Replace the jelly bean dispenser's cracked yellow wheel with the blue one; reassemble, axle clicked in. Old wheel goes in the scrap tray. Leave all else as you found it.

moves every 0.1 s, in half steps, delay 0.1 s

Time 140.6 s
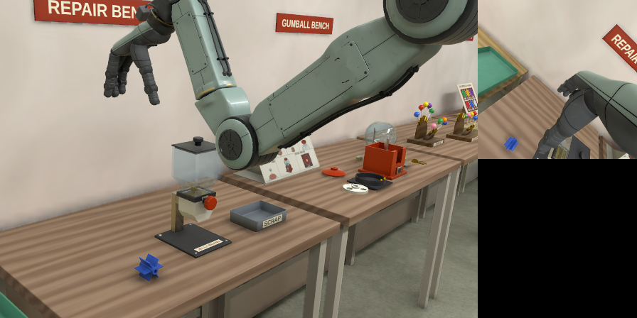C516 R444542514500600500418500557115t519487648i527625649m505626650r484626645e509555467

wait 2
Ri501500500m501500500r500488501
Ri502500500m502500500r500451492
Ri503500500m502500500r502430465
Rm502500500r503441438
Rr504473445
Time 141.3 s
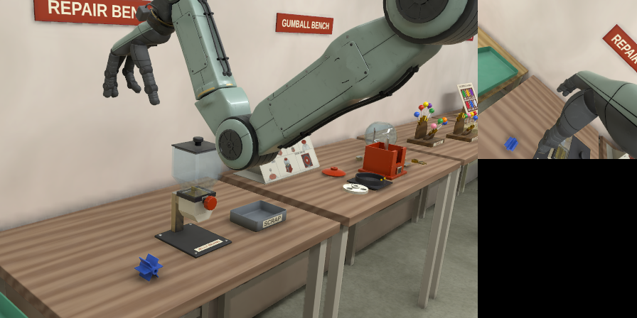C516 R444542514500600500418500557115t519487648i530625649m507626650r484562623e509555467

hold
Rr500500491
Ri500499500
R505502504t500504501i500494501m500496500
R510506510502502501500t500505501m500495500
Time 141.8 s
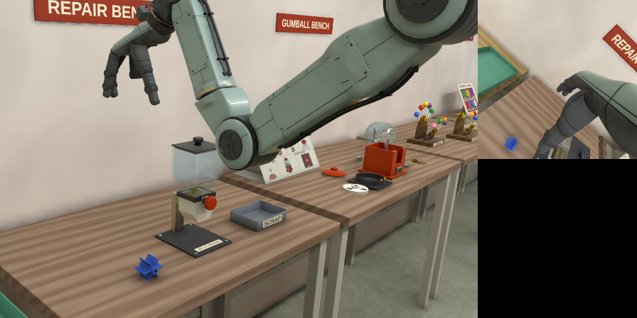C516 R444543514500600500418500557115t519487647i530624649m508626650r487548580e508555467

R522514524502502504500m500495500
R535524540505504506500t500504501m500499500
R547532554507504508500t500508501i500497500m500498500r500500498
R557538564508506509500t500501500i501500500r499500500
R560540569507506511500i500501500r500500501
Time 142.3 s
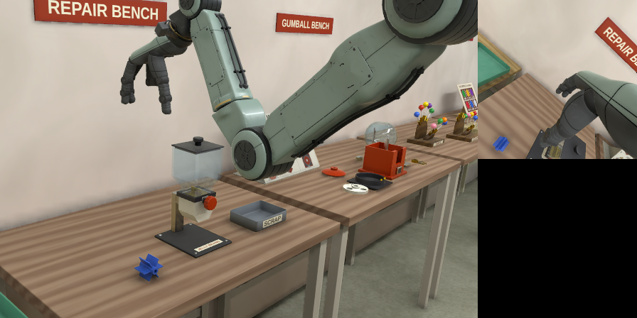C516 R452549525495600504419494559103t520497649i530617650m508620650r487548579e516560469

R560542569507506511500r500500501
R560542569510508510500
R560544569510508510500
R560542567508506509500
R560542567508506509500
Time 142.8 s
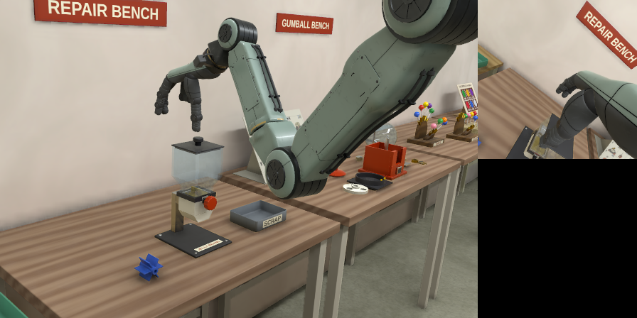C516 R469560544486598512425481563107t520493649i530619650m508619650r487548580e533569469

R550540559508506509500
R540536546507504508500
R527524531504504505500
R515516517503502502500
R505508506
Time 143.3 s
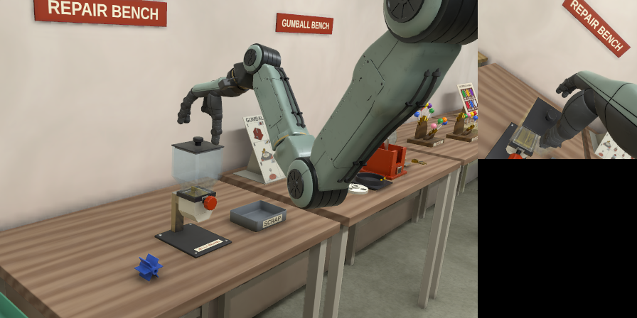C516 R480569557480596518429473565107t520493649i530619650m508619650r487548580e543573468

hold
hold
R499506502
R499514502
R498526503
R494536505
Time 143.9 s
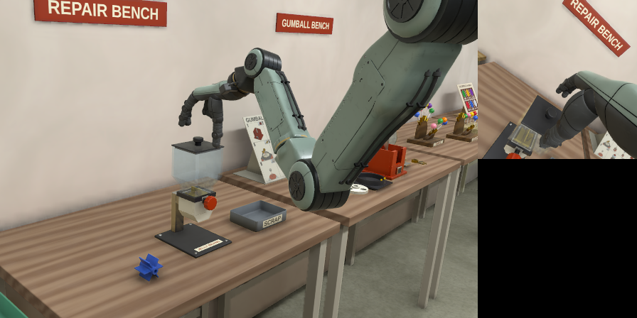C516 R480571558480596519429473565107t520493649i530619650m508619650r487548580e544574467

R494544505502502501500
R495546504
R498540503
R499532502t500502500i500499500m500498500
R499522502t500505500i500496500m500495500
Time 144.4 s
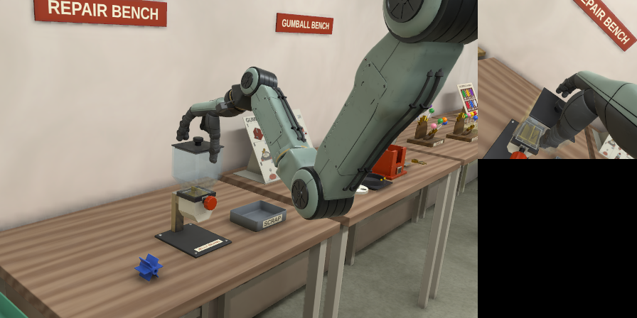C516 R479583559480596519429472565107t520493649i530619650m508619650r487548580e546577463

R499514502
R500506500t499500500i500499500m501500500
Rt500504501m500499500r500500499
Rt500510502i500498501m500497500r500500496
Rt500517502i500494501m500493500
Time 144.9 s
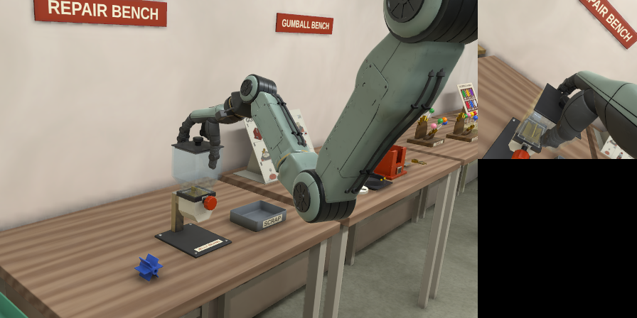C516 R478586560480596519429472565101t519496649i530616650m508616650r487548580e546578462

Rt501520501i500491501m500492500r500500496
Rt501519501r500500497
Rt501521501i500490501m500493500r500500497
Rm500493500r500501497
Rr500501497
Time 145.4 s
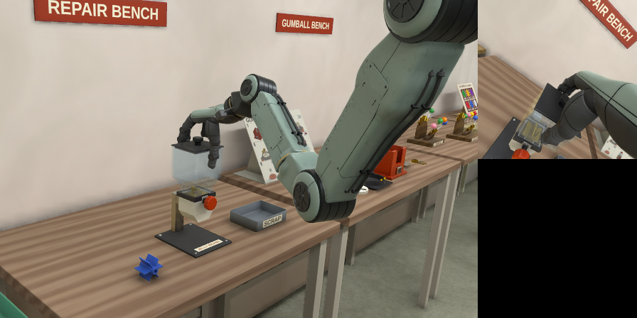C516 R479586560480596519429472565094t520499649i531614650m508611650r487548573e546578462

Ri499491501r500501497
hold
Rr500501497
R497496500
R497492500
R499482502r500501499
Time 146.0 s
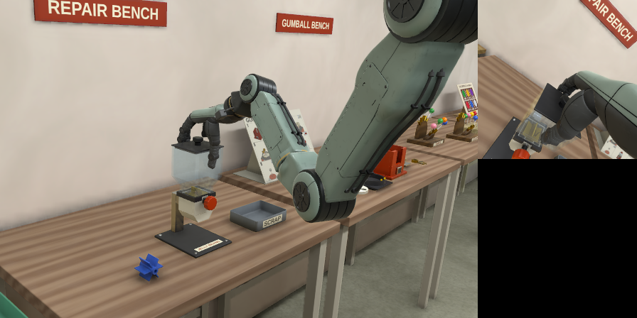C516 R479586560480596519429473565094t519499649i530614650m508611650r487550568e546578462

R500470500
R500456500
R496452499t501521500i500491501m500493499
R482458494500504500500
R464470487500508500500t500518500i500491501m500491500
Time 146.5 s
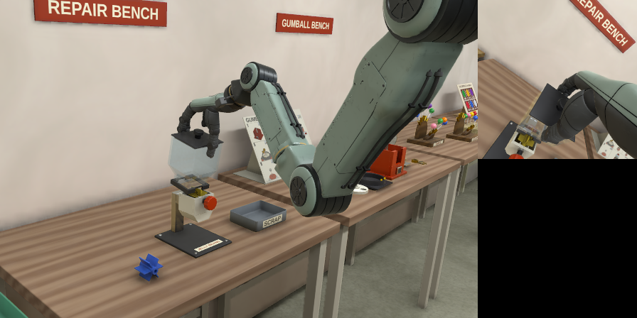C516 R478578560480596519429472565089t520503650i530612651m508611650r486551567e544576465

R438488479500512500500
R418508472500516500500
R410526469500520500500
R414542471500522500500
R426560475502522501500
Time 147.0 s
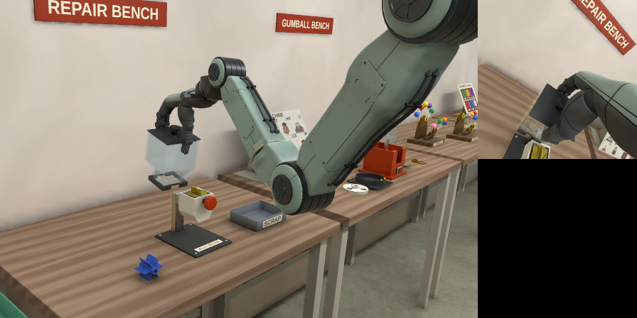C516 R461577554483596521439473574089t519503649i531612651m509611650r486551567e534574462

R436574478502522501500
R445588480502522501500
R449592484502520501500
R457594484500518500500
R464586487500516500500
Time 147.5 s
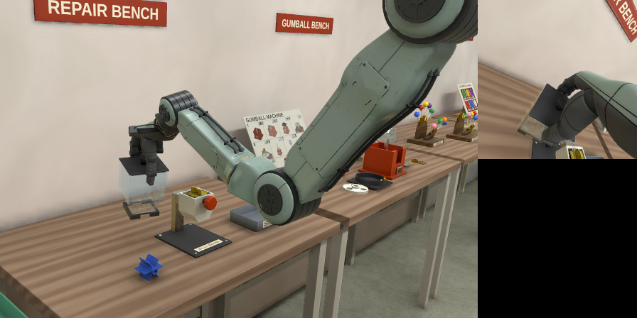C516 R443598549487596524455473585089t519503649i531612651m509611650r486551567e527576454

R476576492502512501500
R486562495502506501500
R495546496
R500530500500502500500
R503520500
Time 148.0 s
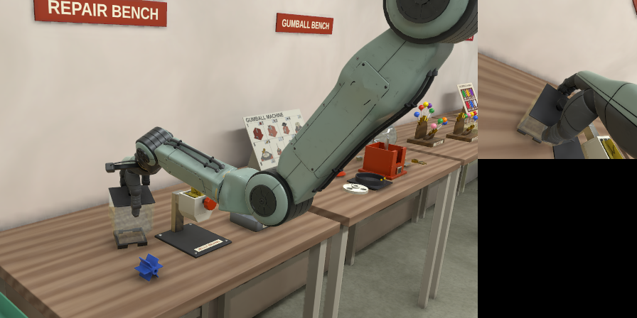C516 R437617547489596526463472589089t519503649i531612651m509611650r486551567e524575451

Rt502518500
R503520500
hold
hold
hold
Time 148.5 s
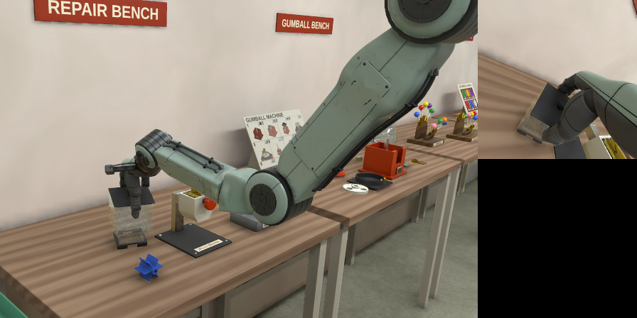C516 R437618547489596526464472589089t519504649i531612651m509611650r486551567e523575451

R502514501497500498500
R498512506495500496500t503518500m499490499
R495510514489500494500
R493506519485500493500
R493504522485502493500
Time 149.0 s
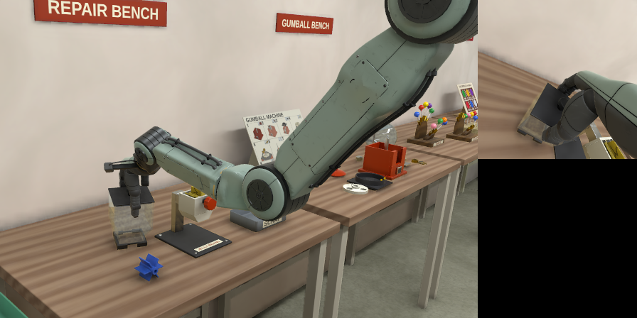C516 R436618548491597522463476590089t519503649i531612651m508611650r486551567e521572454

R493502519485502493500
R493502515488500496500
R495500509494500498500
hold
R502498501500500500500
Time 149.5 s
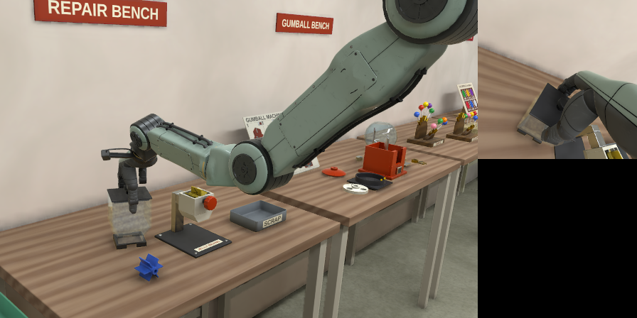C516 R434619552496599510463489592089t521503649i531612651m508610650r486551567e515564462

hold
R500498500
R500500500t500514501i499494501m500493500
Rt500505500i500498500m500498500
R500502500t500499500i501500500m500501500
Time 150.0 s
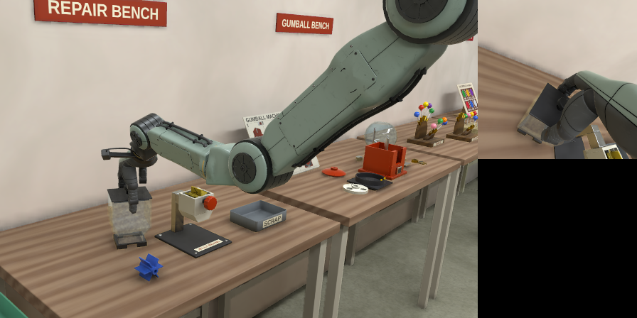C516 R434619553496599510463489592089t521503649i531612651m508610650r486551567e515564462

Ri500501500
Rm500501500
Rt501500500i500501500m500501500
Rt500498500i500503500m500503500
Rt500492500i500505501m500507500r500499503
Rt499489499i500507500m500510500r500497507
Ri500505499r500497508
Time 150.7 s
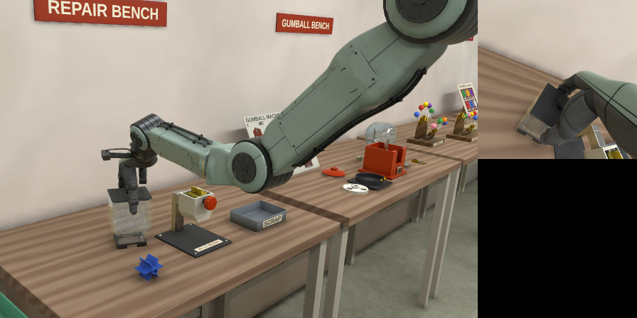C516 R434619553496599510463489592104t521495649i531620651m508617650r487550569e515564462

Ri500505498r500499507
Ri500505498r500500505
R501496498i500507498r500500504
R501488498i500507497
R501472498i500503499
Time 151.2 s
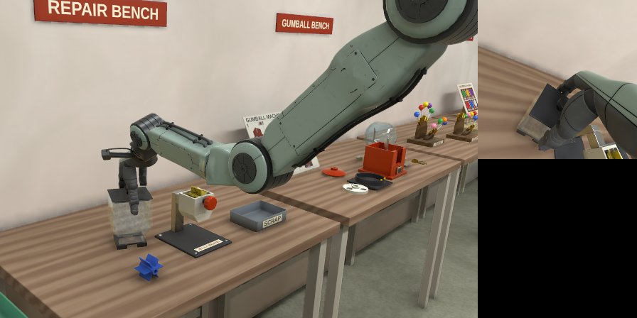C516 R434618552496599510463489592115t520489648i531625649m508623650r487548579e515564462

R501458498i500499501
R509450495499504502500i500496502
R518450493499508504500t500505501i500494501m500498500
R532460494499516507500t500508501i500493501m500495500
R543470493498522509500t500511501i500492500m500492500
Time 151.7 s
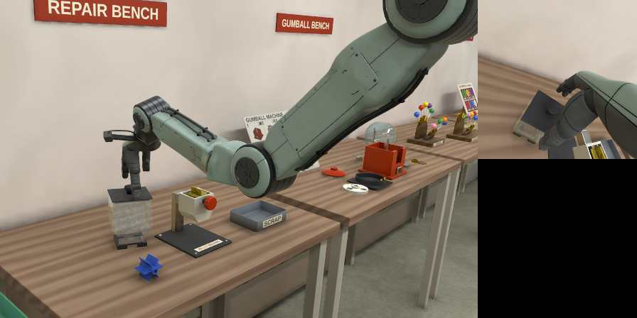C516 R437607551494599510468488594110t520492648i530621650m508622650r487548580e517566461

R551480494499526512500t500511500i500490500m500490500
R556486496500528513500t499510500i500490500m500489500
R558492494499528512500t499510500i500490500m500489500
R556494496499530512500t500510500i500490500m500489500
R556496496500530513500t500510500i500489500m500489500
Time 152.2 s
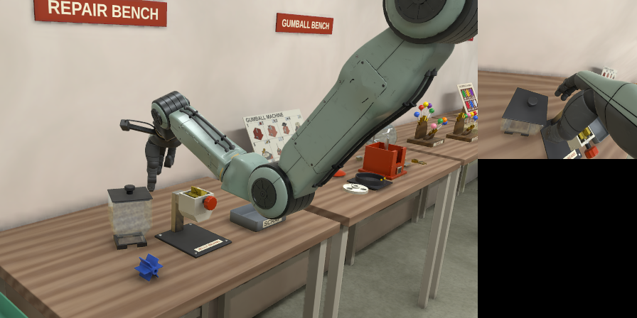C516 R452602550485598512494487599078t519509649i530606650m508606650r487548580e525573456

R556498496499530514500t500509500i500489500m500489500
R558500494497530513500t500500499i500499500m500499500
R558502494499528512500t501510499i500495500m500495499r500500498
R558504494499528512500t500499500i500497500m500497500r500500501
R556504496500530513500t500502500i500495500m500495500r500500501
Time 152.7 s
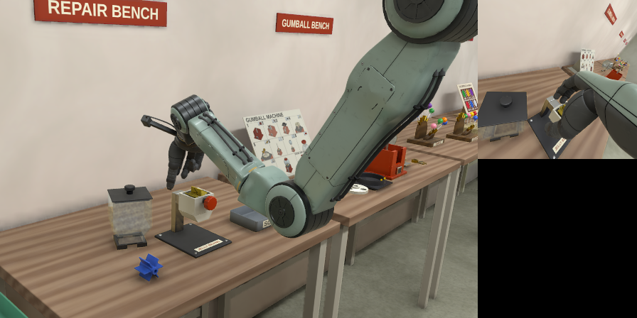C516 R467601548476595517523489597056t520520648i530595650m508595649r487548579e533579450

R556506496500530513500t500505500i500496500m500497500r500501500
R555510494499528512500t501517498i500493499m500494499r500500497
R555514494499528512500t500499500i500500499m500499500r501500500
R553516493499530514500t499495501i500502500m500502501r500500501
R551518494499528512500t499491501m500503501
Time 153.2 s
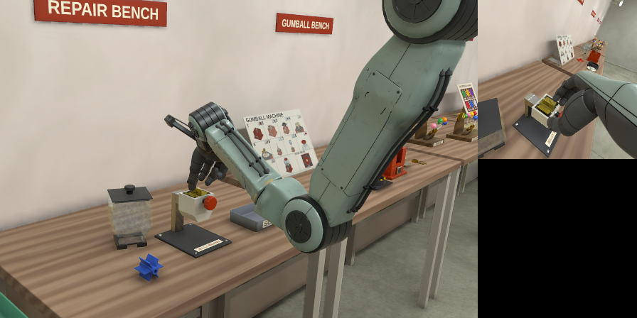C516 R482604547469592524551494586044t520526648i530589649m508589649r487548579e540584445

R546520495500526510500t500497500
R536526500500522510500
R519530505499516507500
R504534508
R493534509500502500500
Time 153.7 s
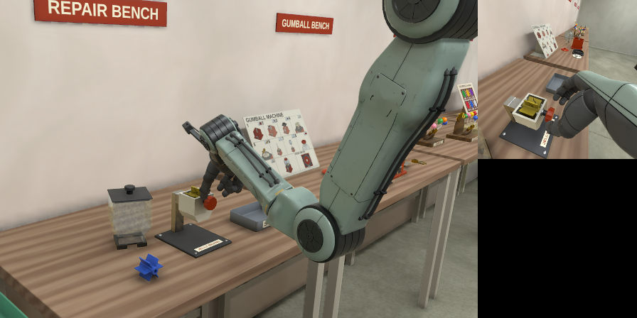C516 R492610547466589531567500574052t519521649i530591650m508591650r487549580e545586441

R490528510
R491522508t500502500i500498500m500498500
R494514505t500506500i500495500m500494500
R498508503t500509500i500492500m500491500
Rt500511500i500490500m500490500
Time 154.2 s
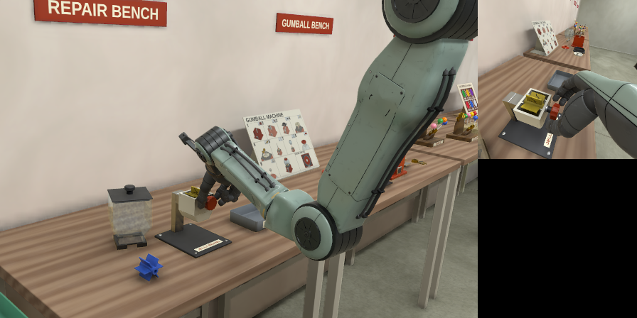C516 R489617550466589531567500574044t519524649i530588650m508587650r487549580e544586442

R500500500t500510500i500490500m500494500
Rt500498500i500495500m500494500
Rt500504499i500498499m500497499
Rt501515496i499493498m500492497r500500497
Rt503527493i499489497m500488495r500500496
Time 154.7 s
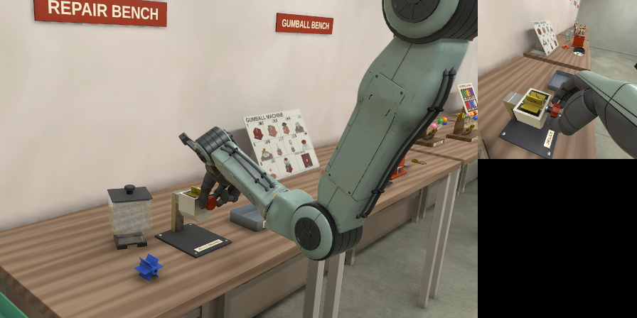C516 R490617550466589531567500574032t519529649i531579650m508580650r487549580e544586442

Rt503530491i498488496m499486494
Rt503530491i498487496m499485494r500500497
Rr500500497
Rt504528491r500500497
Rt504527492i498489497r500501497
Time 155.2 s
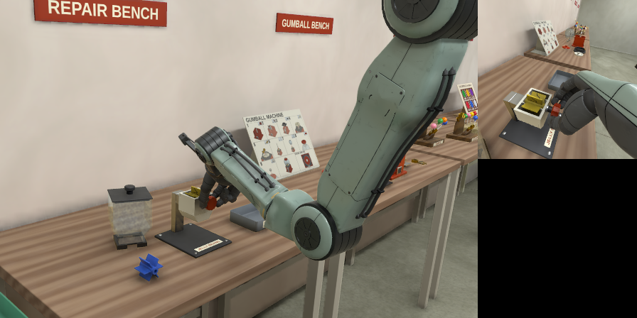C516 R489617550466589530567500574028t519531648i531577649m508580650r487549574e544586442

R504500498t503526492r500501497
R505500496t503525493m500486495r500501497
R509500492t503524493i498490497r500501497
R511498489m500487495
R514498488t503523493i499491497r500501498
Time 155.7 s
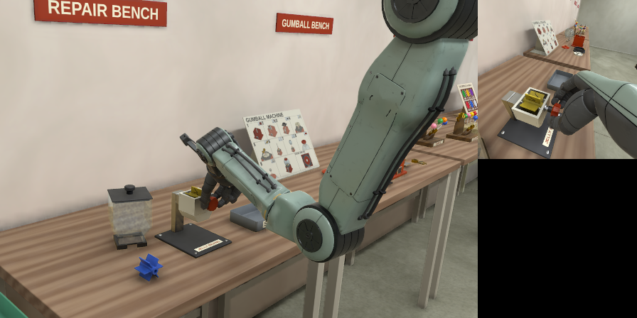C516 R490617549466589531567500574028t519531648i531577650m508580650r487550569e545586441

R518500486t503523494r500501499
R523500480
R528500474t503522494i498492498
R533498470
R534500469
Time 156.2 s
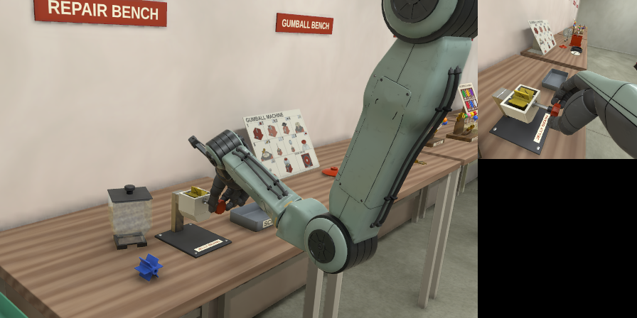C516 R497617543466589531567500574028t519531649i531577650m508579650r487551568e550588436

R532500472
R528500476
R521500483
R513500487t501516496i499495498m500492497
R505500494
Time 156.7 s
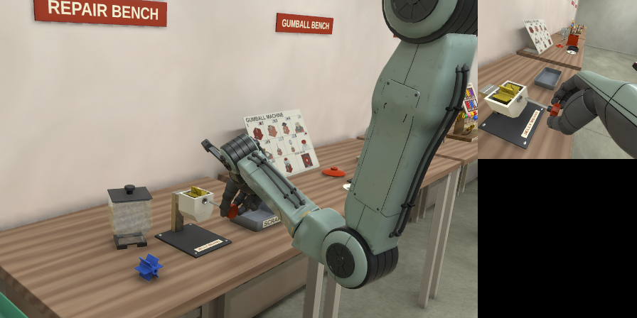C516 R504617536466589531567500574028t521531649i531577650m508579650r487551568e556591428

Rt500516496
Rt500517496i499494499m500491497
Rt500518496i499493499m500490497
Rt500519495
R499504492498500499500
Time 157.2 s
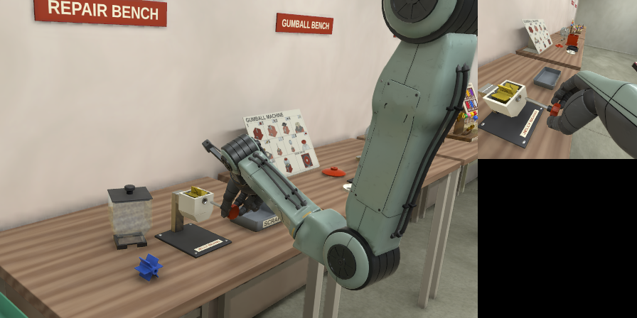C516 R504617536466589531567500574028t521531649i531578650m508579650r487551568e557591428

R496508479500500497500t500517495
R490518464501498493500
R482526448499496489500t499516496i499494498m499491497
R469536438498494486500
R457542434498494486500
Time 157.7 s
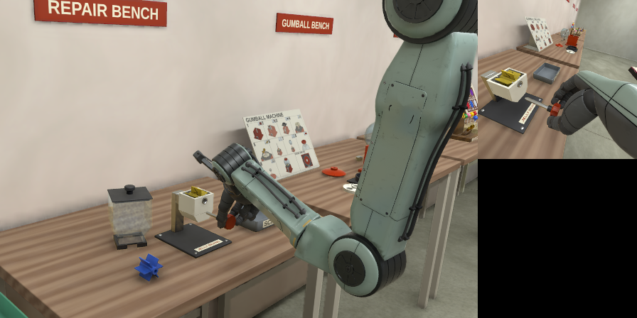C516 R502622527472591530566496575028t521531649i531577650m508579650r487551568e558591424

R441546442498494483500t500518495i499494498m500490496
R430544453498494483500t500519495i498493498m500489496
R429546468498494486500t500522494i498492498m500488496
R436548481497496490500t500525493i498490498m500487495
R455546490498496493500i499490497
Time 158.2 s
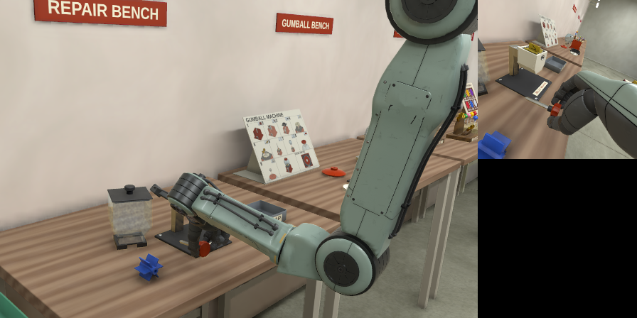C516 R485635513484595528561487578028t520531648i531577650m507579650r487551568e552591424

R472540494498496496500
R488532496498498499500t500521494i499492497m500488495
R496524499t499516496i499495499m500491497r500501499
R500514500
R500506500
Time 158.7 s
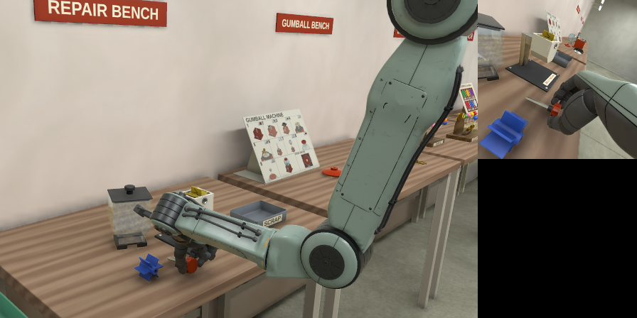C516 R480644512487595527559486579028t520531649i531577650m508579650r487552567e546589427

hold
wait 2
R502502501t500508498i499497499m500495498
Rt501500500i500500501m500499500
Rt500499500i500501500m500501500
hold
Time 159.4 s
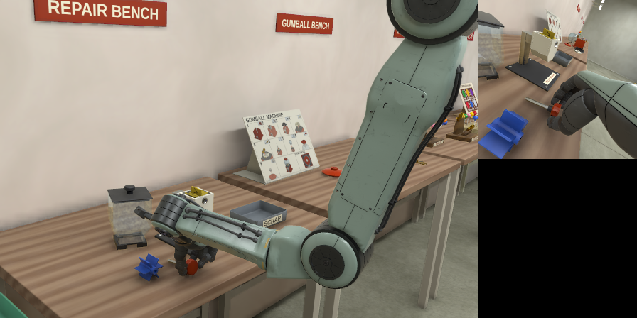C516 R480645512487595527559486580030t520530649i531578650m508580650r487552567e547589427

Rt499500500i500501500m500501500
Rt500499500i500502500m500501500
Rt500496500i500505500m500505500r500500501
Rt500492500i500510500m500509500r500498505
Rt499492500i500511500m500509500r500496508
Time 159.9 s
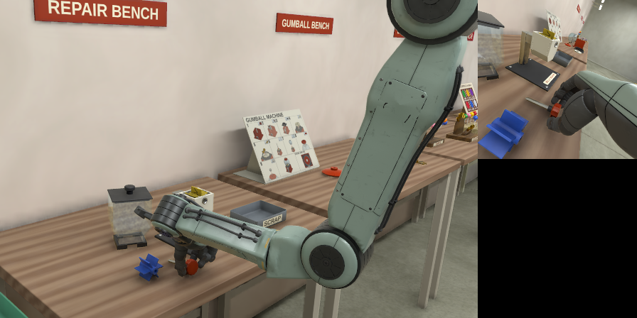C516 R480645512487595527559486580035t520528649i531580650m508583650r487552567e547589427

Rt499495500r500497508
Rr500499507
Ri499501500r500500505
R500498500
R500494500
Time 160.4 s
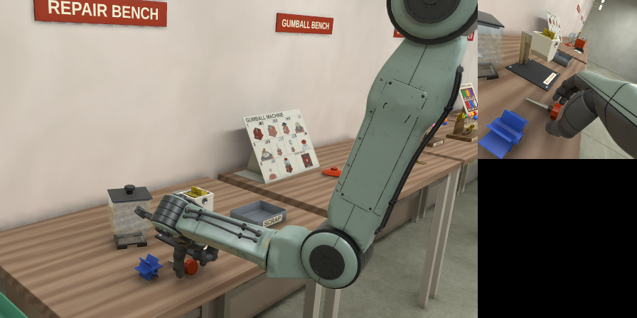C516 R480645512487595527559486580052t519520649i531591650m508592650r487549578e547589427

R500486500
R500476500
R500462503
R504452508
R508444519497502500500t500504500i500496500m501496500
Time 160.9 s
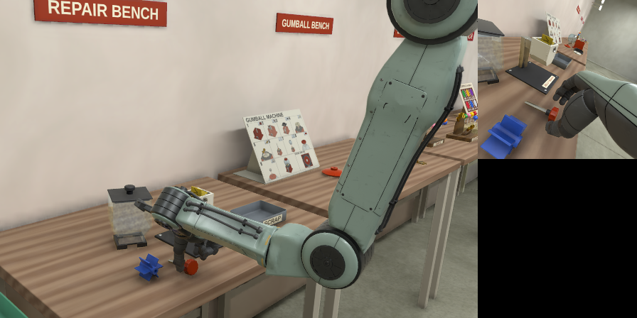C516 R480640513486595527559486580052t519520649i530591650m508592650r487549579e547589426

R513442533t500508500i500492500m501492500
R515442547496504502500t500511500i500490500m500489500
R518446555495504504500t500511500i500489500m500489500
R516446561496504502500t500511500i500489500
R512450563496504502500t500509500i500494500m500494500
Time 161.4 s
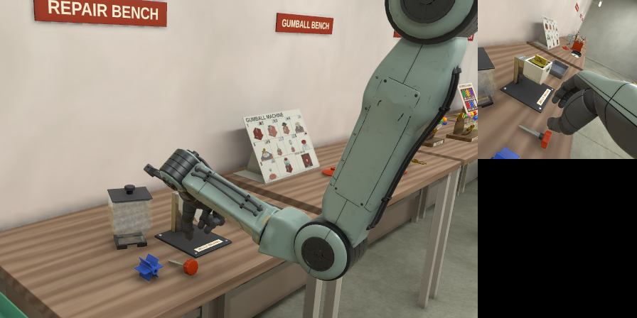C516 R483624523485596524561490579031t519531649i530581650m508581651r487549579e544588432

R505450565498504503500t500504500i500495500m500495500
R501452567496504505500t500500499m500498499
R497452569495504504500t500504499i500496499m500496499r500500499
R495454569496504502500t500501500i500500499m500499500r500500501
R489460567498504503500i500501500m500499500
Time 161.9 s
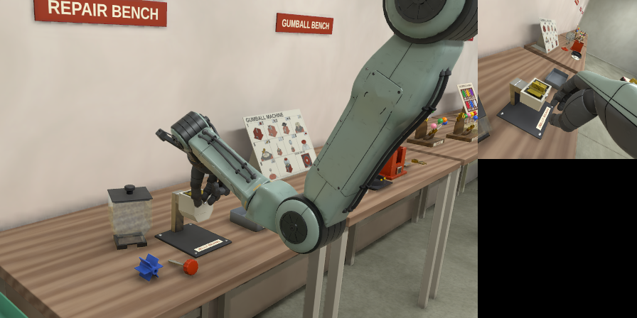C516 R485610541483597520564496577015t519538648i530572650m508574650r487549579e536583445

R481466567498504503500
R479478560496504502500
R480494545498504503500
R487512530
R493526515
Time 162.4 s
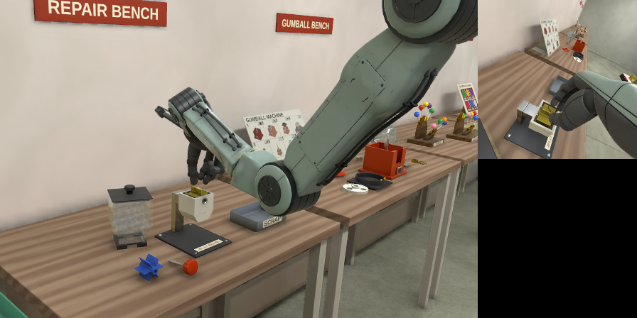C516 R480603557481597517567500574014t519539649i531573650m508573650r487549580e528573460

R496530505500500500500
R498528499
R498520499t500503500i500496500m500497500
R500514500t500505500i500494500m500495500
Rt500505500i500494500m500495500
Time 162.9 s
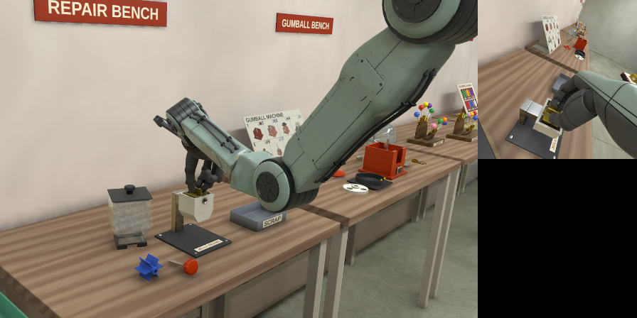C516 R479610559481597517567501574013t519540649i531572650m508572650r487549580e527572460

Rt500505500i500494500m500495500
R501500498t500505500i500494500m500495500
Rt500505500m500495500
Rt500502499i500498499m500499499r500500499
Rt501506497i499497498m500498498r500500498
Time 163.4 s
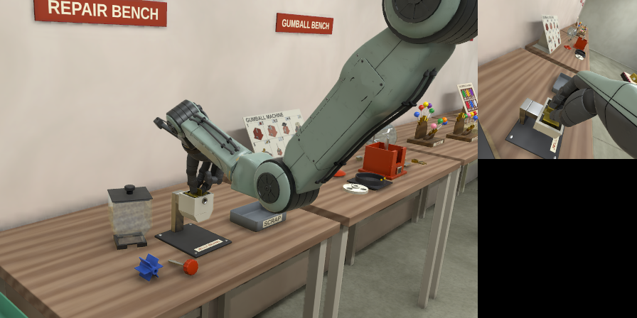C516 R479611559481597517567500574000t519545649i531564651m508565650r487549580e528572460

Rt501510496i499495497m499497497r500500496
R500498500
R500494500r500500496
R500486500r500500497
R500478500r500500497
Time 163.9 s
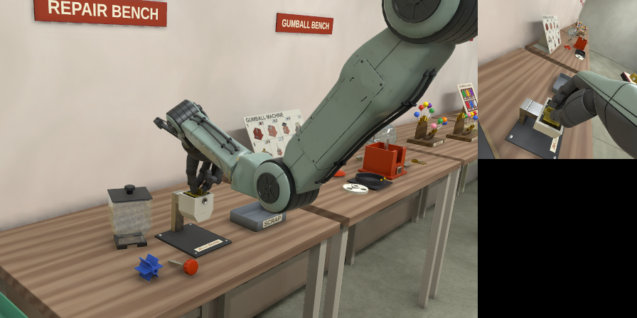C516 R479611559481597517567500574000t520546648i531564650m508565649r487549576e528572460

R500470500r500501497
R500460500
R502452501r500501497
R505450504501500498500
R515460514504498498500r500501497
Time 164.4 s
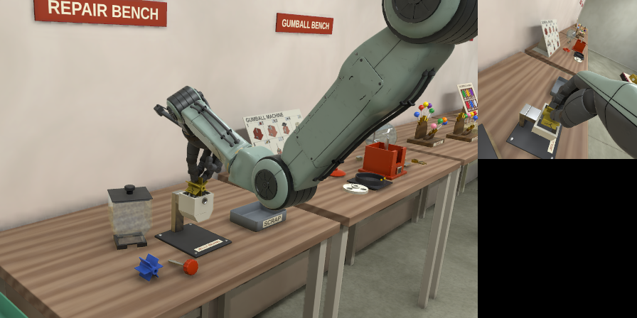C516 R479601559481597517567500574000t519546648i531564650m508565649r487550571e526571462

R530472526508494496500
R548488540512490491500
R564504552516488489500r500501499
R572516558519486489500
R575520560520486487500
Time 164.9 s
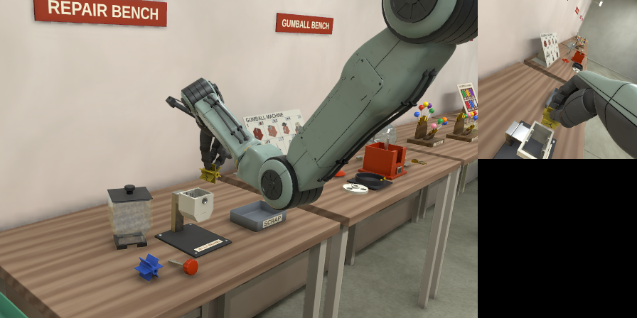C516 R490596568485596524562490578000t519546648i531564650m508565649r487551568e531572463

R575528560521486489500
R572538558521486489500
R566550551521486489500
R562562548521486489500
R557570547521486489500
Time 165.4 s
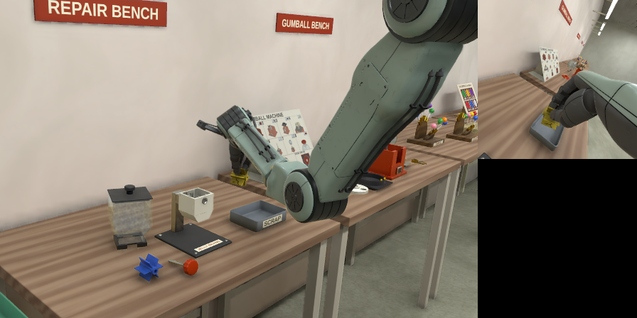C516 R510604585492591539548469582000t519546648i531564650m508565649r486552568e543578461

R553572543521486489500
R544568534517488491500
R534560524513490493500
R522544514508494496500
R508528506504498498500
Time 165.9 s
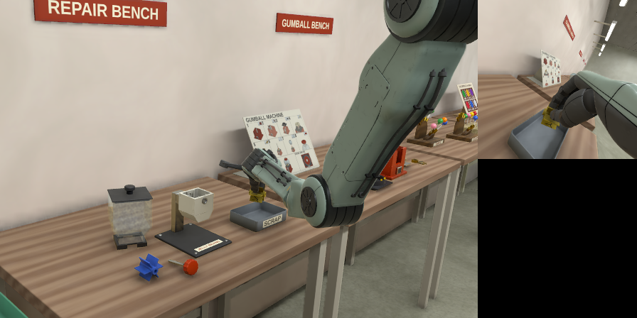C516 R523622597495585553535452581000t519546648i531564650m508565649r486552568e550579461

R502512501503500500500
R500504500
hold
R500500500
hold
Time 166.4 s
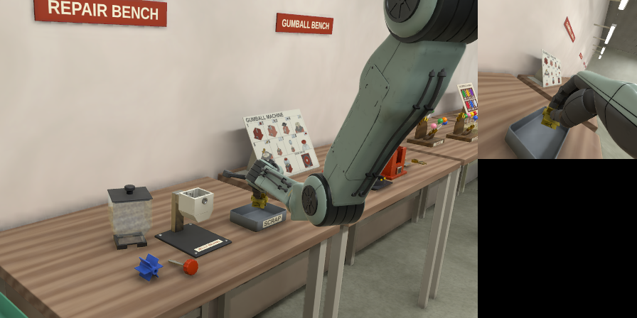C516 R524626598495584555533450580000t519546648i531564650m508565649r486552568e550579461

R500504500500502500500
R497510500503504500500
R497520500504506498500
R499534502504506498500
R497542500503504500500
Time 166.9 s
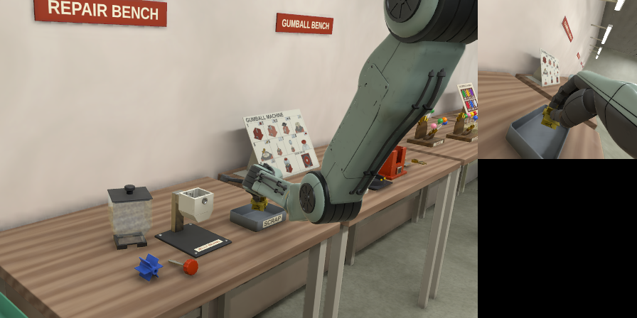C516 R524630598497583556536448578000t519546648i531564650m508565649r486552568e549578462

R497540500
R500528500
R501516498
hold
hold
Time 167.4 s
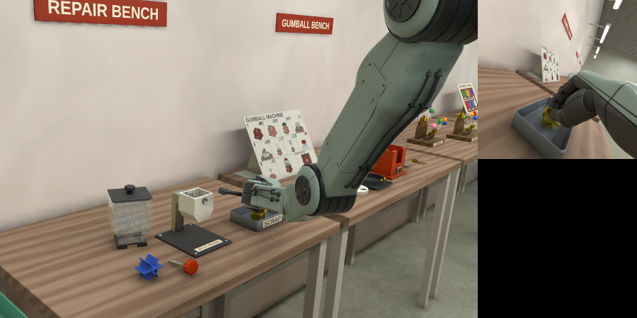C516 R524638598498582557537448577000t519546648i531564650m508565649r486552568e547576466

R499500502
hold
hold
Rt501505498i499497499m500498499
R501500498t500499500i500499500m500499500
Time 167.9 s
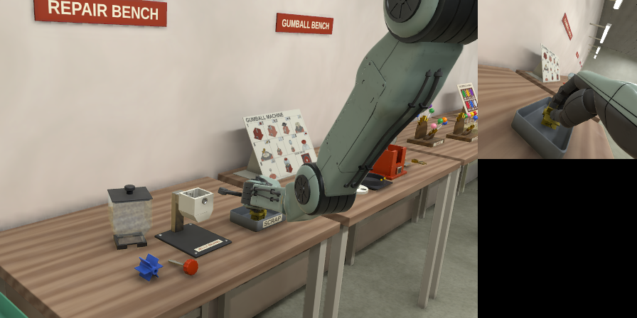C516 R524638598498582557537448577000t519546648i531564650m508565649r486552568e547576466

Ri500501500m500501500
R500502500
Rt500499500i500502500m500502500
hold
Rt500495500i500505500m500505500r500500501
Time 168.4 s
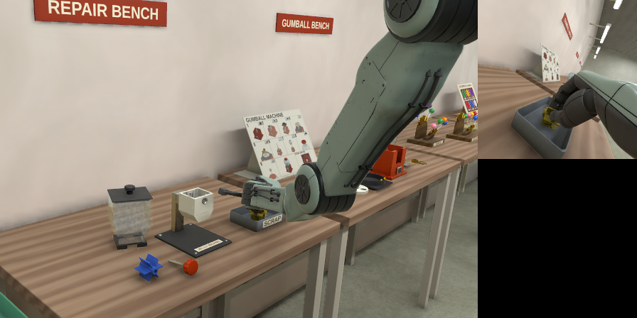C516 R524638598498582557537448577003t519544648i531566650m508567649r486552568e547576466

Ri500506500m500505500r500498505
Ri500506500r500497508
R498498499r500497508
R498496496r500499506
R499492494m500501500r500500504
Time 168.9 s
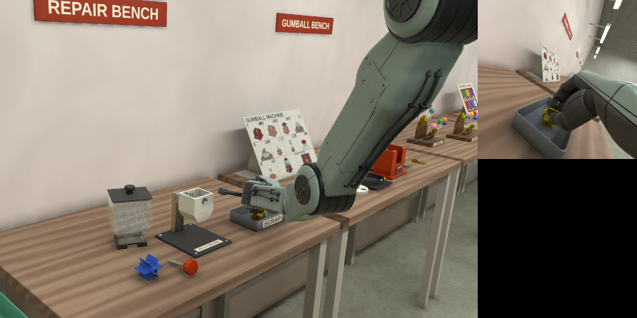C516 R524638598498582557537448577013t519540648i531572650m508572649r487548576e547576466

R496480492
R494472488
R492464478500502500500r500500501
R484462468
R475470450500504500500
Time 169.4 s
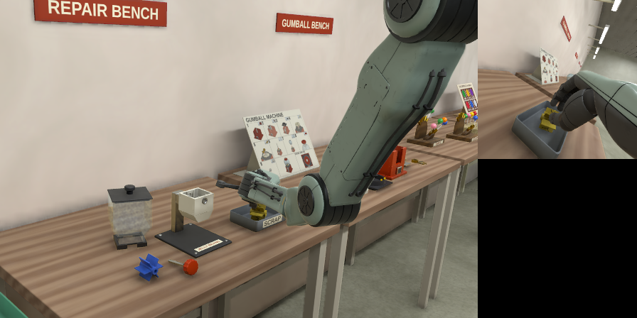C516 R522631594498582557537448577014t519540648i531573650m508573649r487548579e548579461

R467480434500506500500
R458490420500506500500
R451498409500508500500
R448502407500508500500
R448502407500508500500
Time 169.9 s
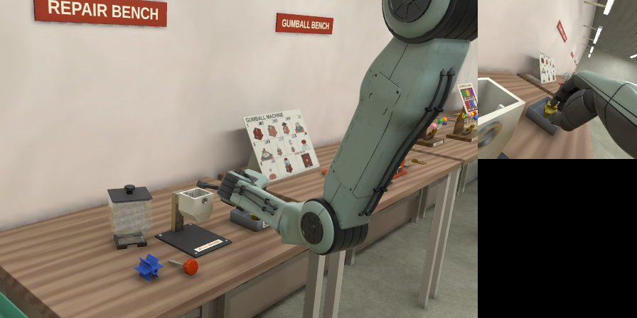C516 R511627573501582557542448574014t519540648i531573650m508573649r487548580e548585446

R445502407497508500500
R442502412497506500500
R438502414498506499500
R435502414500508500500
R434502416500508500500
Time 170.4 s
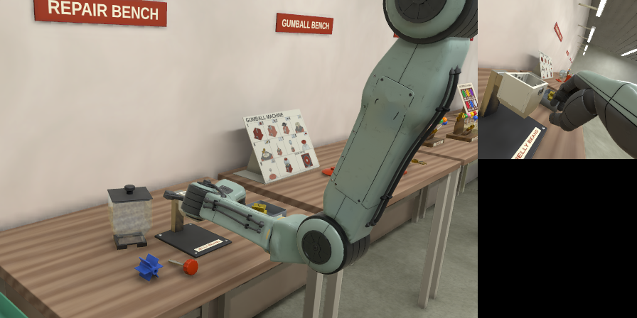C516 R496627548505583556547448572014t519540648i531573650m508573649r487548580e546588435

R432502417497508500500
R428500419497508500500
R427500421497508500500
R425502424497508500500
R421502426498508499500
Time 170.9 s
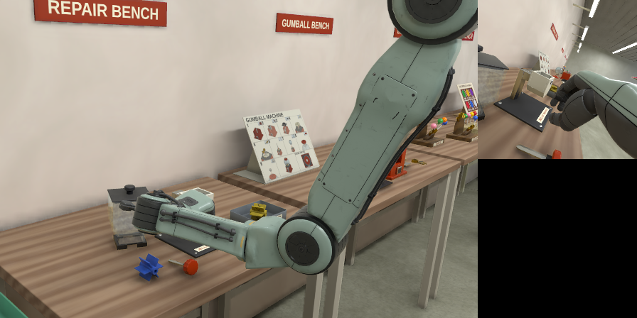C516 R477627525509583555552449568014t519540648i531573650m508573649r487548580e537586431

R419500428500506500500
R418500429499506502500
R422502434497508500500
R428504442497508500500
R446508456
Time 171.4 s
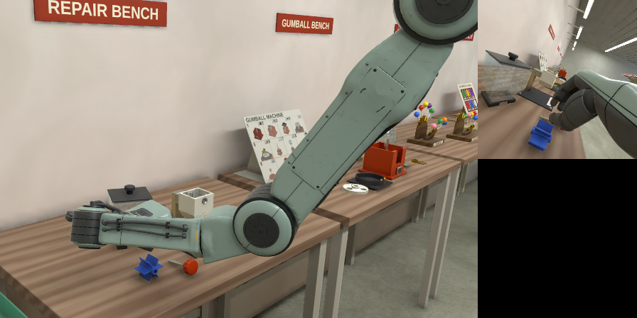C516 R456628506513583554557449565014t519540648i531573650m508573649r487548580e517578430

R464510472497502500500
R483510487
R495508496499502502500
hold
R500502503500500500500
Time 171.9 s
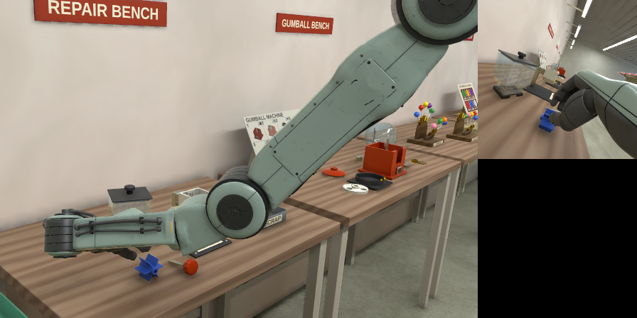C516 R450630500514584553559450564014t519540648i531573650m508573649r487548580e506571429

hold
R500500500
hold
R502504501
R505512504
R508520509
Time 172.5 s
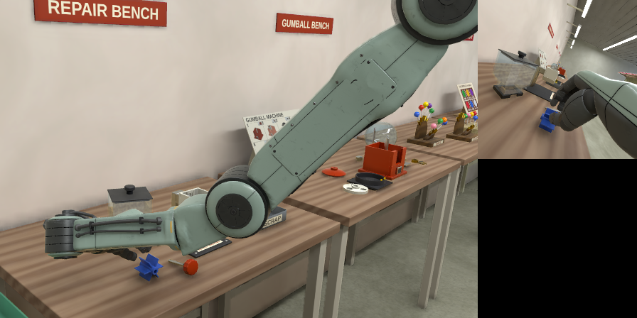C516 R450631501514584553559450564014t519540648i531573650m508573649r487548580e506571429

R511526511
R513528513
R511524511t500501500i499499500m500499500
R505516506t500504500i499495500m500496500
R502510504
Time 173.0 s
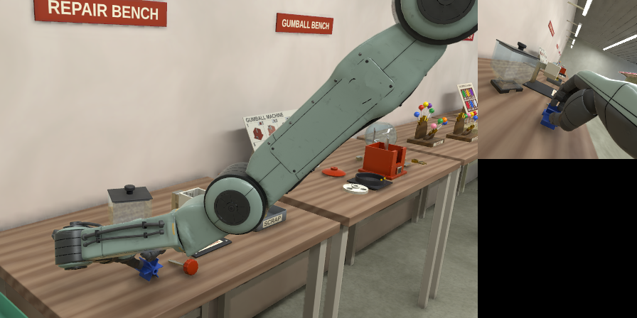C516 R453638504514584553559450564013t519540648i531572650m508572649r487548580e505570431

Rt500504500i500495500m500496500
Rt500504500i500495500m500496500
Ri500495500m500496500
Rt500504500i500495500m500496500
Rt500499500i500499500m500495500
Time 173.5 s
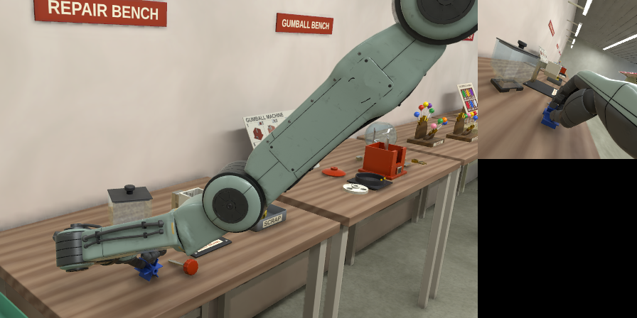C516 R453639504514584553559450564001t519545649i531565650m508566650r487548580e505569431

Rt500503499i500498499m500499499
R500500500t501507497i499496498m500499498r500500497
R500496500t501511496i499495498m500498498r500500496
R502486501t501510497
R502472504499500502500m500496498r500500497
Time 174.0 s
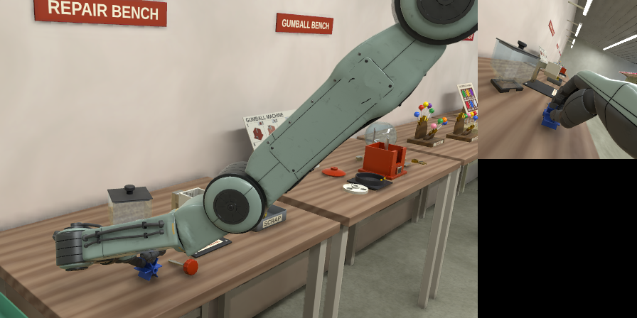C516 R453638504514584553559450564000t519547648i531564650m508566649r487549577e505570431

R505458509496500502500r500500497
R511448519495500504500r500500497
R512440527495500506500m499496498r500501497
R517432533491500508500r500501497
R521428542490500510500
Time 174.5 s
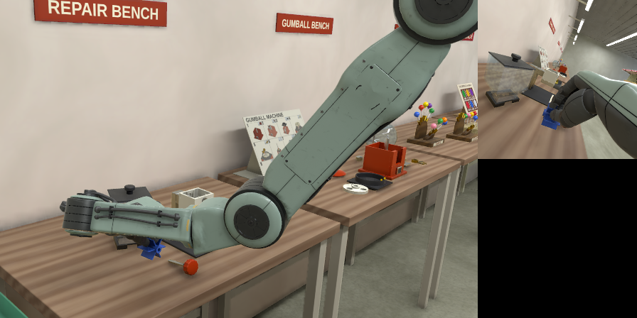C516 R455625509510587549560456566000t519547648i531564650m508566649r487549572e514576431

R523422548489500511500r500501497
R525416552489502511500
R529418558486502512500
R531428562486502512500r500501498
R535440570487502513500
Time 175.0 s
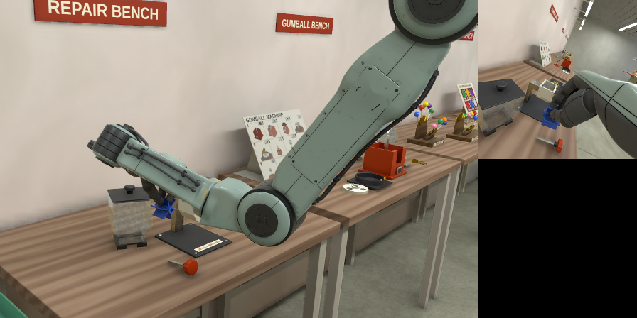C516 R462603522500593537565472571000t519547648i531564650m508566649r487550569e520578437

R537460579487500513500
R541478587487500513500
R545490593487502513500
R545498593487502510500
R542504583487500510500
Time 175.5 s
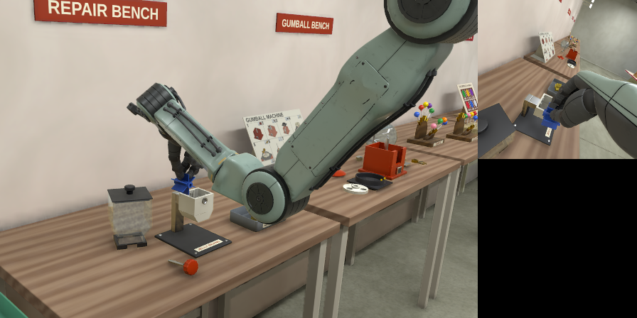C516 R472596545488596524568490573000t519547648i531564650m508566649r486551567e522574451

R535510570490500510500
R523514548495500506500
R515514527498500503500
R505512509
R499510502
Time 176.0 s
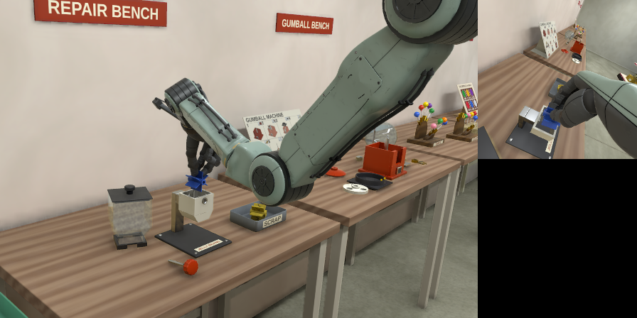C516 R479599559482597517568500573000t519547648i531564650m508566649r486551567e525570462

R498506499502500501500
hold
hold
R498504499501504498500
R498508499505508496500
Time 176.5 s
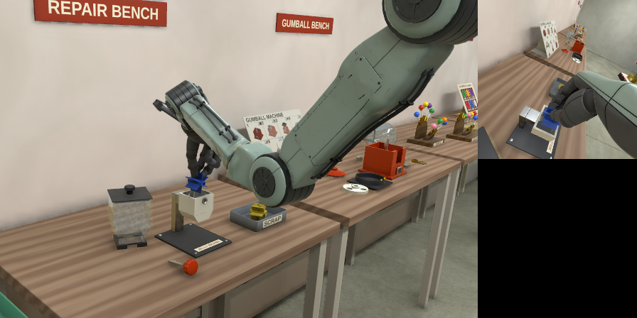C516 R479600559482597517569500573000t519547648i531564650m508566649r486551567e526570462

R497516498506508495500
R497522498506508495500
R498524499505508496500
R500524500
R500522500
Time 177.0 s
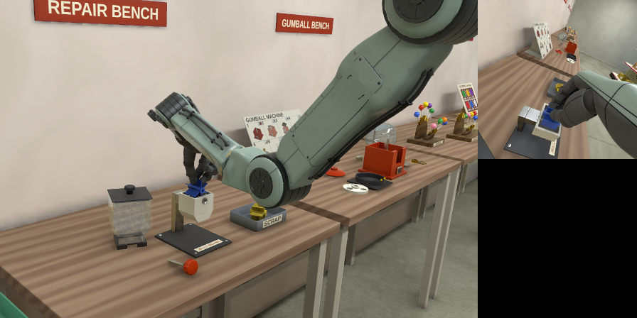C516 R479605559487596523574494567000t519547648i531564650m508566649r486551567e524570461

R500522500
R501520498
R501518498
R500512500
R500508500
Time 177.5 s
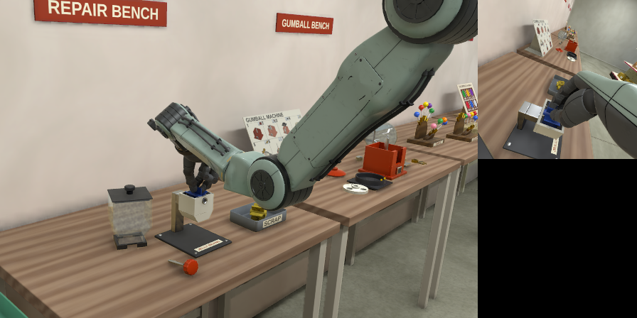C516 R479611559487596523574494567000t519547648i531564650m508566649r486551567e525571460

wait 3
Rt502506498i499496499m500497499
R500502500t501502500i500499500m500499500
Rt500499500i500501500m500501500
hold
Rt500499500m500501500
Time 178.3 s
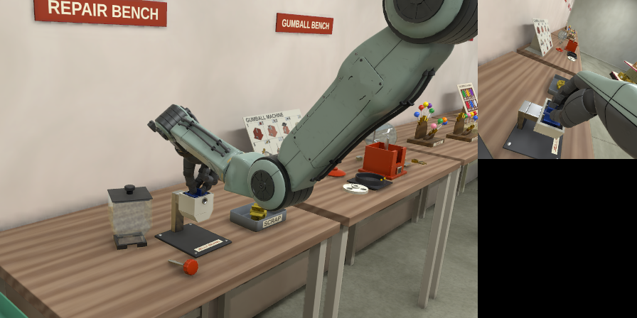C516 R479611559487596523574494567001t520545648i531565650m508567650r486551567e525571460

Ri500501500m500501500
Rt500497500i500503500m500503500
Rt500494500i500507500m500505500r500499504
R500498500t500493500i500507500r500497507
R500494500t500493500m500504501r500498509
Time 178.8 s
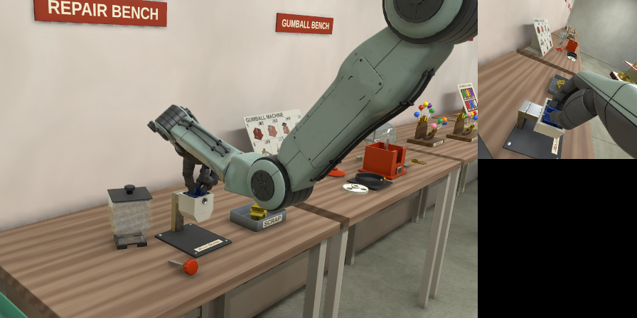C516 R479612559487596523574494567008t520542648i531570650m508570649r487550569e525571460

R500488500t500494501m500503501r500499507
R500476500t500497501r500500505
R500468497t500502500r500500503
R504470488
R508480473500498500500t500499500i500503500m500503500r500500501
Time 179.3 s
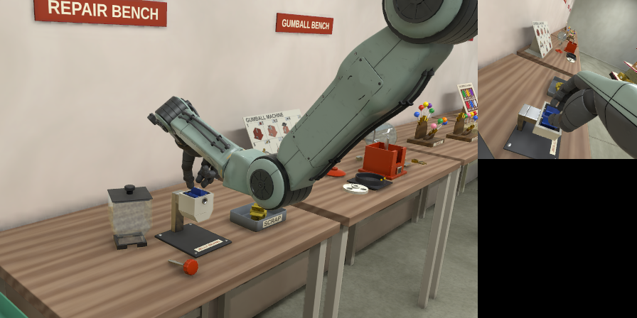C516 R479606559487596523574494567017t519537649i531573650m508573650r487549579e524571460

R514498455t500495500i500507500m500506500
R521514438500496500500t500491500i500510500m500509500
R524532420500494500500t500489500i500511500m500511500
R523542412502494501500t500489500i500511500m500511500
R520548409502496501500t500491500i500509500m500509500
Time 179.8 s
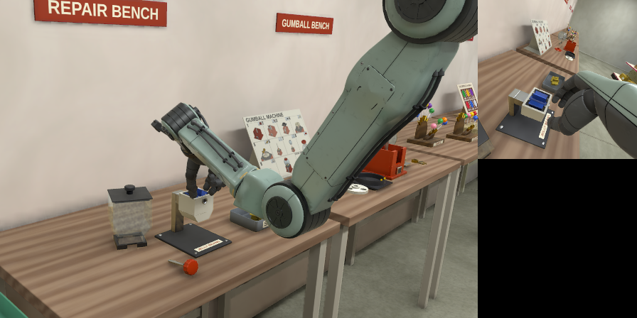C516 R484609542486596523571493570038t519528649i531585650m508585650r487549579e531579449

R514550410500496500500
R506554414500494500500
R498558418499494502500
R490560424499496502500
R486556436500496500500
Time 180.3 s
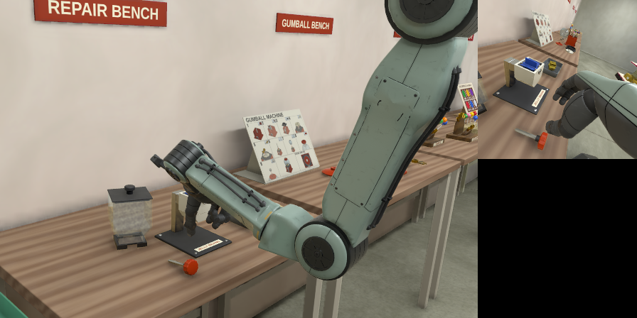C516 R486623518483596524568494573052t519521649i531592650m508592650r487549579e545588431

R484550455
R485540473499498502500
R491526488497498500500
R498512496
R500504500
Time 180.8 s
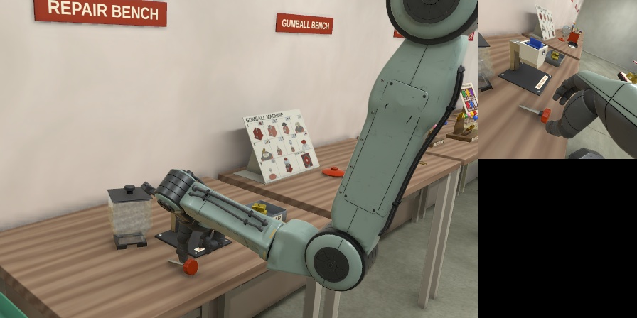C516 R482634509483596523566493575052t519521649i531592650m508592650r487549579e548590426

hold
hold
R499506502
R498514503
R497526508501502498500
R495536509
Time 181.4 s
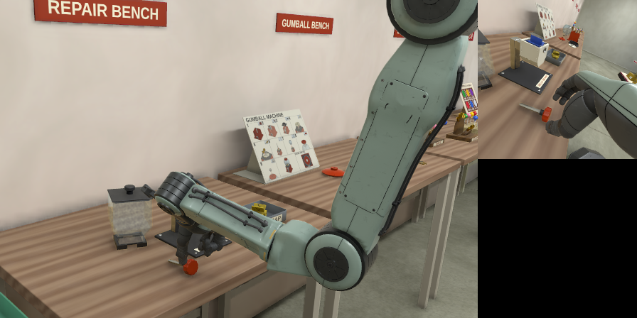C516 R482636509483596523566494575052t519521649i531592650m508592650r487549579e548590426

R493536509
R494530508t500503500i500498500m500498500
R496520505t500507500i500494500m500494500
R499512502t500510500i500491500m500491500
Rt500511500i500489500m500490500
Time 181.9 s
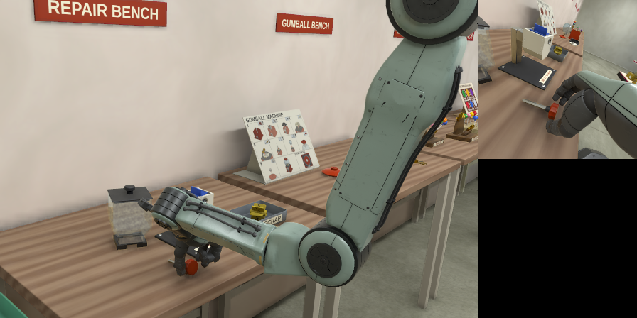C516 R481645512484596524567493574047t519524649i531590650m508589650r487549579e546589427

Rt500509500i500494500m500494500
R500500500t500498500i500499500m500494500
Rt501504499i499495499m500498499
Rt502516496i498489497m500493497r500500497
Rt502522494i498488497m500493497r500500496
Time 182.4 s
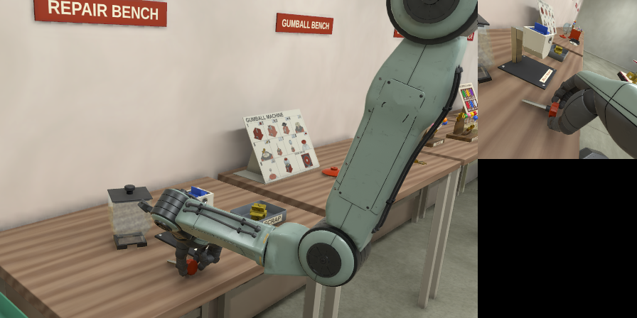C516 R481645512484596524567493574032t519530649i531582650m508579650r487549579e546589428

hold
Rt503520495i498486497m500495499r500500497
Rt503518495r500500497
Rr500500497
R500500500t504516496i498486496m500495498r500501497
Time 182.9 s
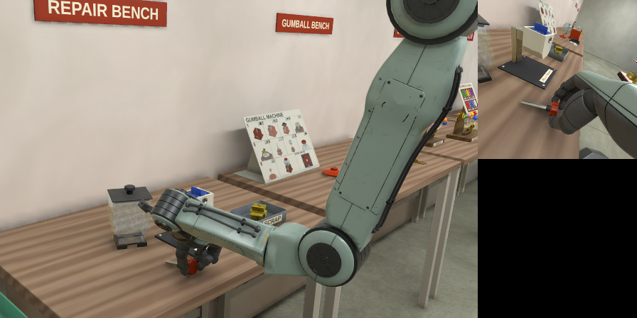C516 R481645512484596524567493574027t518534648i531582651m508577649r487549574e546589428

R500494500t504514496i498487496m500496498r500501497
R502486501t504514497i498487497r500501497
R508474506502502501500t504513497i498488497m500497499r500501497
R516462512502502504500t503514497
R532452524501502508500t503515496r500501498
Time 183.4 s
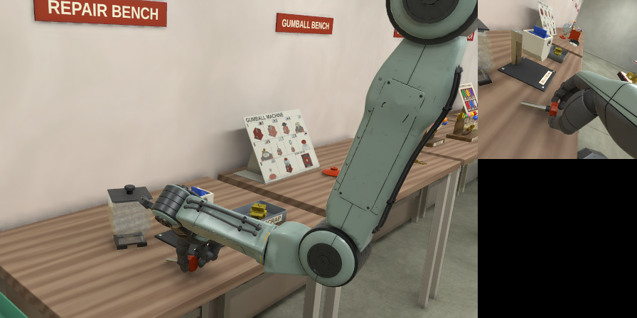C516 R481642512484596524567493574027t519533648i531582651m508576649r487550569e546589427

R547446537499504512500t503517496i498487497m500496499r500501499
R562442548499506514500t504519495i498486496m500495498
R567442554502506517500t504520495
R568446555502506517500t504519495
R564450552501506516500t504518495
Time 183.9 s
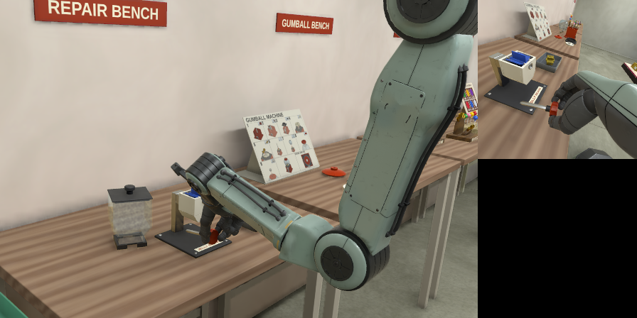C516 R494627523473593525570501571027t518533648i531582651m508576649r486551568e554591427

R549458545502506514500
R531470534501504508500
R513482523502502504500
R503492512
R499498504
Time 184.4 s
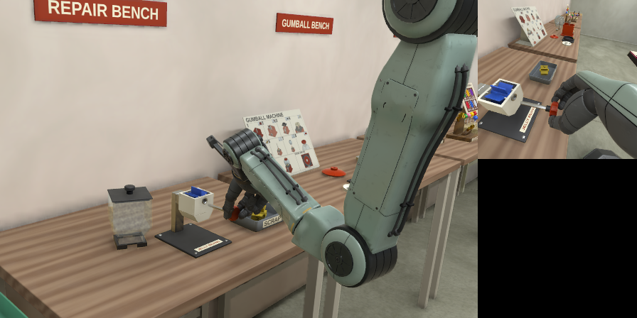C516 R506617534464589526572509569027t518533648i531582651m508576649r486551568e556591429

hold
hold
Rt505517495m500496498
R500500500500502500500
R496500502502504501500
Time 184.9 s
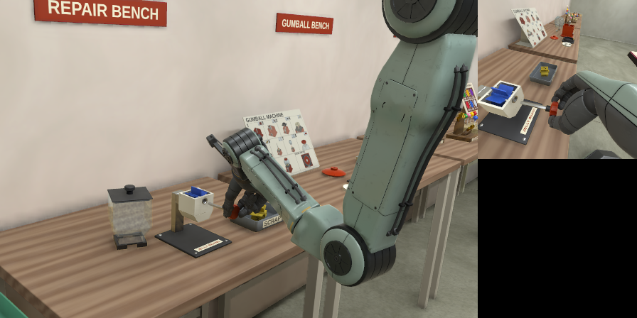C516 R505617535464589527572509568027t519533648i531582651m508576649r486551568e556590430

R492500504502506501500
R487500507502506501500t504519495i498485496m499495498
R482500514502506501500
R482500517
R482500517
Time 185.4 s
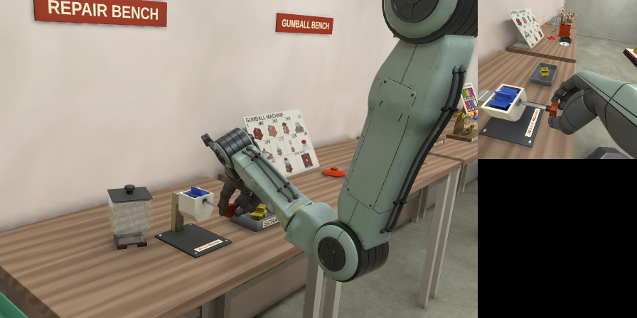C516 R502617537464589530576509565026t519533648i532582651m507576649r486551568e553590432

R482498517
R482498517
R485500513
R487500510t505516496i497486496m500497499
R494500505t504513497i497488497m501499500
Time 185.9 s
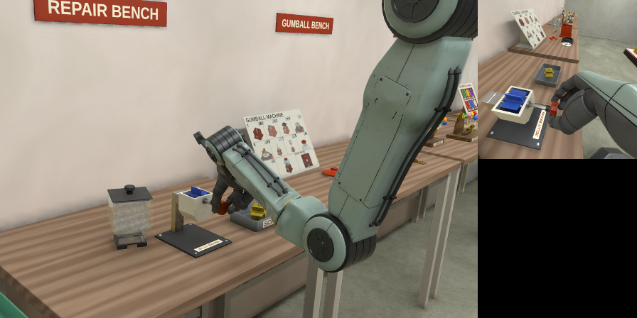C516 R498617542464589530576509565026t519533648i532582651m507576649r486551568e549588436

hold
R500498500
hold
hold
R495500504
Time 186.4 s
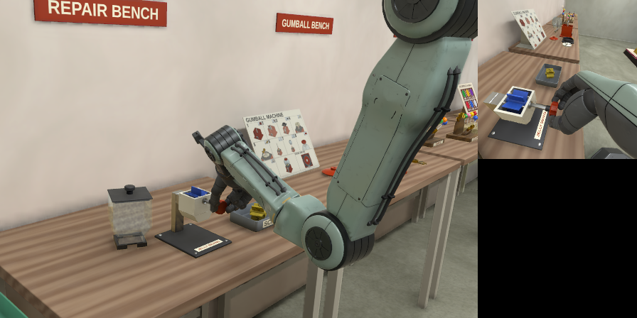C516 R497617542464589530576509565027t519533648i531582651m508576649r486551568e549588437

R490500510
R482500517
R476498522
R476500522
R477498520
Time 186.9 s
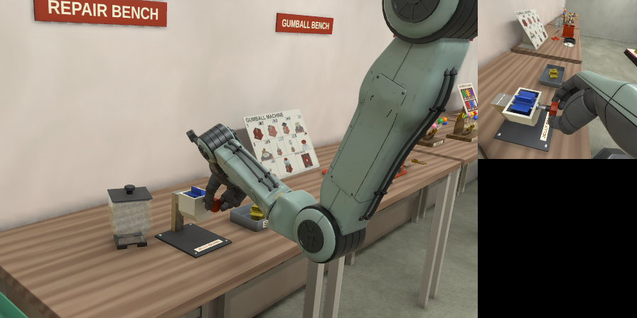C516 R493617546464589530576509565027t519533648i531582651m508576649r486551568e546586441

R481498518
R483498515
R483500515t505514497
R477500520t506516496i499486496m500497499
R474500523t504518495i499487497m500494497
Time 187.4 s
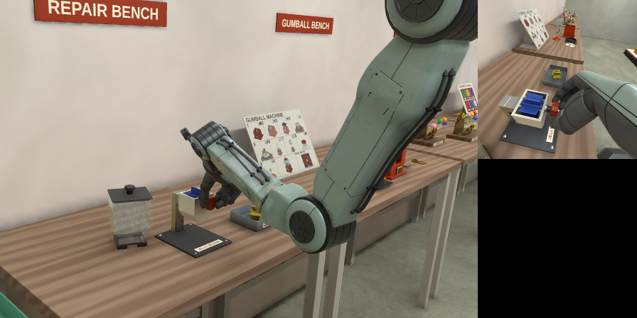C516 R490617549465589530576509564027t517533648i530582650m508576649r486551568e542584445

R473500525t504520495i499487497m500493497
Rt505521494i499486496m501492497
R476500522t506523493i499485496
Rm502491497
Rt507523493
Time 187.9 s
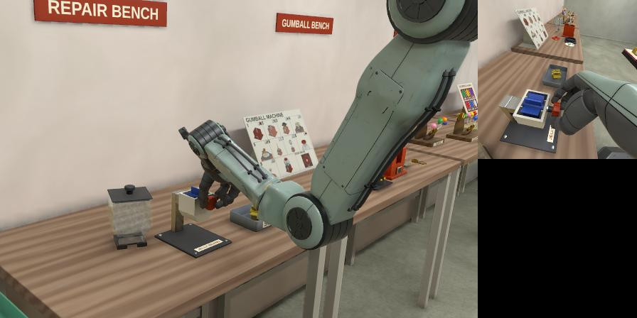C516 R489617549466590529577509563026t514534647i532580650m506577648r486551568e540583447

Ri497486496
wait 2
R480500520
R483500515
R491500508
R499500502
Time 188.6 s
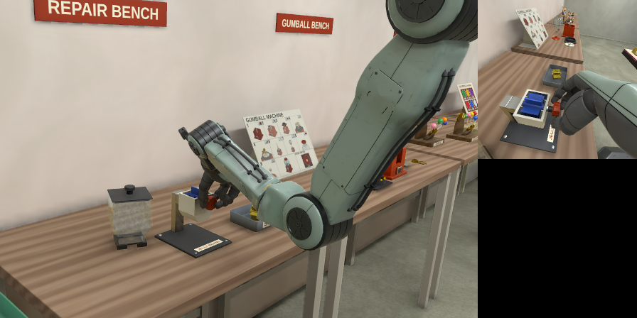C516 R489617549466589529577509563025t515534647i532580650m506577648r486551568e540583446

R502500497
R505500496
hold
R502500497t503515496i497489497m501494498
Rt503514497
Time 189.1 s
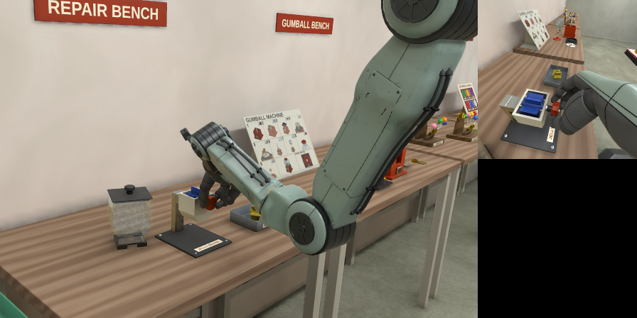C516 R489617549465589530576509565026t517534648i533581650m507577649r486551568e542585444

Rt503516496i497488497m500493498
Rt502513497i497490498m500495499
Rt500505499i499497499m500499499
R498500499t500500499i501500500m500501500
Ri501500500
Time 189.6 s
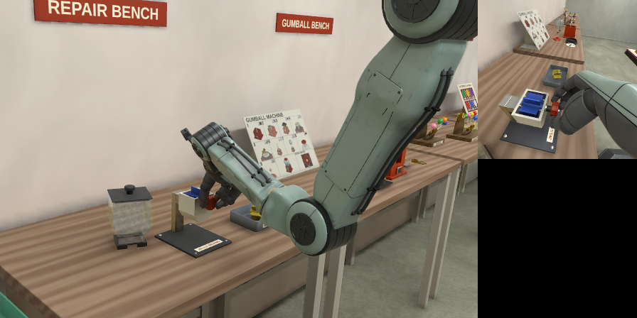C516 R490617549464589530576509565028t518533648i533583651m507577649r486551568e543585444

Rt500499500i500501500m500502500
hold
Rt500497500i499503499m500504500
Rt500494500i499506499m500509500r500499503
Rt501490501i498509500m501514501r500498507
Rt502488501i498509500m501514501r500497508
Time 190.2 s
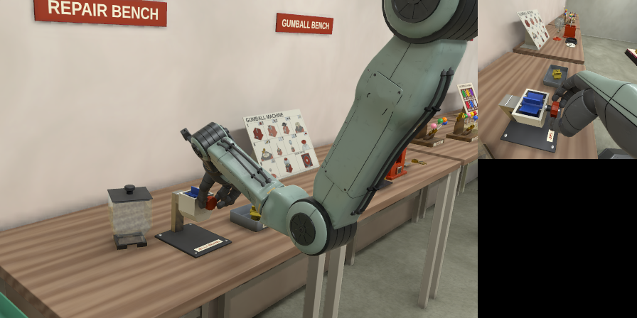C516 R489617549464589530576509565040t517528648i532588650m507585649r487551569e542585444

Rt502488501i499508500m501511501r500498507
Rt501488500i500508500m500509500r500499505
Rt500489500i500509500m500510500
Rt500489500i500510500m500510500r500500502
R500498500t500489500i500511500m500511500
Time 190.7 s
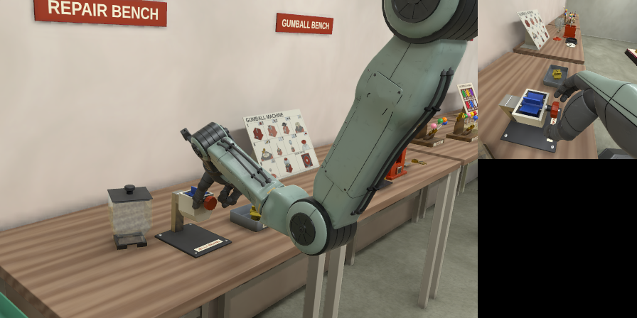C516 R489617549464589530576509565074t519510649i531603650m508603650r487548579e542585444

R500494500t500488500i500511500m500511500
R501484498t500488500i500511500m500511500
R502474497
R504466495501498498500t500497500
R501462493500496497500
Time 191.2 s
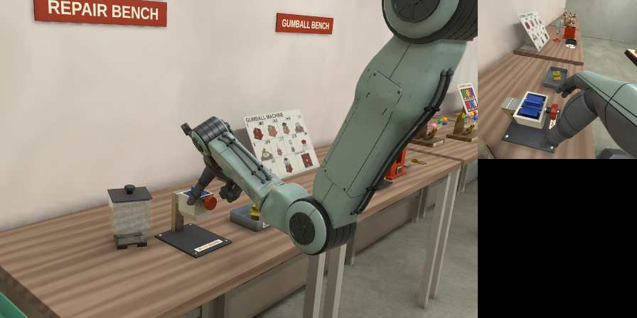C516 R490613548464589530576508565107t519493649i531619650m508619650r487548579e542585444

R489466494501488493500
R477472497502482491500
R463478499503476490500
R450484502504470485500
R446490504504468485500
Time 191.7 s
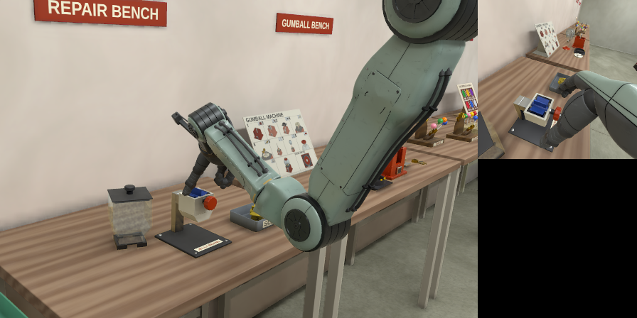C516 R484605547467591526565501576107t519493649i531619650m508619650r487548579e540584445

R447490507504468485500
R446490504504466485500
R445490503505466486500
R446494504505468486500
R446496504504468485500
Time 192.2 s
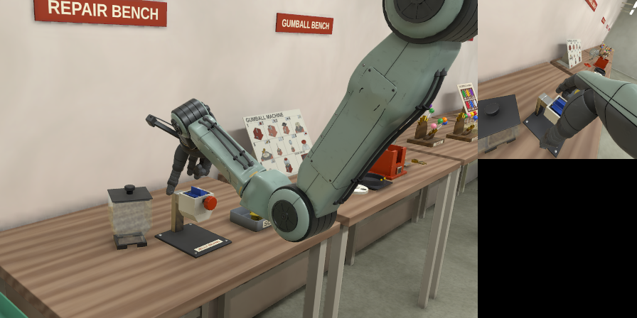C516 R469603548474594520537490593107t519493649i531619650m508619650r487548579e534581448

R445496503504468485500
R445498503503468487500
R445498506504468488500
R446500504505466486500
R445500503504466485500
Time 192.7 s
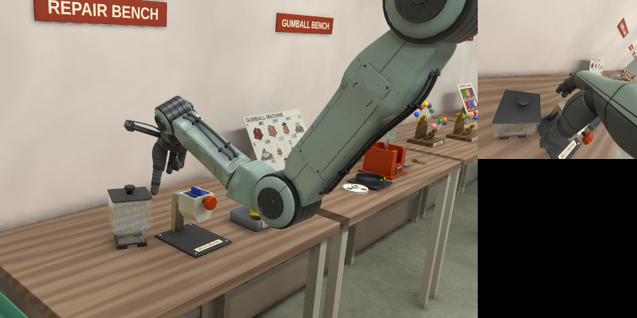C516 R454602549482597517505484599107t519493649i531619650m508619650r487548579e528576452

R445498503504468485500
R445498503505468486500
R446500504504470488500
R455504503503474490500
R466506501502478491500
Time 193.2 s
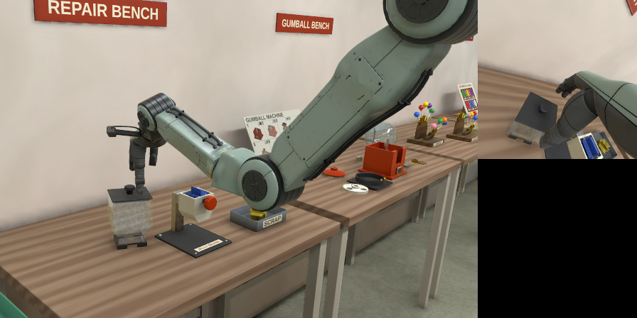C516 R439602550491598516473482595107t519493649i531619650m508619650r487548579e520570457

R479506501502486494500
R490504500501494498500
R496502499
hold
hold
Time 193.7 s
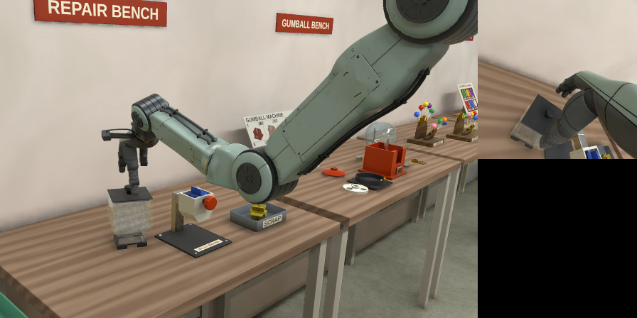C516 R435604550493598516463482591107t519493649i531619650m508619650r487548579e517567459

R500506500
R499514502
R496526505
R495534506499500502500
R498542506
R498542506
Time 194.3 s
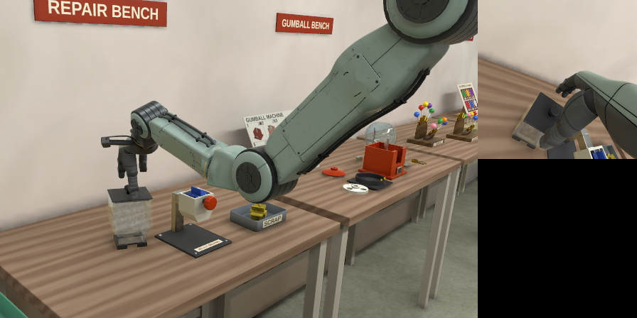C516 R434609551493598516464483592107t519493649i531619650m508619650r487548579e517567459

R499538504
R499530502t500501500i499499500m500498500
R500522500t500504500i499496500m500495500
R500512500i500496500
R500506500t500504500i500497500
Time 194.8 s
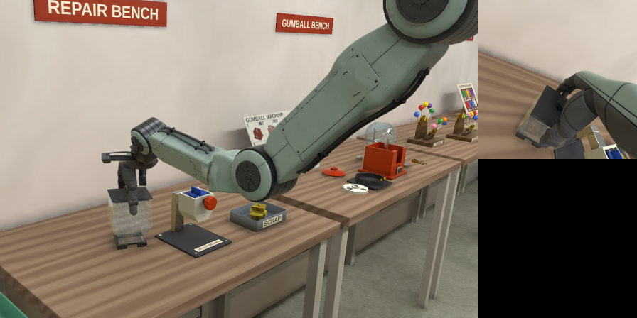C516 R434618552493599516464483592103t519495649i530617650m508617650r487548579e517567460

Rt500504501m500498500
Rt500499500m500499500
Rt500501500
Rt500507500i500497500m500496500r500501498
Rt501516501i500493501m500493500r500500496
Rt501520501i500491501m500491500
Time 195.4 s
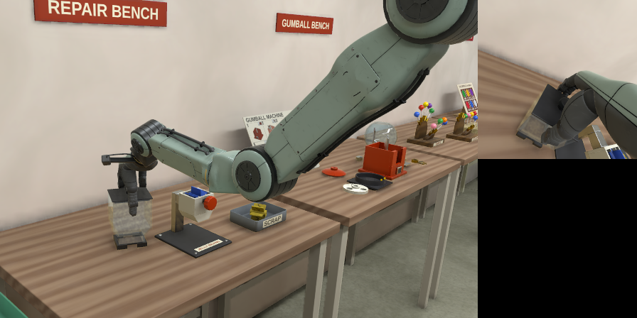C516 R434619552493598516464483592093t519501649i531613650m508612650r487549578e517567459

Rr500500496
Rt501519500i499489500m500490499r500500497
Ri499489501r500500497
Ri499490501r500501497
Rt500520500i500492501r500501497
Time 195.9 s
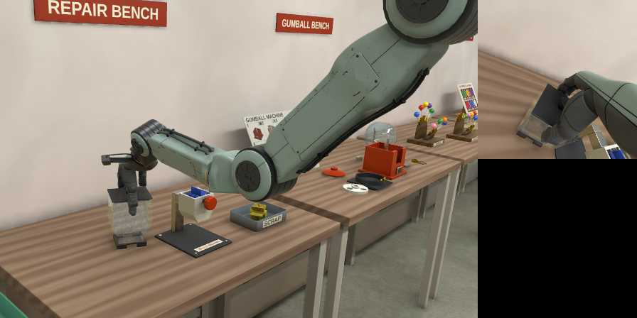C516 R434619552493599516464483592090t520502649i531611650m508610650r487548573e517567460

hold
R500496500r500501497
R500492500
R502480501
R504466501500498500500r500502499
R510448500500496500500
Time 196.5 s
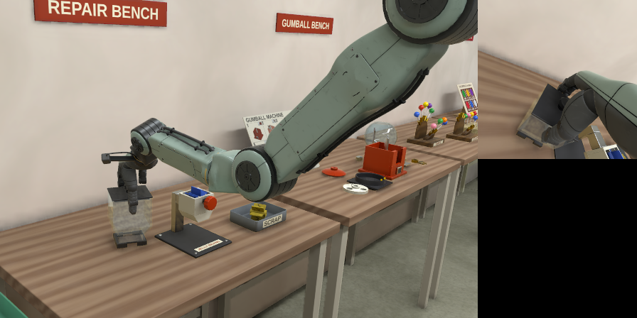C516 R434618552493598516464483592090t519502649i531611650m509610650r487550568e517567460

R519430502500492500500
R528416504500488500500
R535410507500486500500
R538406507498484499500
R541404509498482499500
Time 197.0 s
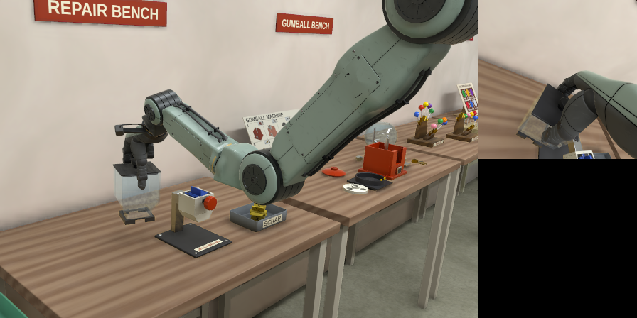C516 R440599553491598515456482588090t519502649i531611650m509610650r487552567e521569461

R542406507498480499500
R547410508498480499500
R555424510498482499500
R567442511498482499500
R583466514498482499500
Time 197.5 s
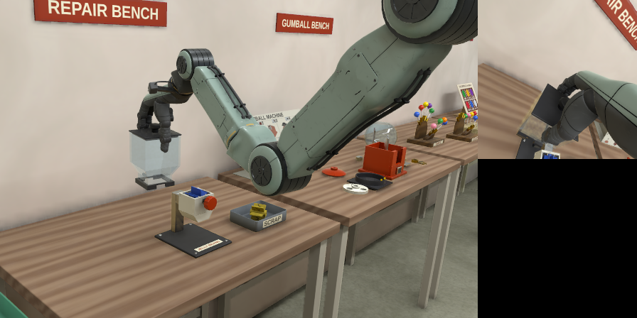C516 R452575555490599513441483579090t519502649i531611650m509610650r487552567e526567468

R592482515497482500500
R587498515497484500500
R576506513500486500500
R554514509500490500500
R532516504498496499500t502520501i499492501
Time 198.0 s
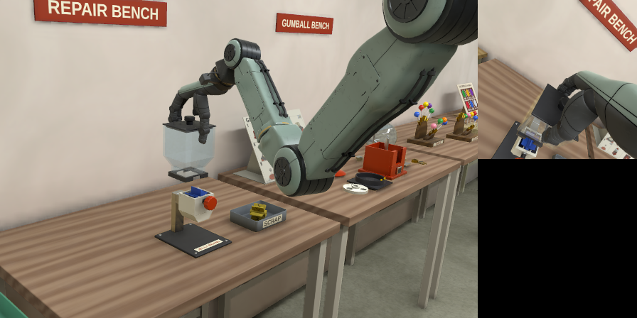C516 R474571559487599511429483568090t519502649i531611650m509610650r487552567e538569472

R514514501
R503510500
hold
hold
hold
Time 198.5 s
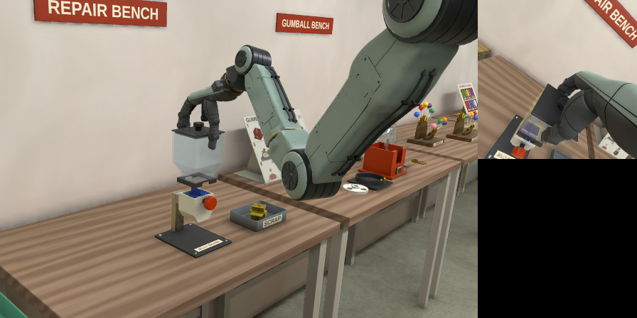C516 R479575559488599510428484567090t520502649i531611650m509610650r487552567e541570472

hold
R501502498500498500500
R501506498
R500514500
R500520500
R501524498
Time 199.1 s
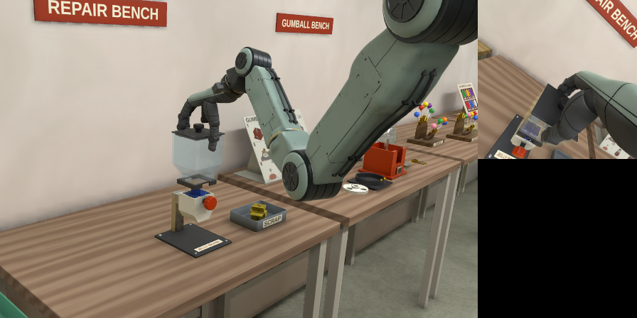C516 R479576559488599510427484567090t520502649i531611650m509610650r487552567e541571471

R501522498t500520500
R500520500
R500518500
R501514498
R501510498
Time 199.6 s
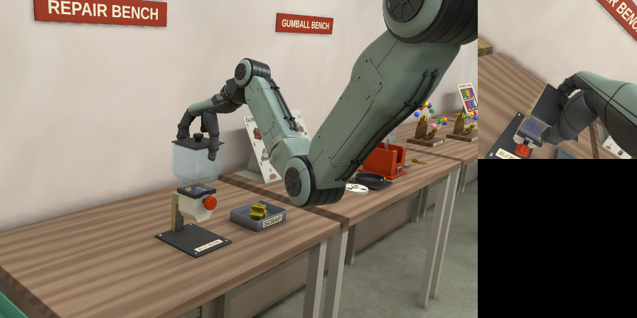C516 R479583559488599510427484567090t520502649i531611650m509610650r487552567e542573469

R500506500
R500502500
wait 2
R500502500t500510500i500496500m500496500
Rt500501500i500499500m500499500
Rt500499500i500501500m500501500
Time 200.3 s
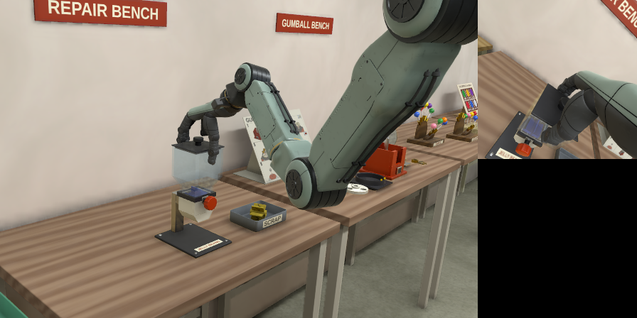C516 R479585559488599510427484567091t520501649i531611650m509610650r487552567e543574468

hold
Ri500501500m500501500
Rt500500501i500501500m500502500
Rt500496500i500504500m500505500r500500501
Rt500492499i500509500m500510500r500498505
Rt500491499i500505501m500510500r500497508
Rt500494499i500504500r500497508
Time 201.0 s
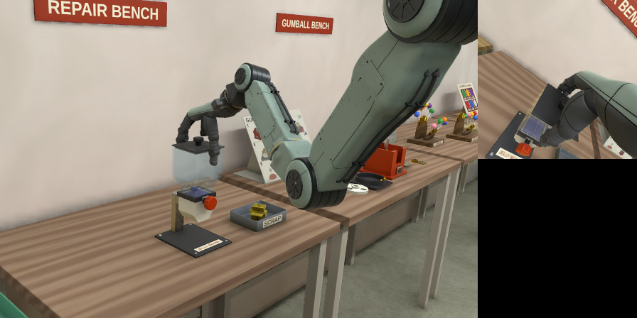C516 R479585559488599510427484567107t520494649i531621650m509619650r487551571e543574468

R501496498t500498500r500499506
R501488498r500500504
R501476498
R502462497
R508448493500500503500r500500501
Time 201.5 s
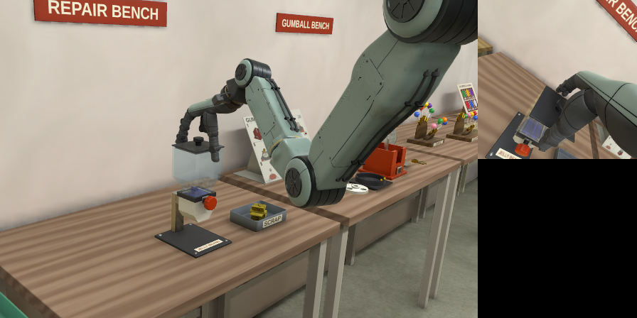C516 R479581559488599510427484567114t520490648i531622650m509623650r487549579e542573469

R511438489
R517430485505498504500
R519426482505500506500
R520436480507500508500
R518448483507500508500
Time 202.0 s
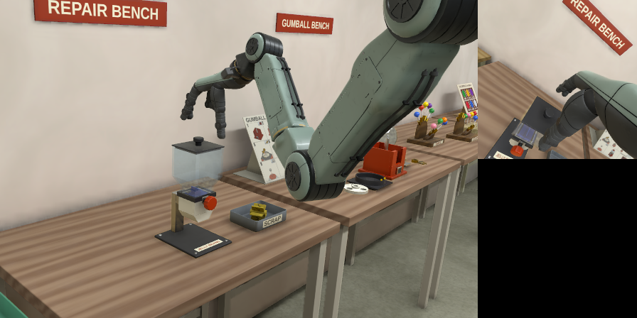C516 R483563555483598514428478566114t520490648i531622650m509623650r487549580e543571472

R514468488504500505500
R508480493
hold
R500498500500500500500
hold
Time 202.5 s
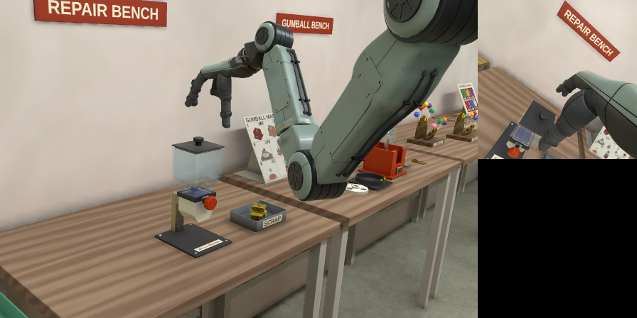C516 R485557553480597517429474565114t520490648i531622650m509623650r487549580e544571472

hold
hold
hold
hold
hold
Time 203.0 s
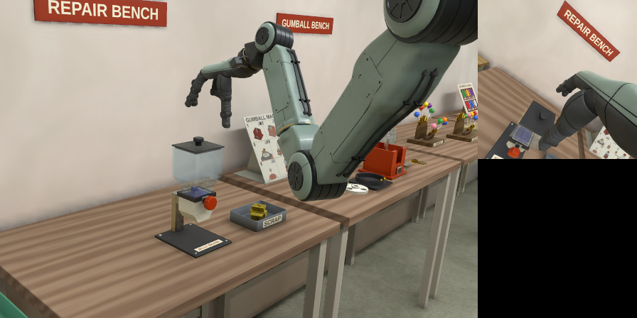C516 R485557553480597517429474565114t520490648i531622650m509623650r487549580e544571472

hold
hold
hold
hold
hold
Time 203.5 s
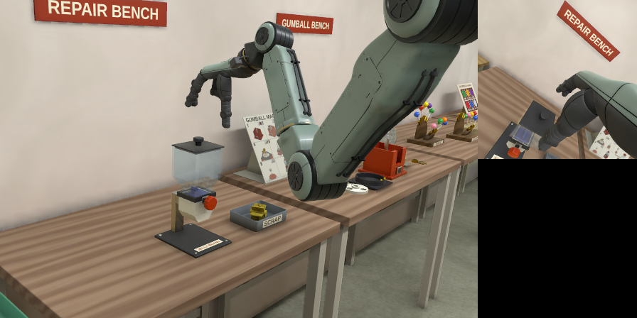C516 R485557553480597517429474565114t520490648i531622650m509623650r487549580e544571472

done
